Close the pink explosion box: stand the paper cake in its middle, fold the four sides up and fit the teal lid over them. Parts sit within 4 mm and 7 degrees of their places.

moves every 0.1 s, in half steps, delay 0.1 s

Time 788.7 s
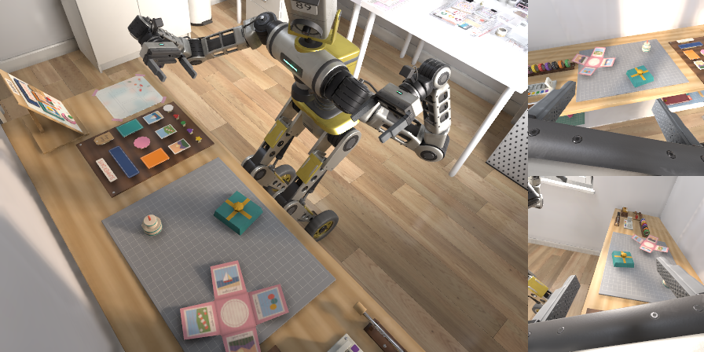C552 R444679481562528427438461432110e441712565 L571668420425547453462527588110e639709448

hold
R500496500 L500496500
R500484500e500484500 L500484500e500484500
R500466500e500466500 L500466500e500466500
R500452500e499454498 L500452500e500452497
R500448500e498452497 L500448500e501448494
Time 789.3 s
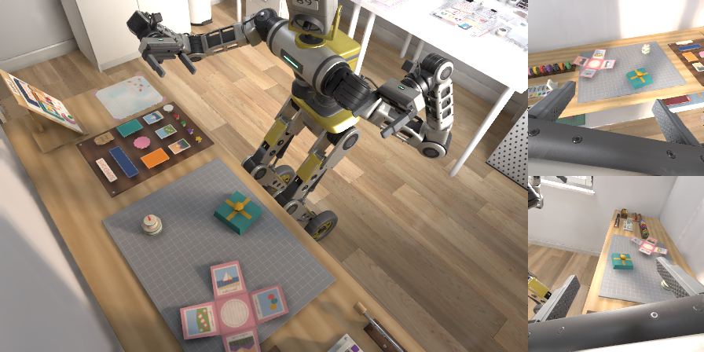C552 R444674481562528427438461432110e441708565 L571662420425547453462527588110e639705447

R500452500e499454498 L500452500e501452494
R500458500e500458500 L500458500e500458500
R500460500e501460502 L500460500e500460503
R500460500e501458502 L500460500e500460503
R500458500e500458500 L500458500e498458501
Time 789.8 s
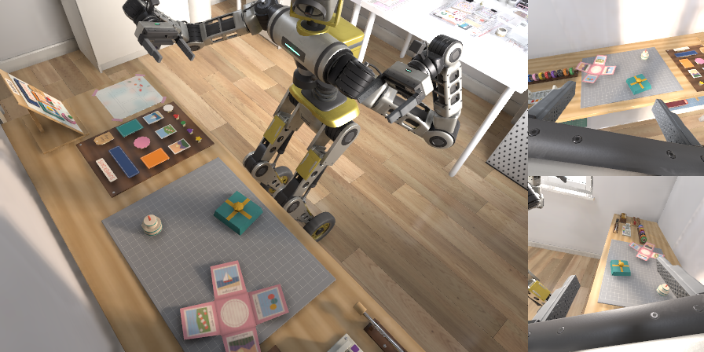C552 R444662481562528427438461432110e441696564 L571650420425547453462527588110e639692447

R500464500e501462502 L500464500e499464506
R500478500e502474503 L500478500e499478508
hold
R500500500
hold
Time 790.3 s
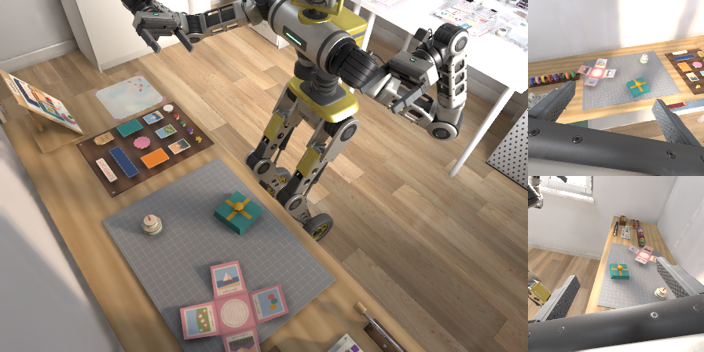C552 R444656481562528427438461432110e441688565 L571644420425547453462527588110e639685448

L500498500
hold
B500500503
B502500515
B504500533
R500500497 L502500499 B506500549
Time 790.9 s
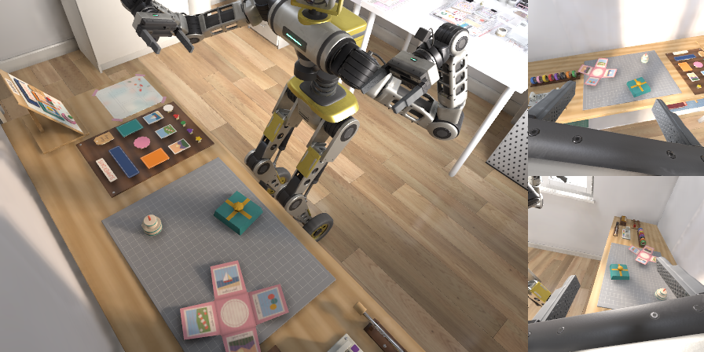C552 R445656479563528428439461431110e440688563 L573644420426547452460527588110e640685449

R502500496 B506500560
B507501565
B507501565
B507500558
B505500545
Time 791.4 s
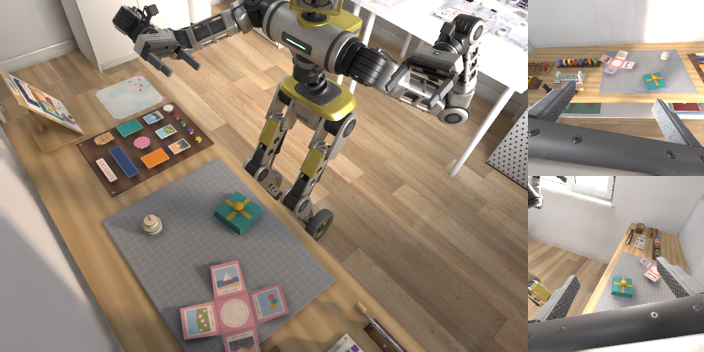C552 R455656455577528443455461419110e433688536 L593644424437547437443527577110e652685467

B503500527
R498500501 B503500513
B510500514
B523501529
B535502547
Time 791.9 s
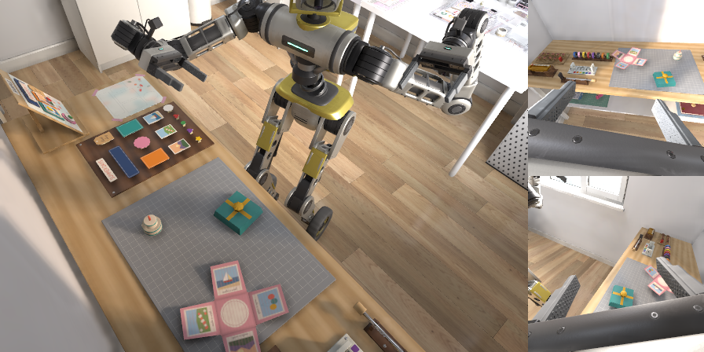C552 R461655444583528452464461415110e431688521 L602644428444546431435527571110e656685476

B543502558
B544502559
B538502552
B527501537
B512500517
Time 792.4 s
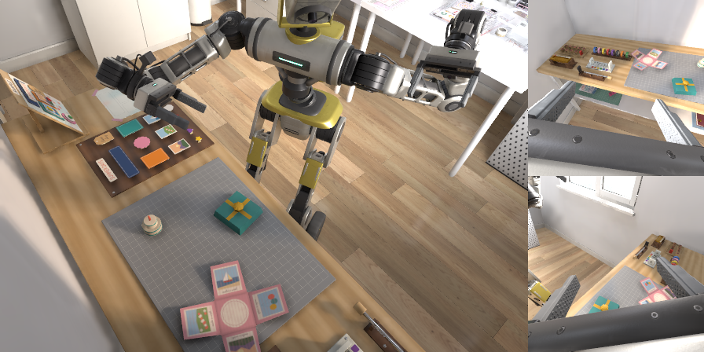C552 R467656410591528468480462410110e423688481 L608644421459547422423527557110e653685480

hold
R499498506 L498498504
L500500500
R499500498
hold
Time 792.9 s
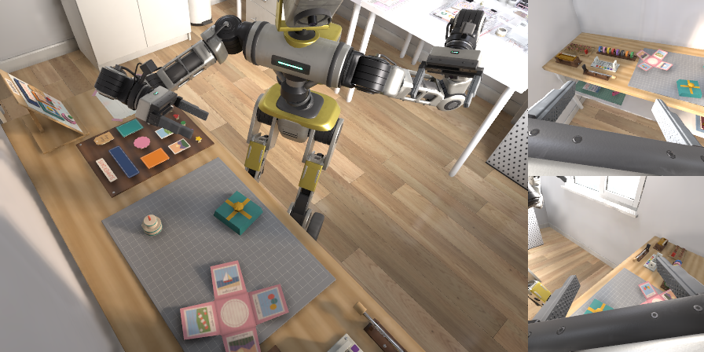C552 R469656406591528471483461409110e422688476 L609644421461547421421527555110e652685480

hold
hold
R498506494503504500500 L493490487505504494500
R493514487506510501495 L483478470513510488500
R489526478510516503500 L470468445522518482500
R486534473512522503492 L456464425526524479496
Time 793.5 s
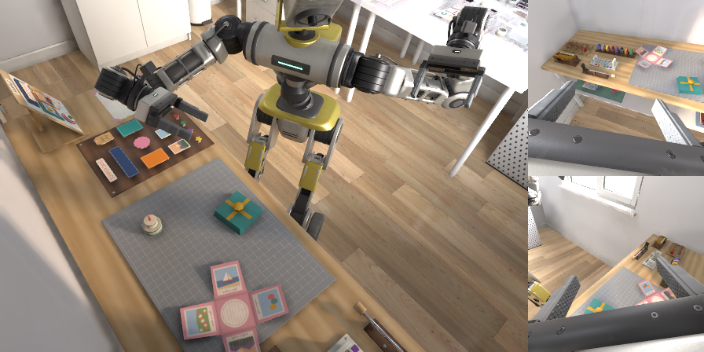C552 R468657405590529468480463409110e422688476 L608642418460552424424528559110e655679476

R482538468514526502500 L441472412529526482500
R481540470517528503496 L433484407529524486500
R479542471517528503500 L431500404527520490500
R477542472515526504497 L430512405523516494500
R477542475515526504500 L428524407519514496500e447488405
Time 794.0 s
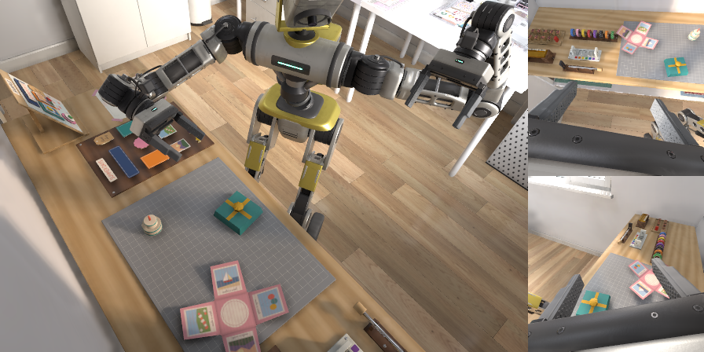C552 R464667397580537453460475412098e420690480 L593636396456575450443520580106e650657439

R475542479515528504496 L429530408515512497497e451494425
R473544480515528504500 L431540411512510499500e453500438
R472544481515526504497 L431550414510510500500e453504445
R471544484517526503500 L430558417508510501500e456510453
R469544485517528503496 L431564421507508503500
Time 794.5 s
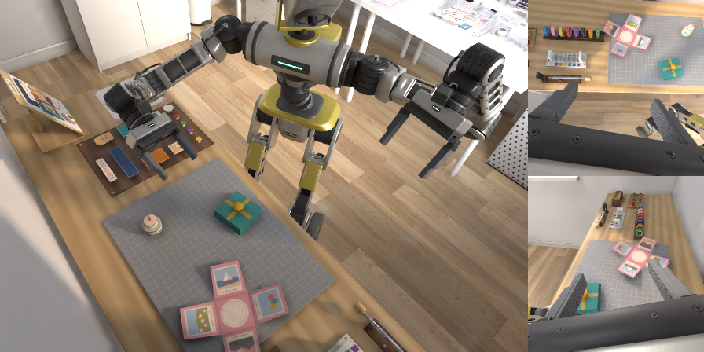C552 R457678391566547441440485421088e418691485 L574646372453582467453508588103e636656418

R467546489515528504500 L435570426507506503500
R467546492515526504497 L437574430505506504500
R468544493515526504500 L436580435502506503500
R467546495517528503496 L438586438501506502497
R466546497515528504500 L439590446501508502500
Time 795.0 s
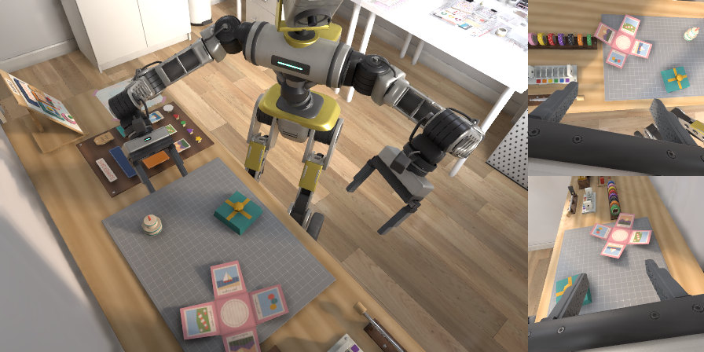C552 R448690388549557434423493437081e417691488 L556665353450583476459501591103e625661407

R466546500515526504497 L439594450500508503500
R465544503515526504500 L441596456500506503500
R466544507517526503496 L443600462500506503500
R467544509517528503500 L443602469498506504500
R467544512515528504497 L445606475497506502500
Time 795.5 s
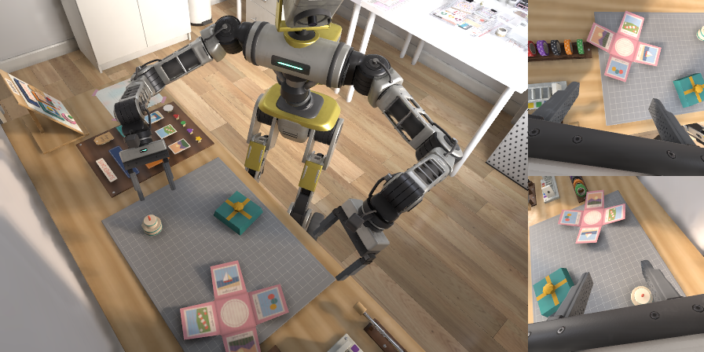C552 R439702389531568434410499457070e416692492 L540690340448583482465499594100e613671401

R465544513515526504500 L447606481498506501500
R464544516515526504496 L447608489498506501500
R468542518515526504500 L449606495498506501500
R471538518514524502500 L456602500498506501500
R477530516511520502500 L464580501498506501500
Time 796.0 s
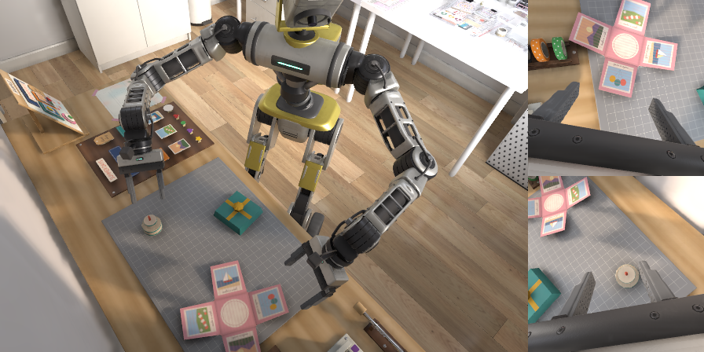C552 R430714392512578438402500480063e415692495 L526719336445582484471499596100e602682400

R484520512508514501500 L477554502497504500500
R494508505 L488526501
hold
R500500500
hold
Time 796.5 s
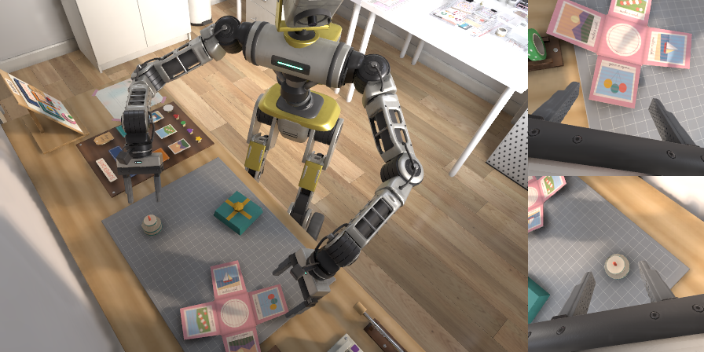C552 R427719395505582443400500491063e415692495 L520732336445582485474500596100e597687400

hold
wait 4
R504512492501500502497 L499506498500500500497
R506528484 L497516500
R507546475502502499497 L494528499501500502497
R509556474 L492534499
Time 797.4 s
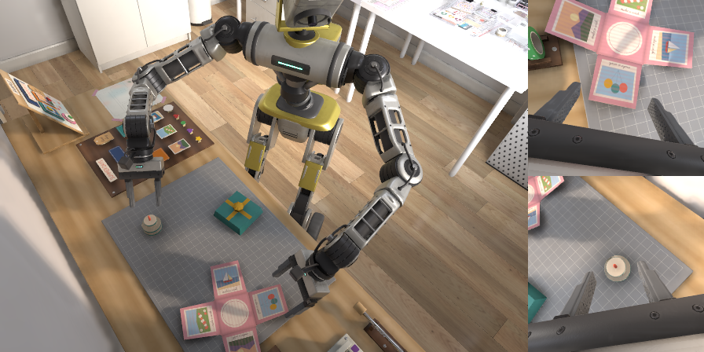C552 R427722393505582443400500491057e416693494 L520734336445582485474500596094e596688400

R506556478500500500497 L493532497500500500497
R504550485 L496528498500500500500
R501536492500500500497 L499520498500500500497
R499520496 L500512500
R500508497498500501497 L500504500
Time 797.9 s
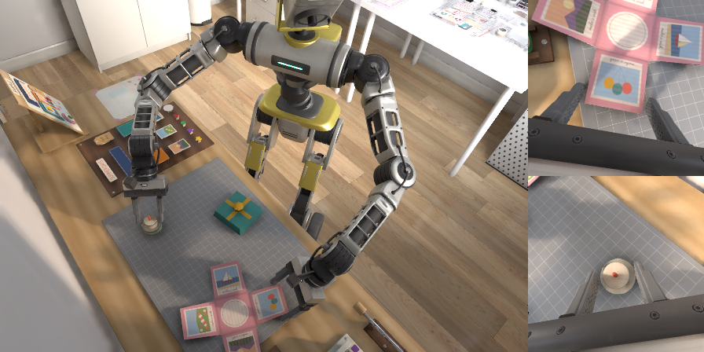C552 R428735388505582443400500491051e420698491 L519741336444582485474500596088e593691401

R500502500
R500500500500500500497
hold
R500500500500500500497
hold
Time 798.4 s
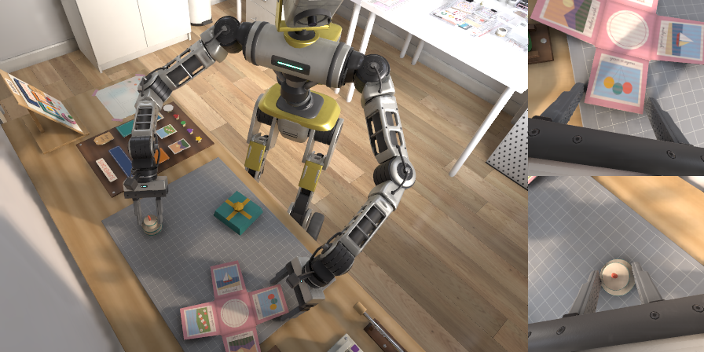C552 R428735388505582443400500491042e420699491 L519742336445582485474500596088e593691401

R500500500500500500497
hold
R500500500500500500497 L500500500500500500495
hold
R500500500500500500497 L500500500500500500495
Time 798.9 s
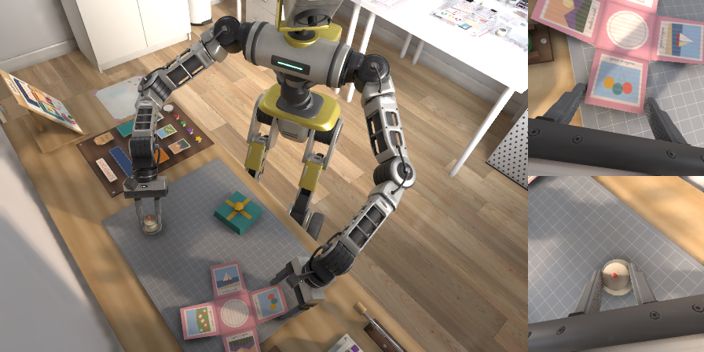C552 R428735388505582443400500491036e420699491 L519741336445582485474500596083e593691401

hold
L500500500500500500495
hold
L500500500500500500495
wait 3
R503490498 L493500510
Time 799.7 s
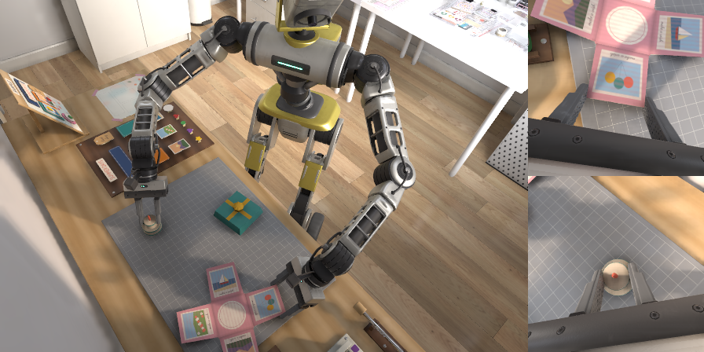C552 R428735388505582443400500491035e420699491 L519741336445582485474500596077e593691401

R508478494 L485500521
R523464481500494500500 L474500536500502500500
R539458469500486500500 L465500547
R559466452500478500500 L459500556500502500500
R574478442500474500500 L459500559500502500500
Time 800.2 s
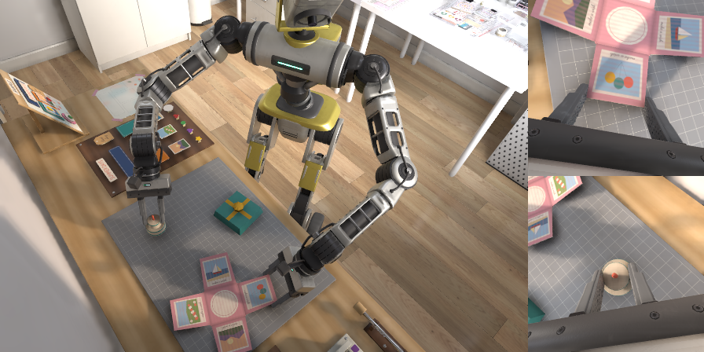C552 R435728383509582444401500485035e421697486 L512741344445582485474500597077e595692402

R582488436500472500500 L458500558501502502500
R582496436500472500500 L458500558501502502500
R572500443500476500500 L458500558500504500500
R561500454500480500500 L461500555
R539498469499486498500 L470500544
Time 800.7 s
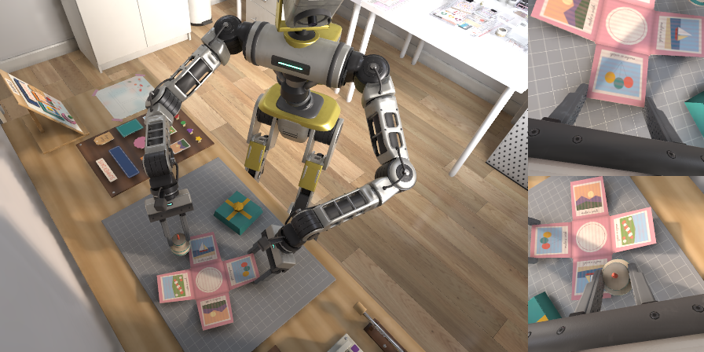C552 R455726367522582448408500462035e431694467 L501741359444582486477500597077e595694403

R520498483 L481500528
R506500495500498500500 L489500513
hold
R500500500 L500500500
hold
R503502498
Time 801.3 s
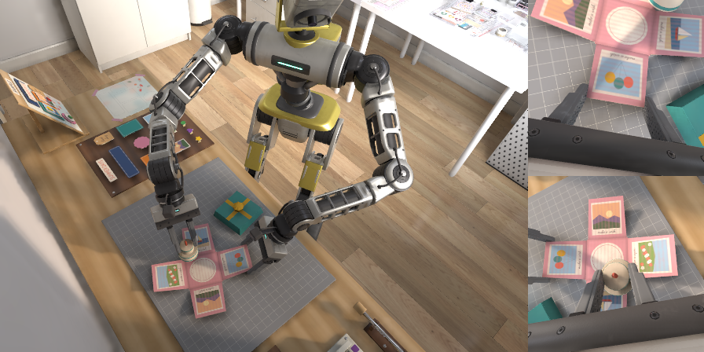C552 R459726364525582449410500457035e435692463 L498741365444582487477500597077e594695403

R513508488
R526514479 L500500500500500500510
R538520468498500501500 L500500500500500500508
R543524464 L500496500500500500517
R533520474 L503484500
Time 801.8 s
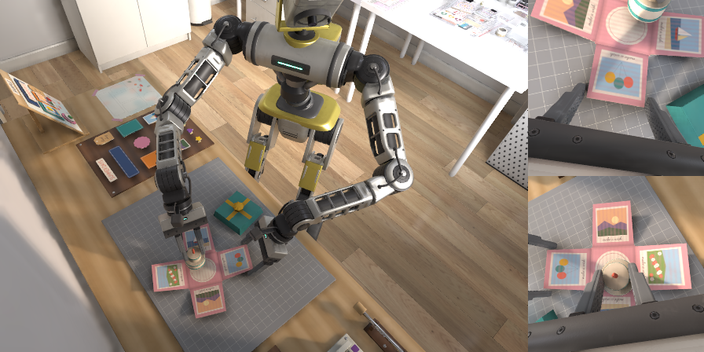C552 R465729359525582448410500457035e440692459 L498741365444582487477500597085e594695403

R518512487 L507470500501500502500
R506504495 L505458496505494504500
L501456492511486509500
L494466482517472517500
L491478474524462522500
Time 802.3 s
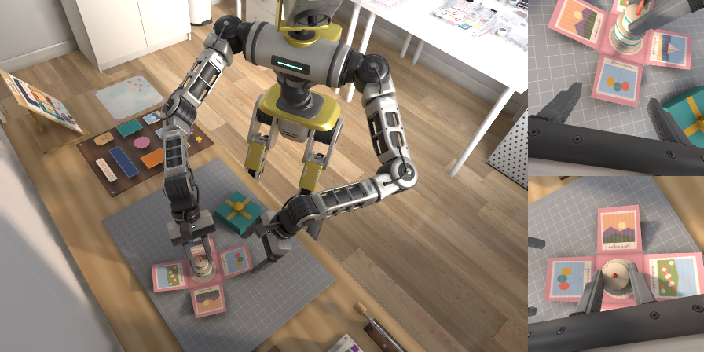C552 R469732356524582448410500457035e445692455 L498732364441580487470493595094e596693402

L488486469529458526497
L485486469528456529500
L487488468528454529500
L487488468528454529500
L485486466530454528500
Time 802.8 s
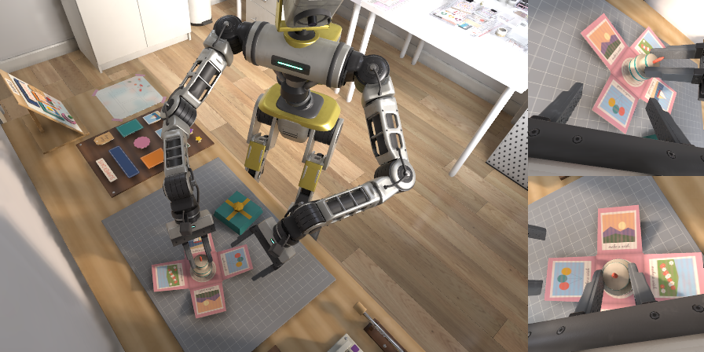C552 R469731356524582448410500457035e445692455 L495728355429568480442460571091e596696404

L487486465530454528497
L488486467528454529500
L490488465528454529500
L490488465530454528500
L490488465530456528500
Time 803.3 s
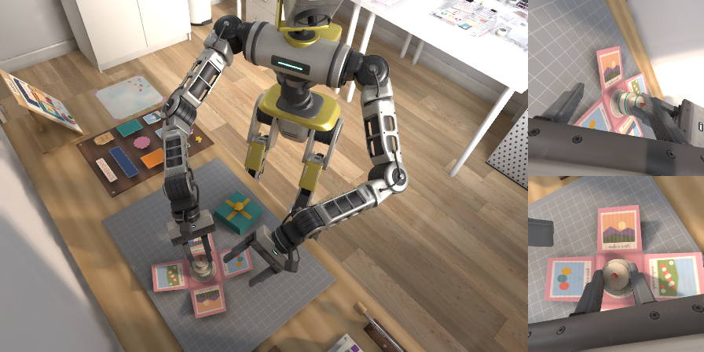C552 R469731356524582448410500457035e445692455 L492725346424556466435430529088e593701406

L490488465528454529500
L490488465528454529497
L491490467529456526500
L492490469528458525500
L494492475522466521500
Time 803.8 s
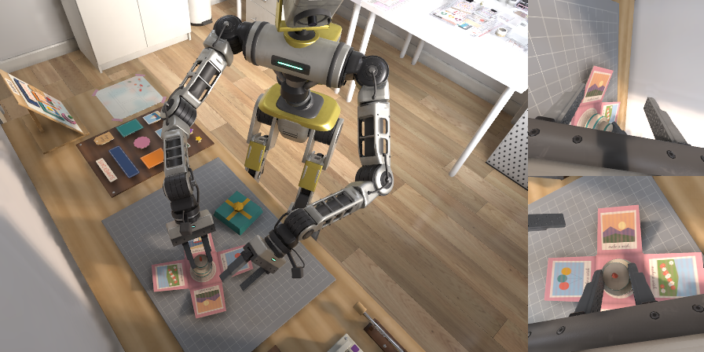C552 R469731356524582448410500457035e445692455 L489722337429548449453413484085e586706409

L496494484515476514500
L499498491507488507500
L500500497e502498499
Le506496495
hold
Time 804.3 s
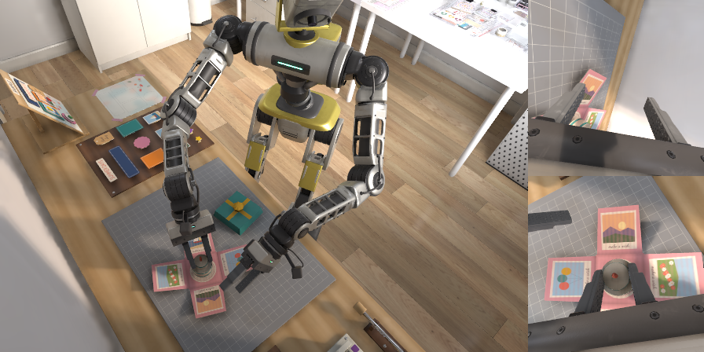C552 R469731356524582448410500457035e445692455 L489721334432547444464412469085e581708411

hold
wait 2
R499504498 L496506498
R500510500499500498500 L495514496
R500518500 L491524494
R498518501 L489530491
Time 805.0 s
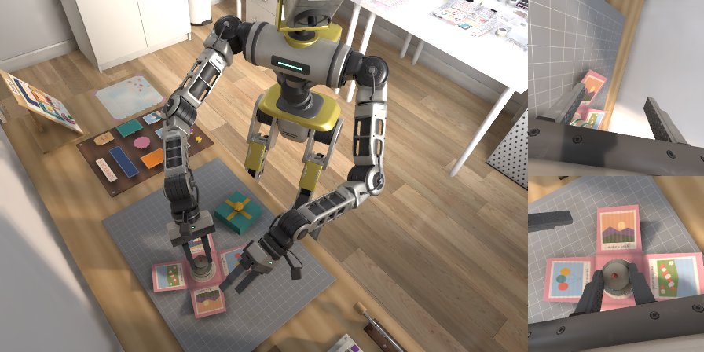C552 R469732356525582448410500457035e445693456 L488722334432547444464412470085e580708410

R500514500 L489526491497500500500
R502508499 L494518495
R500504500 L498510497
hold
hold
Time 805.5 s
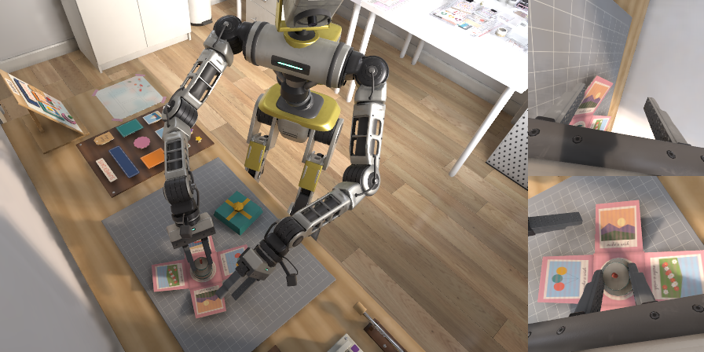C552 R469735356525581447410500457035e445694456 L486728332432547443464411471085e577709411

hold
L496504498
L493512493
L485518489503498500500
L480518482
L476514480
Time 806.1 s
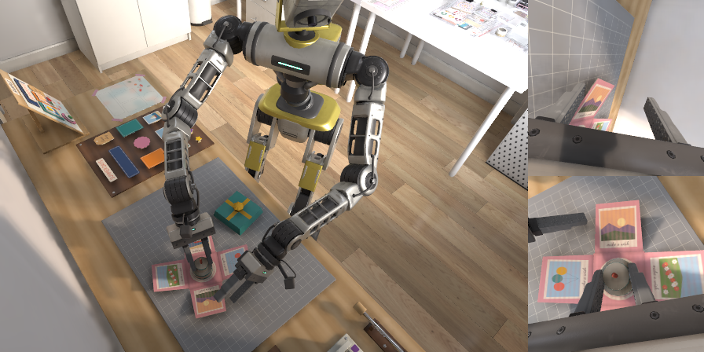C552 R469735356525581447410500457035e445694456 L484730331432547443464412470085e575708411

L475504479500502500500
L478494486500506500500
L481482494500512500500
L486474505500518500500
L491466514498522501500
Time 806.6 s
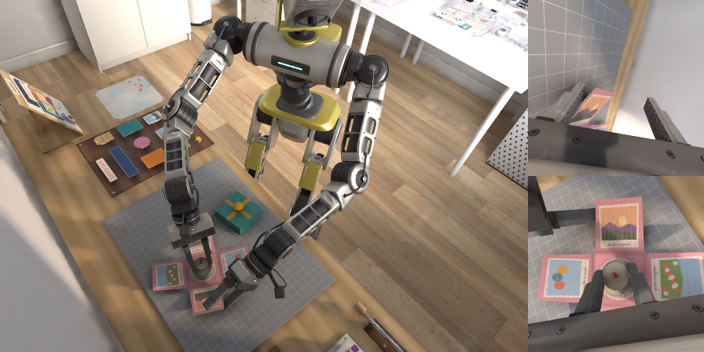C552 R469735356525581447410500457035e445694456 L478730327430547446463412471085e567703408

L492466523498526501500
L491466529500526500500
L491468531501526502500
L490474534501526502500
L490480537500524500500
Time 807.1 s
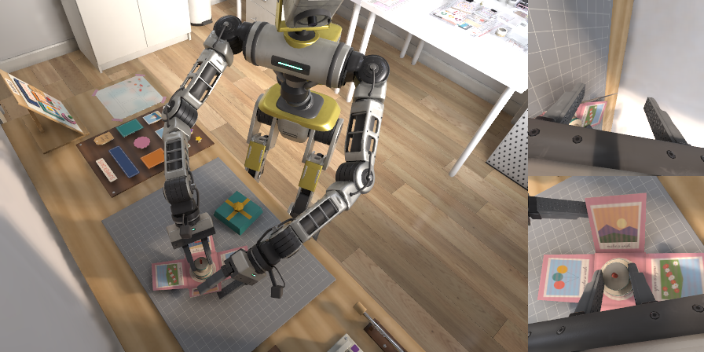C552 R469735356525581447410500457035e445694456 L476721333420547463458412480085e570699406

L488482538500524500500
L488486541501526502500
L489490540500526503500
L489496540498524501500
L491500536500524500500
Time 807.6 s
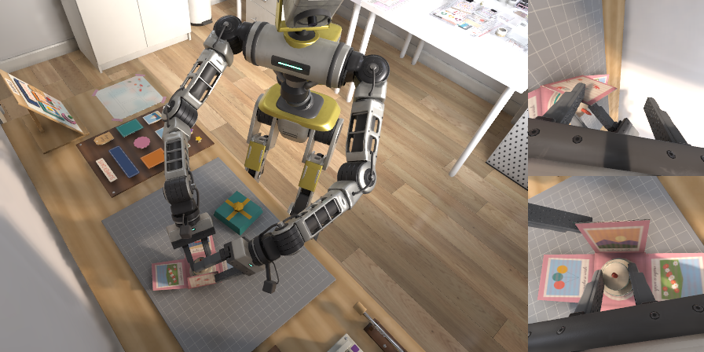C552 R469735356525581447410500457035e445694456 L473717343413546482455411491085e571699405

L491504531503522500500
L493504525501518502500
L494504519500514500500
L498502514500510500500
L497500507
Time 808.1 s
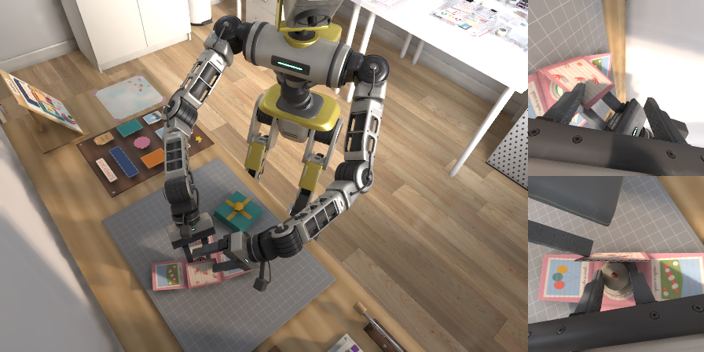C552 R469735356525581447410500457035e445694456 L471717351411545498455411499085e569698405

hold
hold
hold
L501500492500496500500
L503498480500490500500
L508500463499480498500
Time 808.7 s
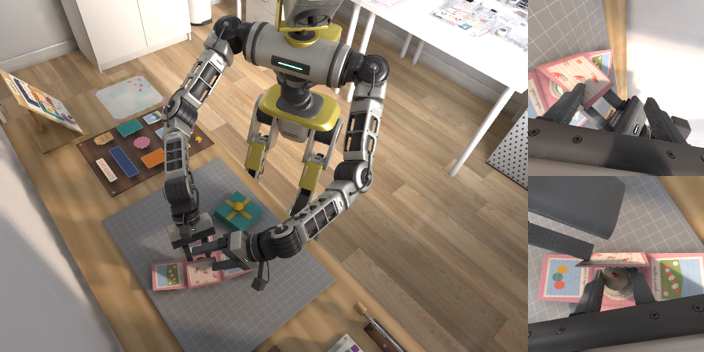C552 R469735356525581447410500457035e445694456 L471717351411545499455411499085e568698405

L510502449499472498500
L512504445499468498500
L517506448502468499500
L529504465502476499500
L542502487500484497500
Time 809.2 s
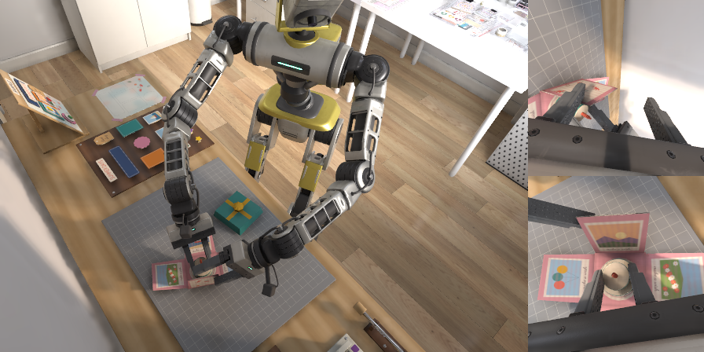C552 R469735356525581447410500457035e445694456 L474718339414546478455411489085e570698405

L553508519499494496500
L559516548501502494500
L561528572504508492500
L558536581503510490500
L551540581503510490500
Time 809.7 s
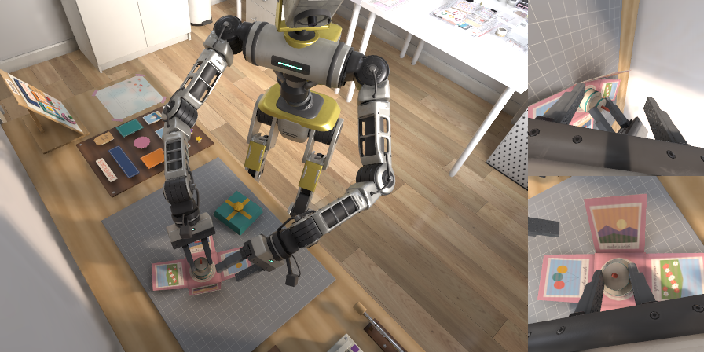C552 R469735356525581447410500457035e445694456 L488721346417550474452413485085e587703407

L543538573504508492500
L523536550503506493500
L504532526
L483520507502504499500
L473508497
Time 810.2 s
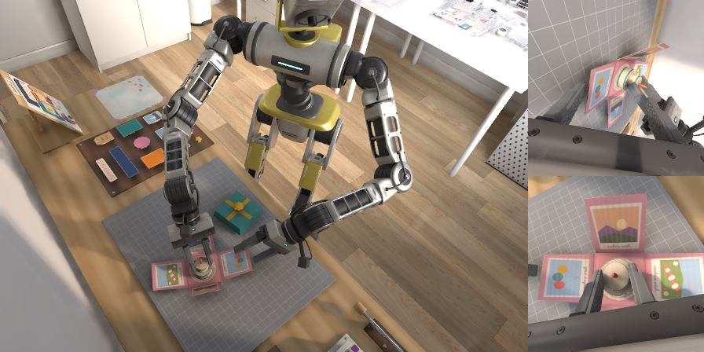C552 R469735356525581447410500457035e445694456 L496730361420556480446417487085e600708413

L471486491500500500500
L474468491500500503500
L477456489498500504500
L477458489499500506500
L476464490499500506500
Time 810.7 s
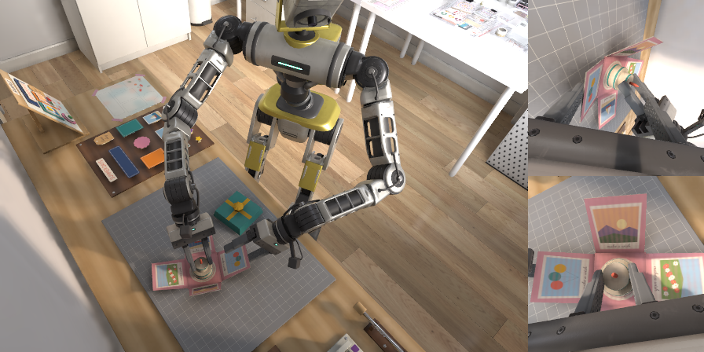C552 R469735356525581447410500457035e445694456 L490726360419555481447416488085e594706410

L476474490499500506500
L475478489498500504500
L472482488498500504500
L469486488499500506500
L469490488499500506500
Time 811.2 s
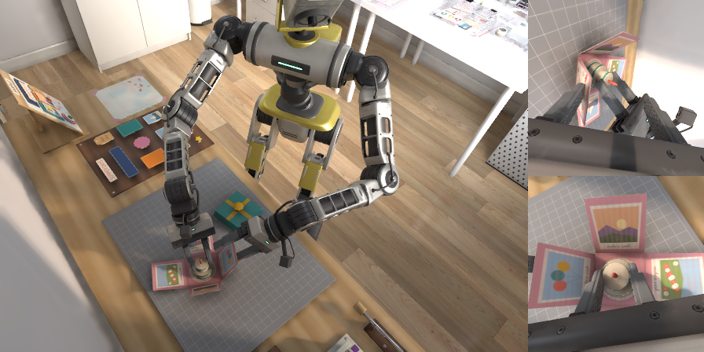C552 R469735356525581447410500457035e445694456 L483719357416551480450414489085e588704408

L468494486499500506500
L466498487
L470500489498498504500
L476502490
L484504492500500503500
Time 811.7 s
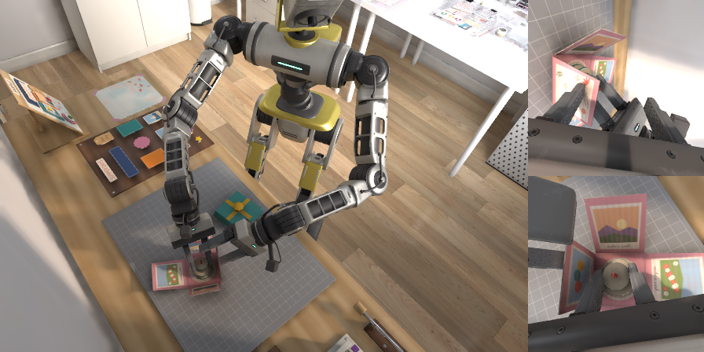C552 R469735356525581447410500457035e445694456 L474717354414547480454412489085e580703407

L488500497
L495500496
L497500500
hold
R501504502502500499497
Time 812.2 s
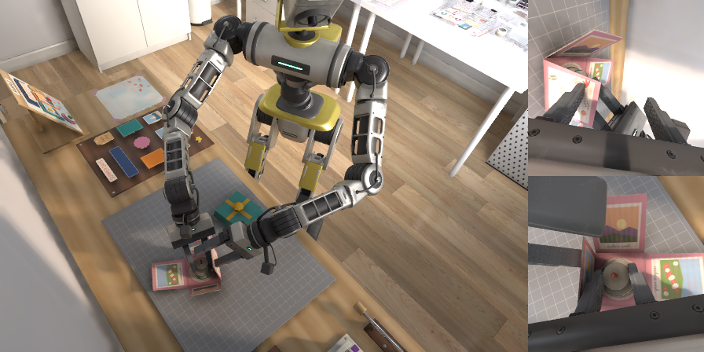C552 R469735356525581447410500457035e445694456 L472717353414546479455411489085e577703407

hold
L500500500
L507500503
L516500506
R500502500 L530500511500500497500
R500502500503500500507 L542502514501498494500
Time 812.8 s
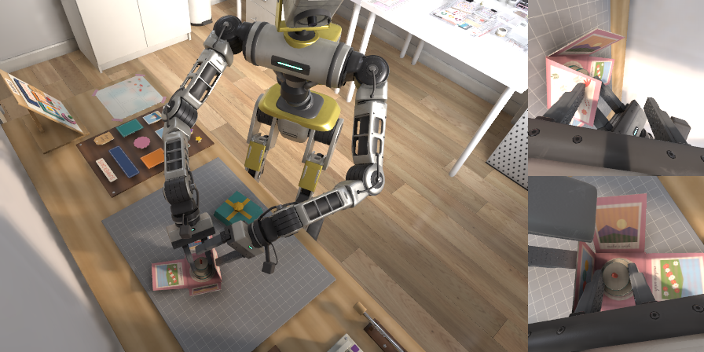C552 R469735356525581447410500457035e445694456 L473717354414546480455411489085e579704407

R500500500 L547508518503500493500
R500496500500500500508 L550512518503500493500
R500490500 L550504518501502494500
R498484504500500500503 L547494518496504495492
R496466508 L534484513490512493500
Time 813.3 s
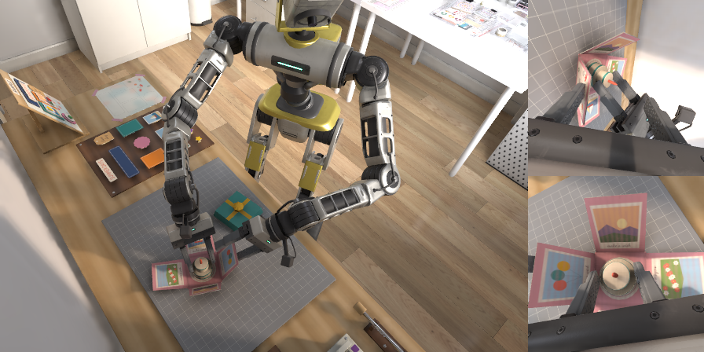C552 R469735356525582448410500457050e445693456 L486719358416551480450414488085e591705408

R491452511499502498500 L516480508479522488484
R482450513500510490500e479496512 L495480504470532482500
R472460515502520482506 L483486500465536478491
R463476514503532470500 L474490499462540478500
R457488512504540465504 L473494500459540478490
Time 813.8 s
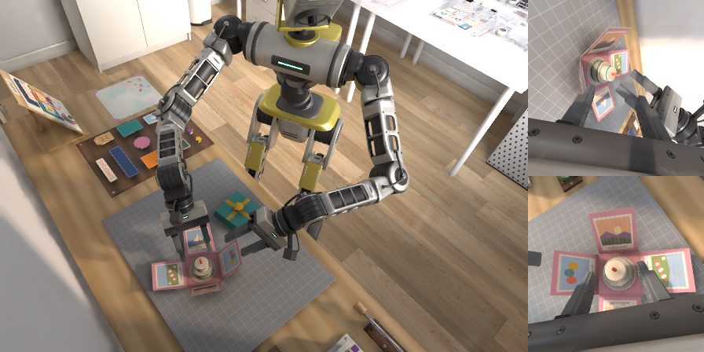C552 R465724359526580446407507464059e440692459 L489714360420558486441421518058e593699405

R454496508504544460500 L474498499459540478500
R457500509505544459504 L476504500462540478490
R457502506505544459500 L476510498462540478500
R458502503504544460504 L476514498461540476490
R461506501504544460500 L476516498459540478500
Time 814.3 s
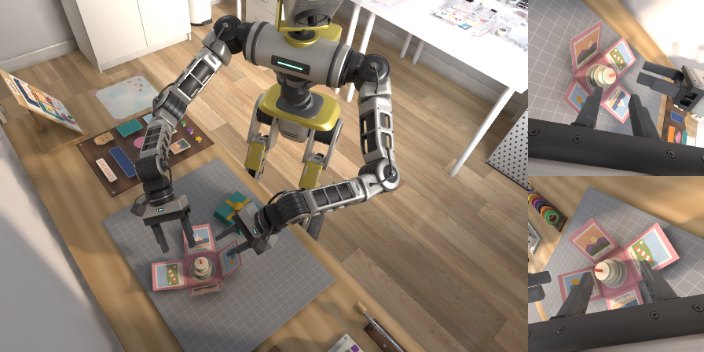C552 R453722361531572438409541502067e435697466 L482715360428569491443449564038e582692401

R461508501505544459504 L476518498459540478491
R463508497504544458500 L478524496462538478500
R465510496504544460504 L478528496463536480495
R468512493504544460500 L482526496468532483500
R470514492504546460504 L486520498476524488500
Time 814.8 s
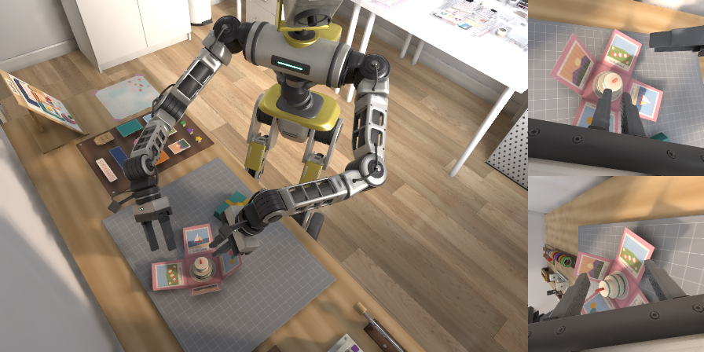C552 R443724361529563428438570536079e434703471 L476720359440579488465487593014e572687399

R473516490504544460500e516522506 L493510497487512492500
R476516490503540463500e518520502 L497504500
R481514491503532470500
R488512494503522480500
R495504496501512492500
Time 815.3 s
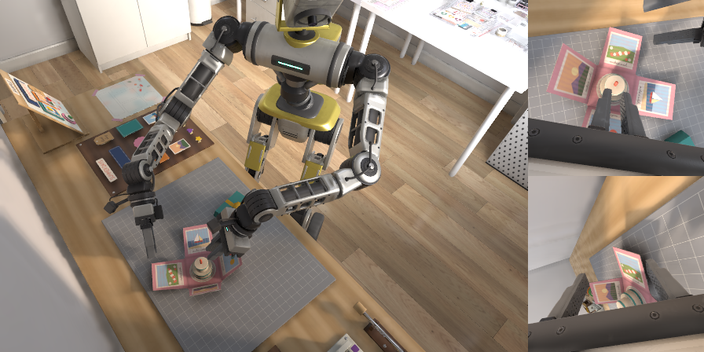C552 R436728359521557421481582554083e438707473 L474723358444582485475500597014e569686400

hold
hold
hold
R500502497 L492508499
R501504494 L482516496
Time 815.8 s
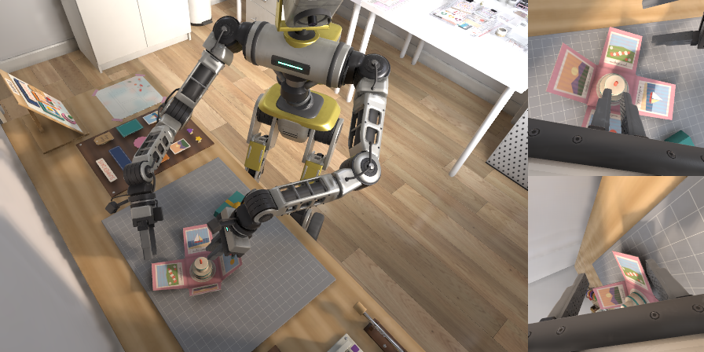C552 R436729358519557420487582555083e438708473 L474723358444581485475500597014e569686400

R503510488 L470526492
R504516482 L463530490
R507516475497498500500 L470530492499502498500
R509512471 L481524494
R511498475498498501500 L490516497
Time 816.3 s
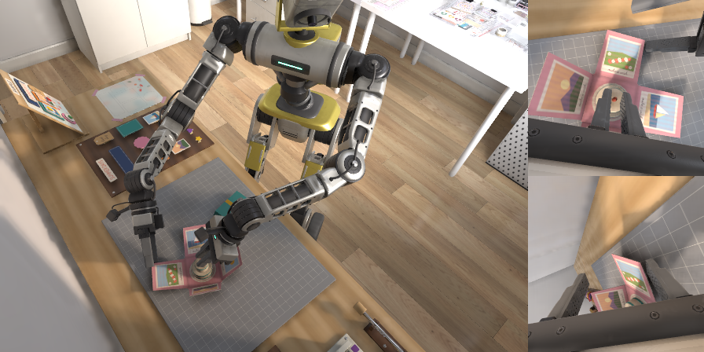C552 R437732354520556419487583554083e441707469 L467730356444582486476500597014e559686402

R513482481498496501500 L494510499
R516472491497492500500 L500508500
R522464499496488498500
R523464505496488498500
R525466507496488498500
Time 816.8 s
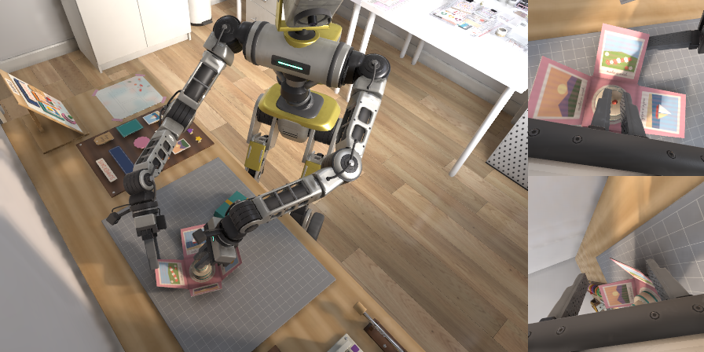C552 R441726351525554420483584551083e442704465 L466731356444582485476501597014e557686403

R529472509496486498500
R531476509496486498500
R533480508496488498500
R534482510496488498500
R535488512496486498500
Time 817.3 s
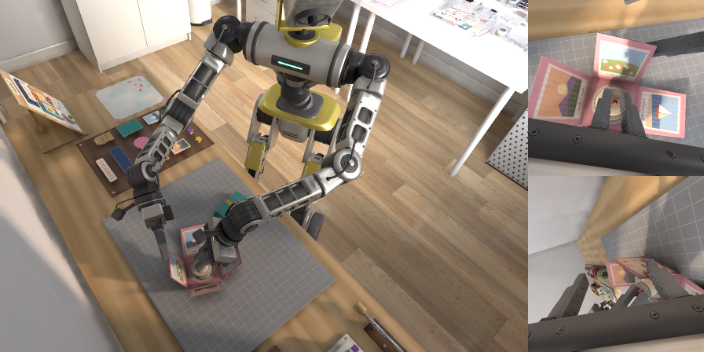C552 R449719353535550421479586546083e441704467 L466731356444582485476501597014e557686403

R534492510496486498500
R536494509496488498500
R533498508496488498500
R530502508498488497500
R525504507498490497500
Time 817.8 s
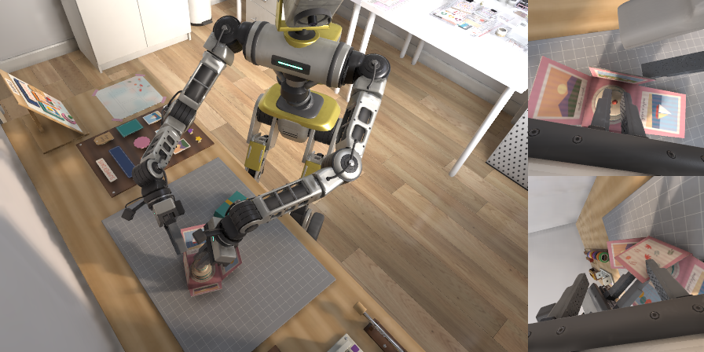C552 R458717356545547424475588540083e442706468 L466731356444582485476501597014e557686403

R518502504
R511502505499496498500
hold
R502502499500498500500
hold
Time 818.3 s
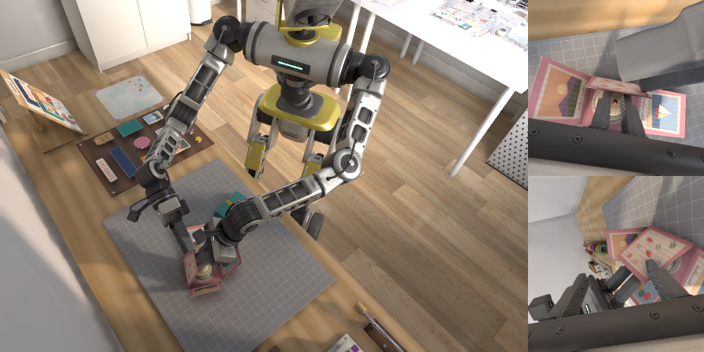C552 R462717357549545426475589538083e443707468 L466731356444582485476501597014e557686403

hold
R500500500
R497500500
R489500495
R479500491503504500500
R465500486504508502500
R453502482505512504500
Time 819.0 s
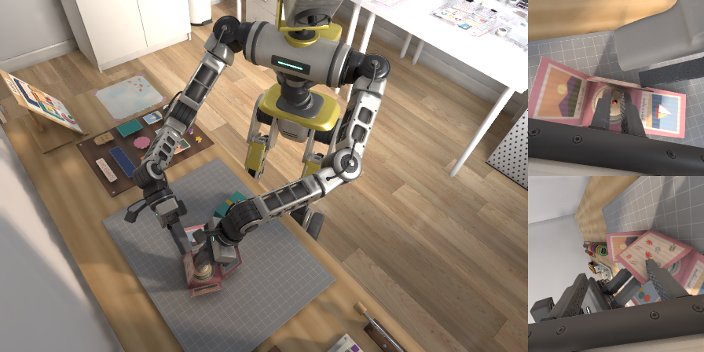C552 R460717356549546426475589539083e442706467 L466731356444582485476501597014e557686403

R448506483507514503500
R450508489507514503500
R454504508504512502500
R463500531502506503500
R486508559504500502500e479534552
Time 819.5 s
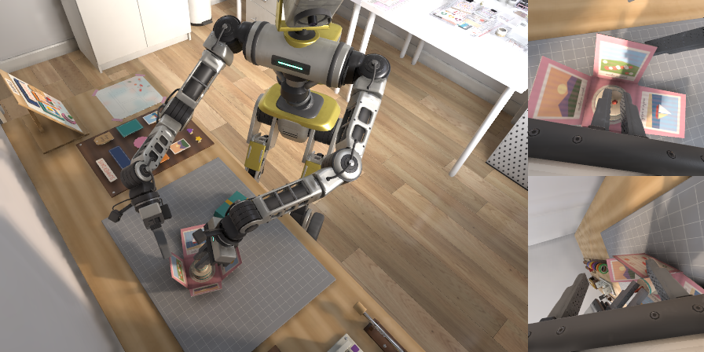C552 R448718354539551423477586545083e440702466 L466731356444582485476501597014e557686403

R510518579504496502500
R527534592504492502500
R534538596504490502500
R536542588506490501500
R534540572506492501500
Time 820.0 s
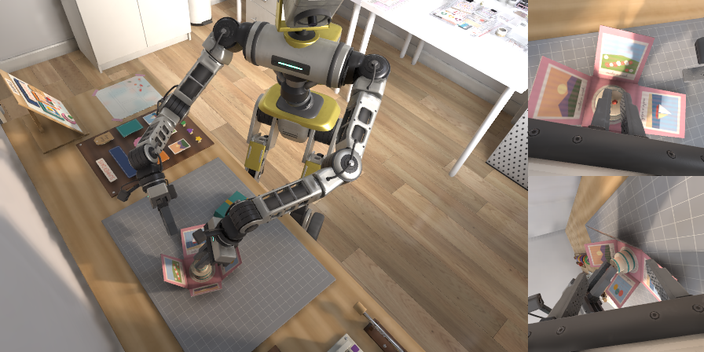C552 R450724375540554426474584547083e434713485 L466731356444582485476501597014e557686403

R530536538503494500500
R523530505
R520518483
R516504474
R513482473499500498500
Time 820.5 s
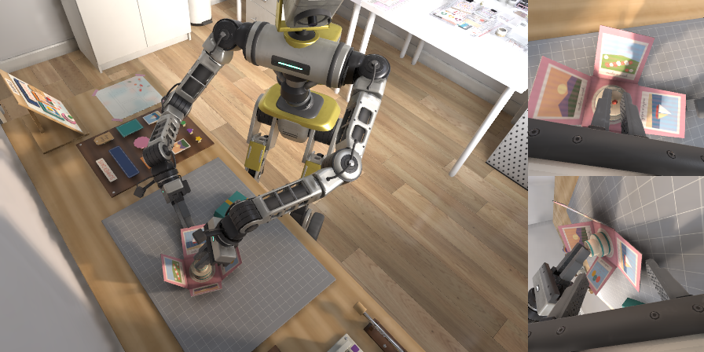C552 R457732383543556429471583548083e435717492 L466731356444582485476501597014e557686403

R510464476
R505456477496500498500
R502460476496500498500
R501468474496500498500
R505472472495500496500
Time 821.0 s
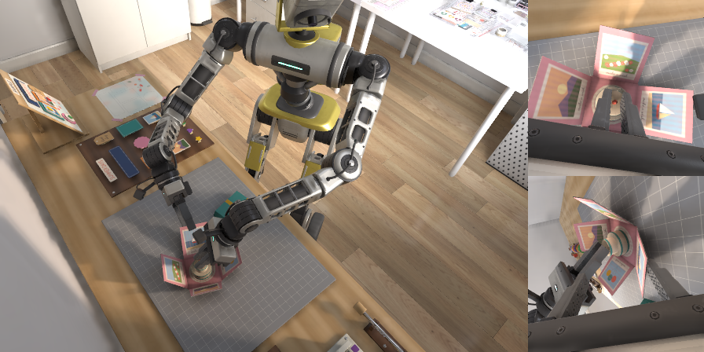C552 R459724376544554428472584546083e436714485 L466731356444582485476501597014e557686403

R505480469495500496500
R505482469496500498500
R505486467496500498500
R504490465496500498500
R506494464496500498500
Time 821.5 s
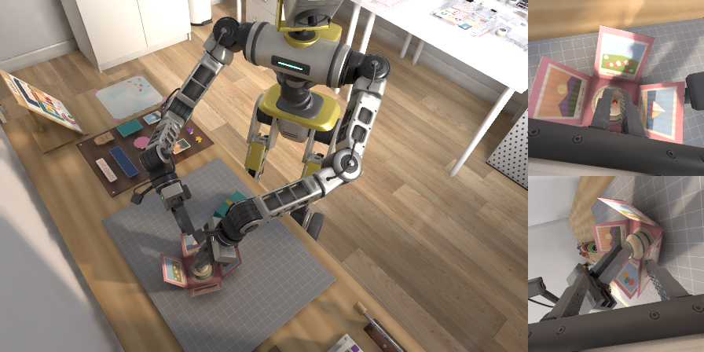C552 R461718368545550426474587543083e438712478 L466731356444582485476501597014e557686403

R505498467496500498500
R507502468496500498500
R505504472496502498500
R503502480
R502504489499500498500
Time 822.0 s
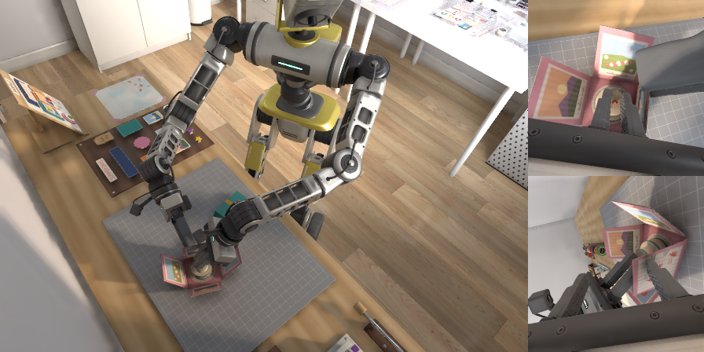C552 R462717360546546424476589540083e442709471 L466731356444582485476501597014e557686403

R500502493
hold
R500500497
hold
R502500499
R499500506
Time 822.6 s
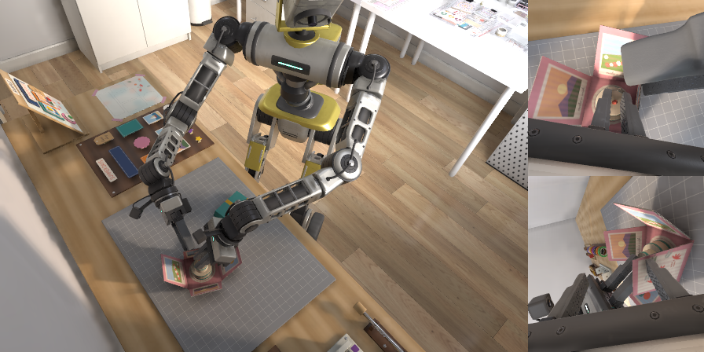C552 R462718358546546424477589540083e442709470 L466731356444582485476501597014e557686403

R497500517500500503500
R493500532502500503500
R494502543505500504500
R491508549505500504500 L501502502
R489510550505500504500e486516542 L503492500
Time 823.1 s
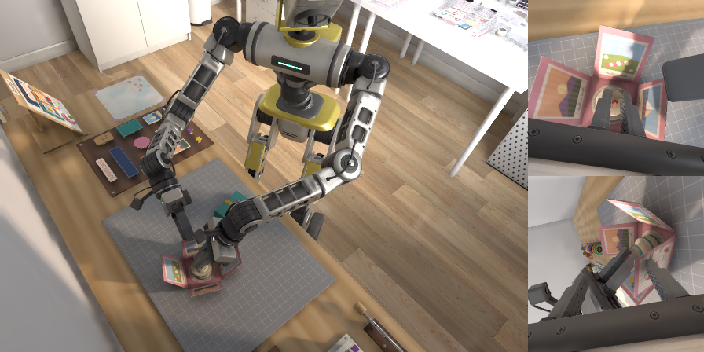C552 R461717366545549425475587541083e439711475 L466731356444582485476501597014e557686403

R485504550 L504474502
R482492547501496504503 L509454506500498500505
R480484537493488510500 L516450523500492500500
R482478523484480519500 L525458541501484502510
R486480508477472526500 L535472566501476502500
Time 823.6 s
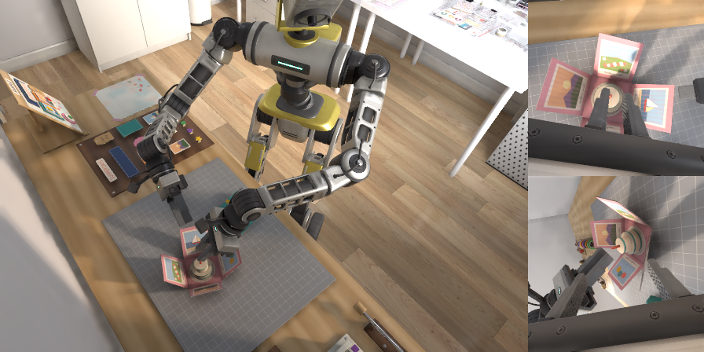C552 R457716377545550426467586538086e434713485 L468722360445582483472501596029e562684401

R490480497472466533500 L542486583498468501509
R491484491470462537500 L547494592498464501500e556528502
R493486490470462537503 L546500595500464503510
R493488490470462537500 L546504595501464502500
R491490491468462535504 L548510594501466502509
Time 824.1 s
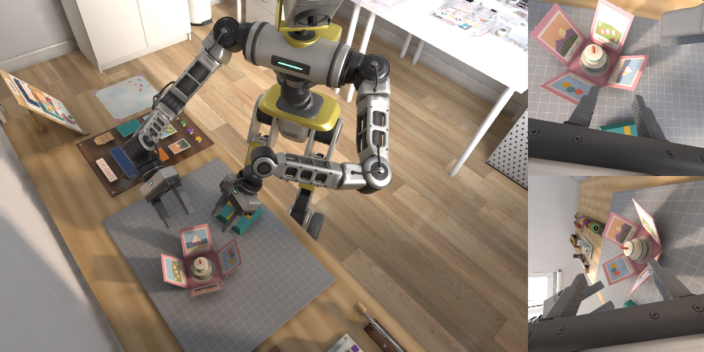C552 R454712376554547430435576501089e431709484 L480719382450580467445501583048e577689400

R490492493468462535500 L547514592500466500500
R491492491470462537500 L546516588500466500505
R493496493470462537500 L534514572498472501500
R493498493470462537500 L525512551500482500500e489510505
R491502491470464537500 L513508528500490500500e493498500
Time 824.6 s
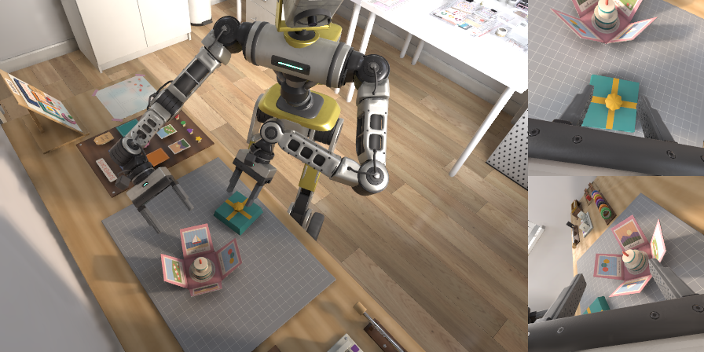C552 R452710374562547437422546458091e430704478 L491722403460579453424500565062e578697403

R491500491468464535503
R490504493470464534500 L501502502
R490506493472466533500 L500502500
R494504495477472526500
R495504496486482518500
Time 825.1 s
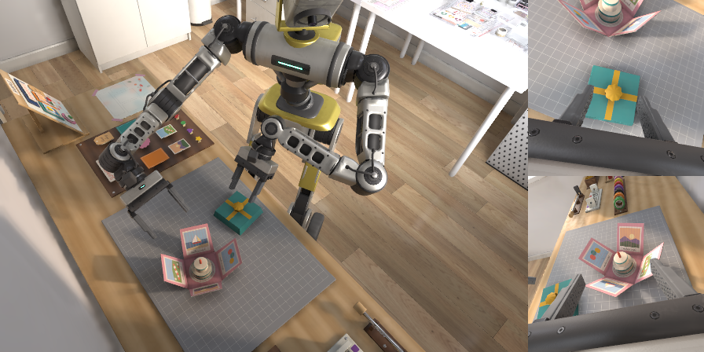C552 R450711372566551445433507426094e431698471 L492723405462579452422500563062e578697403

R496502498493492510500
hold
hold
hold
L498510497500500500496
L494520492
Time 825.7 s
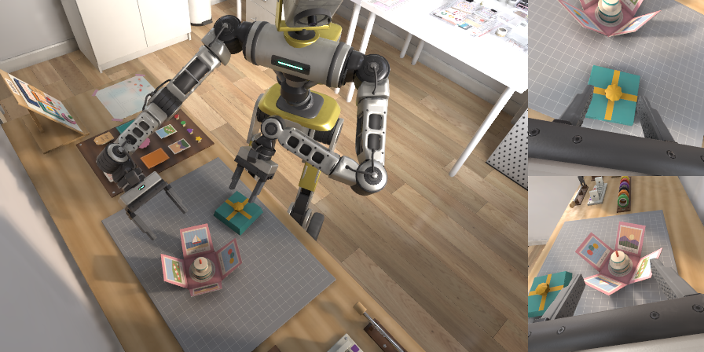C552 R449711372566553446437499423094e431697470 L492723405462579452422500563062e578697403

L491532487500500500495
L489542485500500500495
L490542490500502500495
L493536490500500500495
L495524494500500500495
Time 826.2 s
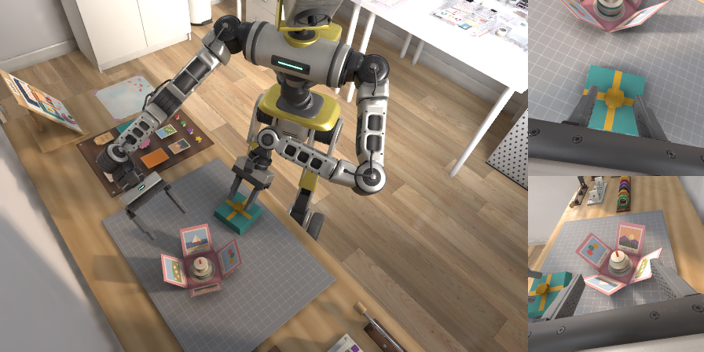C552 R449711372565553446437499423094e431697470 L490732403461579453422500563051e578700405

L498514497500500500495
L500506500500500500495
L500502500500500500495
L500500500500500500495
L500500500500500500495
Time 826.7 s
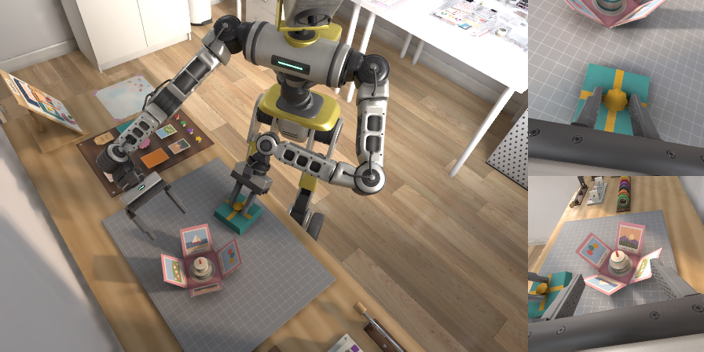C552 R449711372565553446437499423094e431697470 L489735402462579452422500563038e579701406

L500500500500500500495
L500500500500500500495
L500498500500500500495
hold
hold
L498500501500500500495
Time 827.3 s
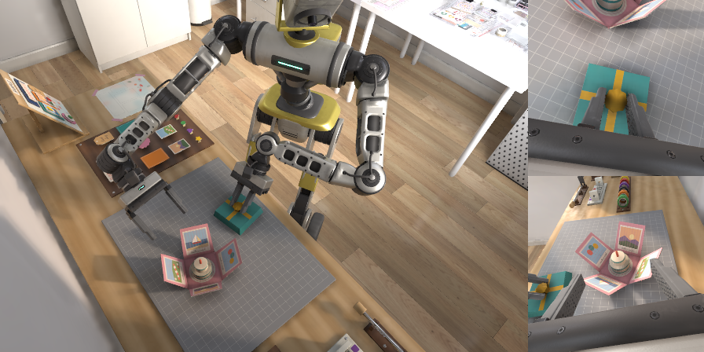C552 R449711372565553446437499423094e431697470 L489735402462579452422500563029e579701406

hold
hold
R498506501 L500488490500504503500
R497512502 L500472480501506504500
R495520504 L499450464500510507500
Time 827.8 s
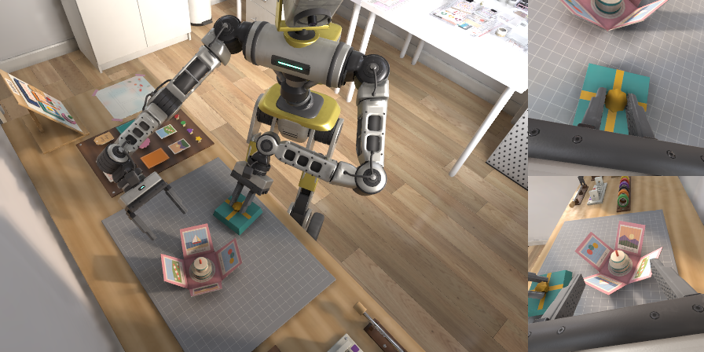C552 R449712372566553446437499423094e431697470 L489733400460579453423499564029e579701405

R495524504502498499500 L498436452500516510500
R495530504 L498428440501518512500
R496530505 L499428434502520513500
R496532505 L497434428501522514500
R495532504 L497442424500524517500
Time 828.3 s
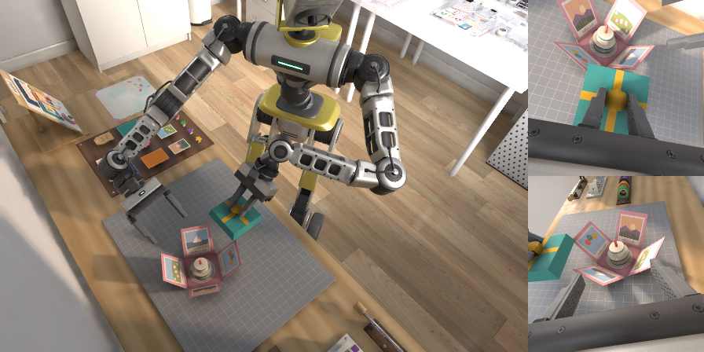C552 R448719373566553447437500422094e432699471 L489716386446575461434492575029e588692401

R497532502 L498454418501526519500
R497532502 L499468412501528519500
R497532502 L498484408501528519500
R497532502 L499500407500528520500
R497532502 L500512411500528520500
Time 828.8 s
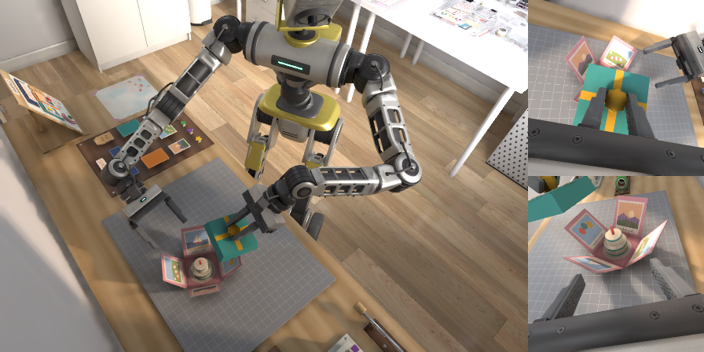C552 R447727374566553447437500422094e433701471 L488707363427565478457481588029e595686399

R498528501 L500520421500526517500
R498522501 L498518440499520513500
R498516501 L500514458499514508500
L500508480
L501504494
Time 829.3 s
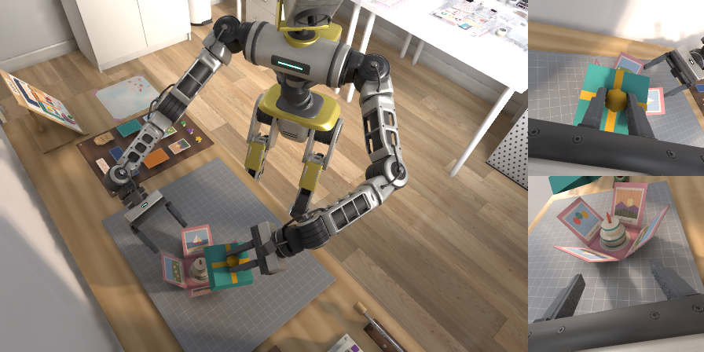C552 R446733374566553447437500422094e434702471 L488711347417555493476477594029e587689400

hold
hold
hold
R503500498 L499506498500502500500
R506500495501502502500 L498512497502504499500
R513500491501504502500 L496522495500506497500
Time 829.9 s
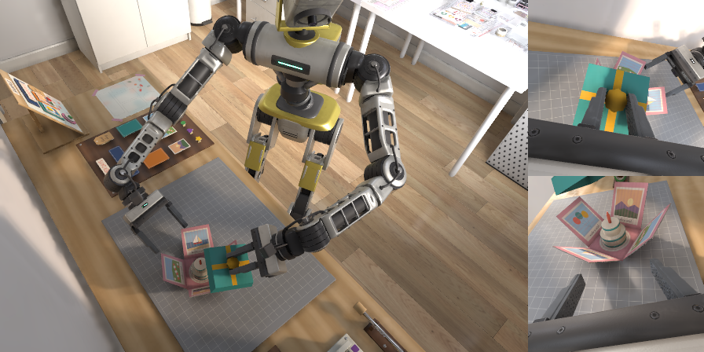C552 R447733374566553447437500422094e434702471 L488712346417555493477477595029e586689400

R516498488500504500500 L495524494500506497500
R521498488500504500500 L496522498
R518498487500504500500e513508493 L494516502
R515500489 L489508505
R510500490 L486502508
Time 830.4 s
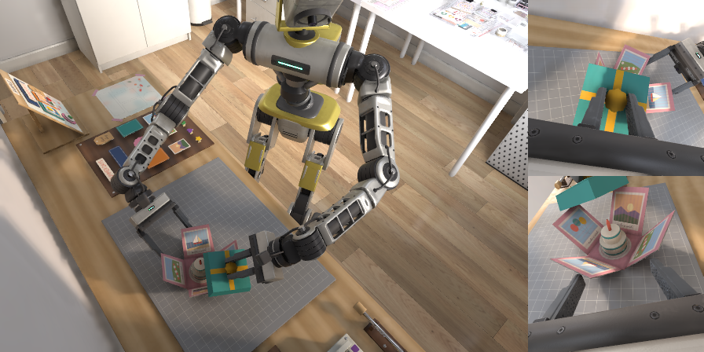C552 R451733371564553445435500424094e436704471 L486718346417556496480477595029e582690400

R509500491 L484496509500500497500
R507498493500500500494 L484492509499500496500
R507498493 L484490509499500496500
R507496493500502500491 L483490507499502496500
R508496494 L483492507499502496500
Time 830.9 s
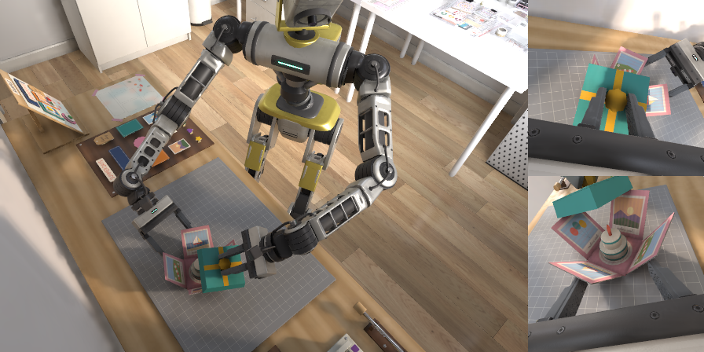C552 R453733369564553445434500425083e438703469 L482716348419559496479478595029e580689399

R508498494500500500495 L484492509499500496500
R508500494 L484492509499500496500
R507498493500500500497 L483492507
R507498493 L483494507500500497500
R507498493500500500496 L484494509499500496500
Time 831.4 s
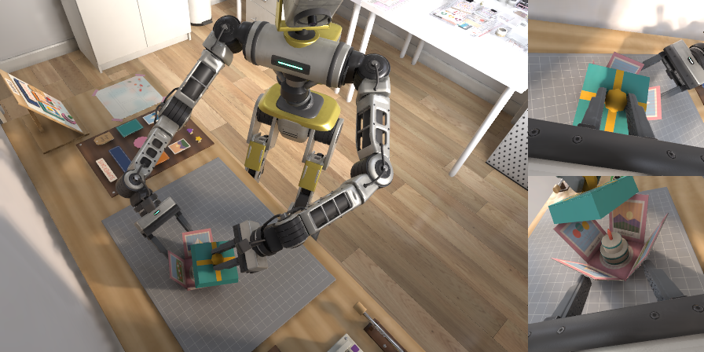C552 R455732367564553444434500425075e439703467 L478714350421561497479479596029e576686399

R508500494 L484494509499500496500
R506500495500500500497 L481494508
R508500494 L481494508500500497500
R507498493500500500497 L481494508499500496500
R508500494 L483496507
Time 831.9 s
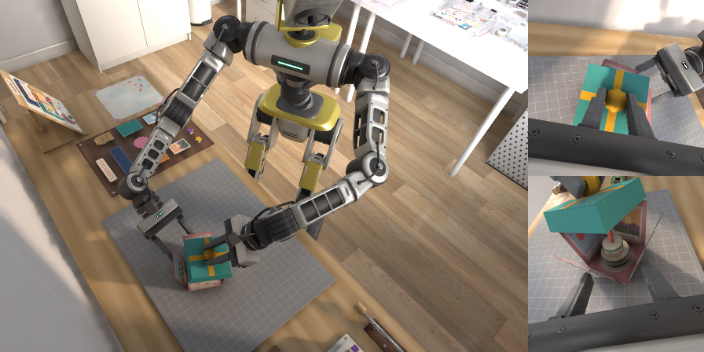C552 R457732365564553444434500425065e440702466 L473713352423564496479480596029e573684398

R508500494500500500497 L481496508498500497500
R508500494 L483498510
R507500493500500500497 L483498510499500498500
R507500493 L481498508498500497500
R508500494 L481498508
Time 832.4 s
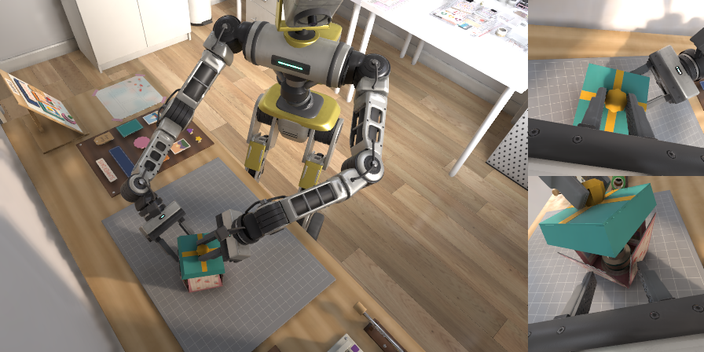C552 R459732364564554444434500425059e441702464 L469712355425566495478482596029e569683398

R506498495 L486502508498500494500
R505500496 L491506504497500492500
R503500498 L492510503495500489500
L497514502493500487500
L501518502492500486500
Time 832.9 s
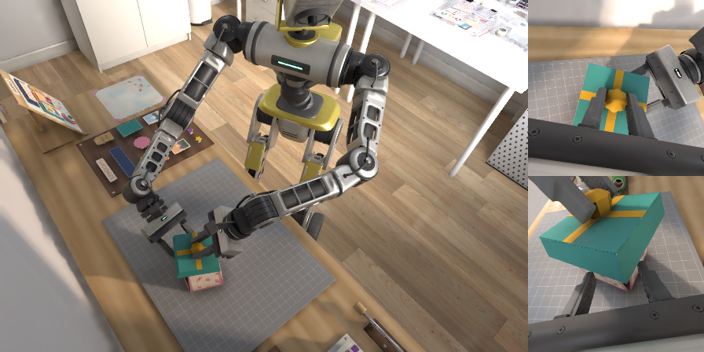C552 R460732363563554444434500425060e442701463 L466713356430571492477488596029e565680399

L503520500492500486500
R497500502 L502518499495500486500
R487498507500500500504 L502508499495500489500
R473494517 L503506498494500492500
R459488525500500500511 L503506498495500494500
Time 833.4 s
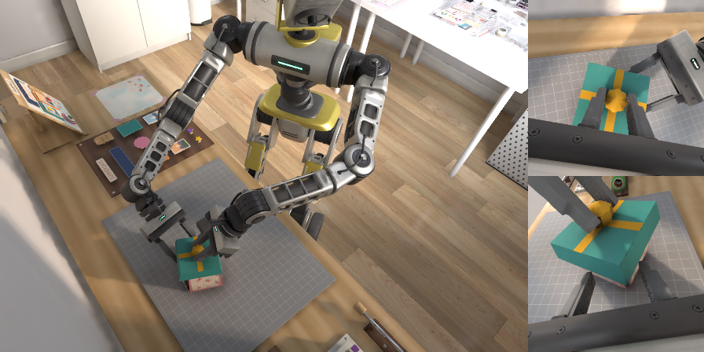C552 R459732364564554444434500425063e441701464 L466716356438578488476496597029e563678399

R440482536 L503504498495500494500
R430478540500500500506 L503504498496500495500
R441480535 L503502500498500497500
R460486524
R479492512 L500500500
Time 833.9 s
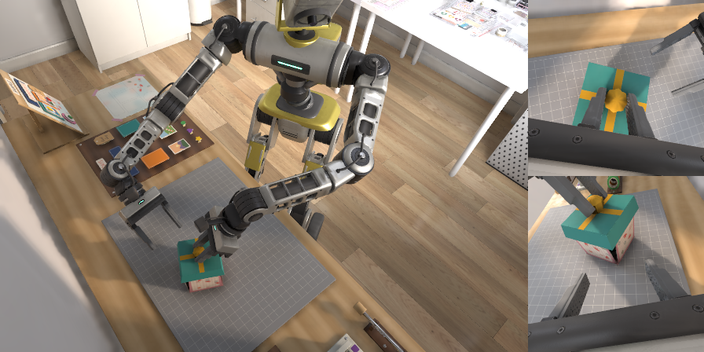C552 R444727372563554444434500425081e433701471 L467717356442580485476500597029e562677399

hold
hold
hold
L500500497502500499500
L502502496
L504504495502500499500
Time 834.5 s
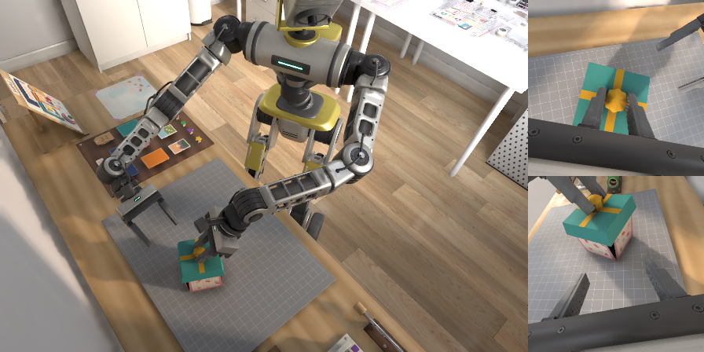C552 R442726373563554444434500425081e432700472 L467717355442580486476500597029e562677399

L505506494503500498500
L504508495
L502508496
L502508499
hold
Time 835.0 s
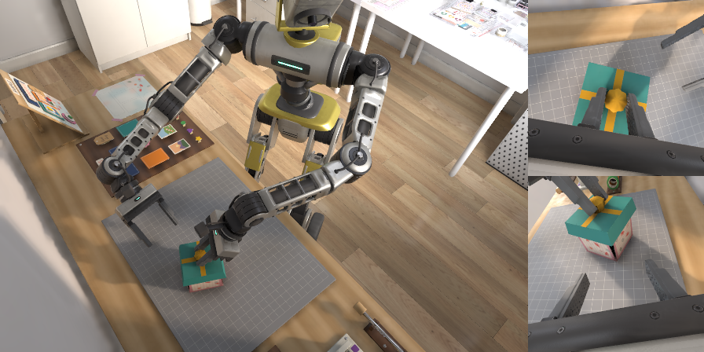C552 R442726373563554444434500425081e432700472 L468719354443581487476499597029e560677399

L500504500
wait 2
L500502500500502500510
hold
L500500500500500500500
L500498500
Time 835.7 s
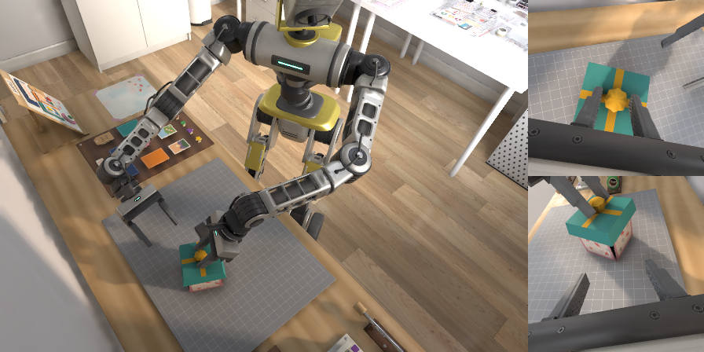C552 R442726373563554444434500425081e432700472 L468719354443581487477499597039e560677399

L500496500500500500511
L500494500
R498498501 L504484502500500500504
R496492505 L510468503
R488482511 L517450503
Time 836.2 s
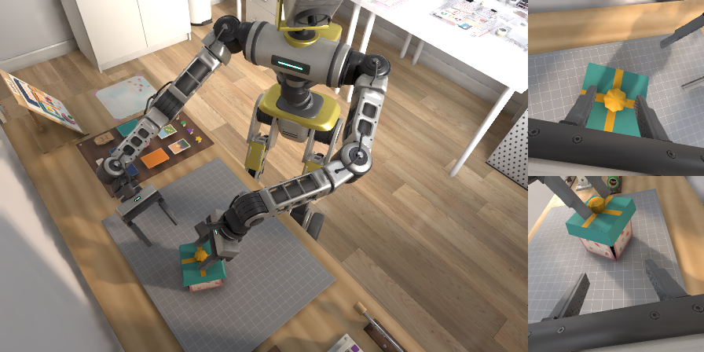C552 R442726373564554444434500425081e432700472 L468718354443581487477499597054e561677399

R480470517 L523432505
R477462519 L533422508
R478460521 L539412509
R478466518 L537422508
R483474514 L529442506
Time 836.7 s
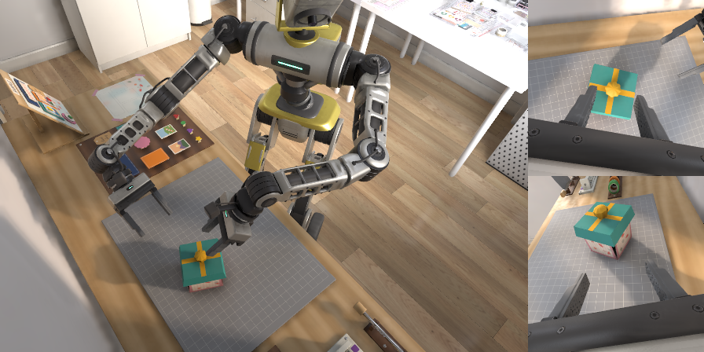C552 R438718378563554444434500425081e428698475 L475700356443581487476499597054e570669396

R490484507 L516466506
L506484501
hold
hold
hold
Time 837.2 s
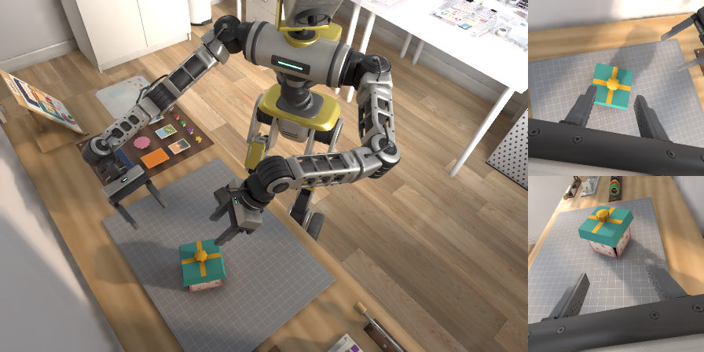C552 R435715380563554444434500425081e426697477 L479691357443581487476499597054e573666395

hold
hold
hold
hold
hold
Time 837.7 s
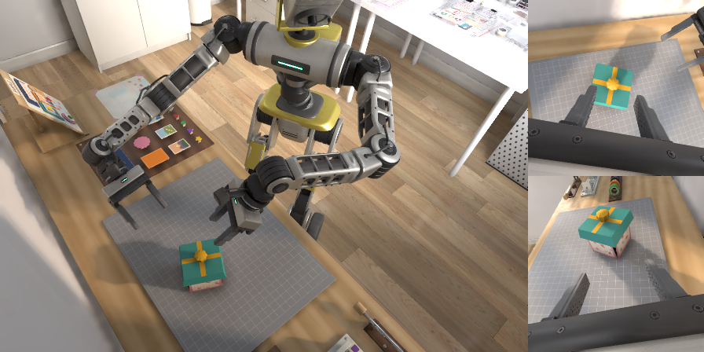C552 R435715380563554444434500425081e426697476 L479691357443581487476499597054e573666395

hold
hold
hold
hold
hold
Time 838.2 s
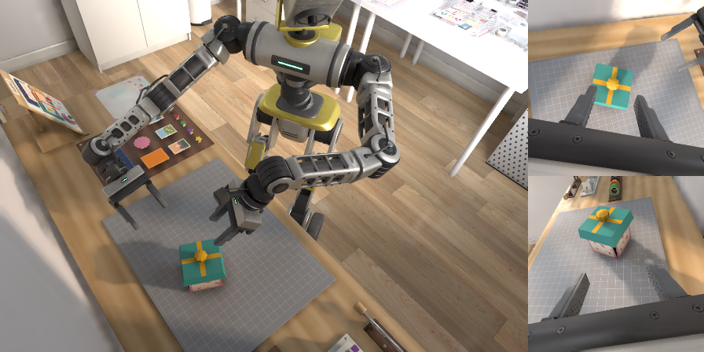C552 R435715380563554444434500425081e426697476 L479691357443581487476499597054e573666395

done
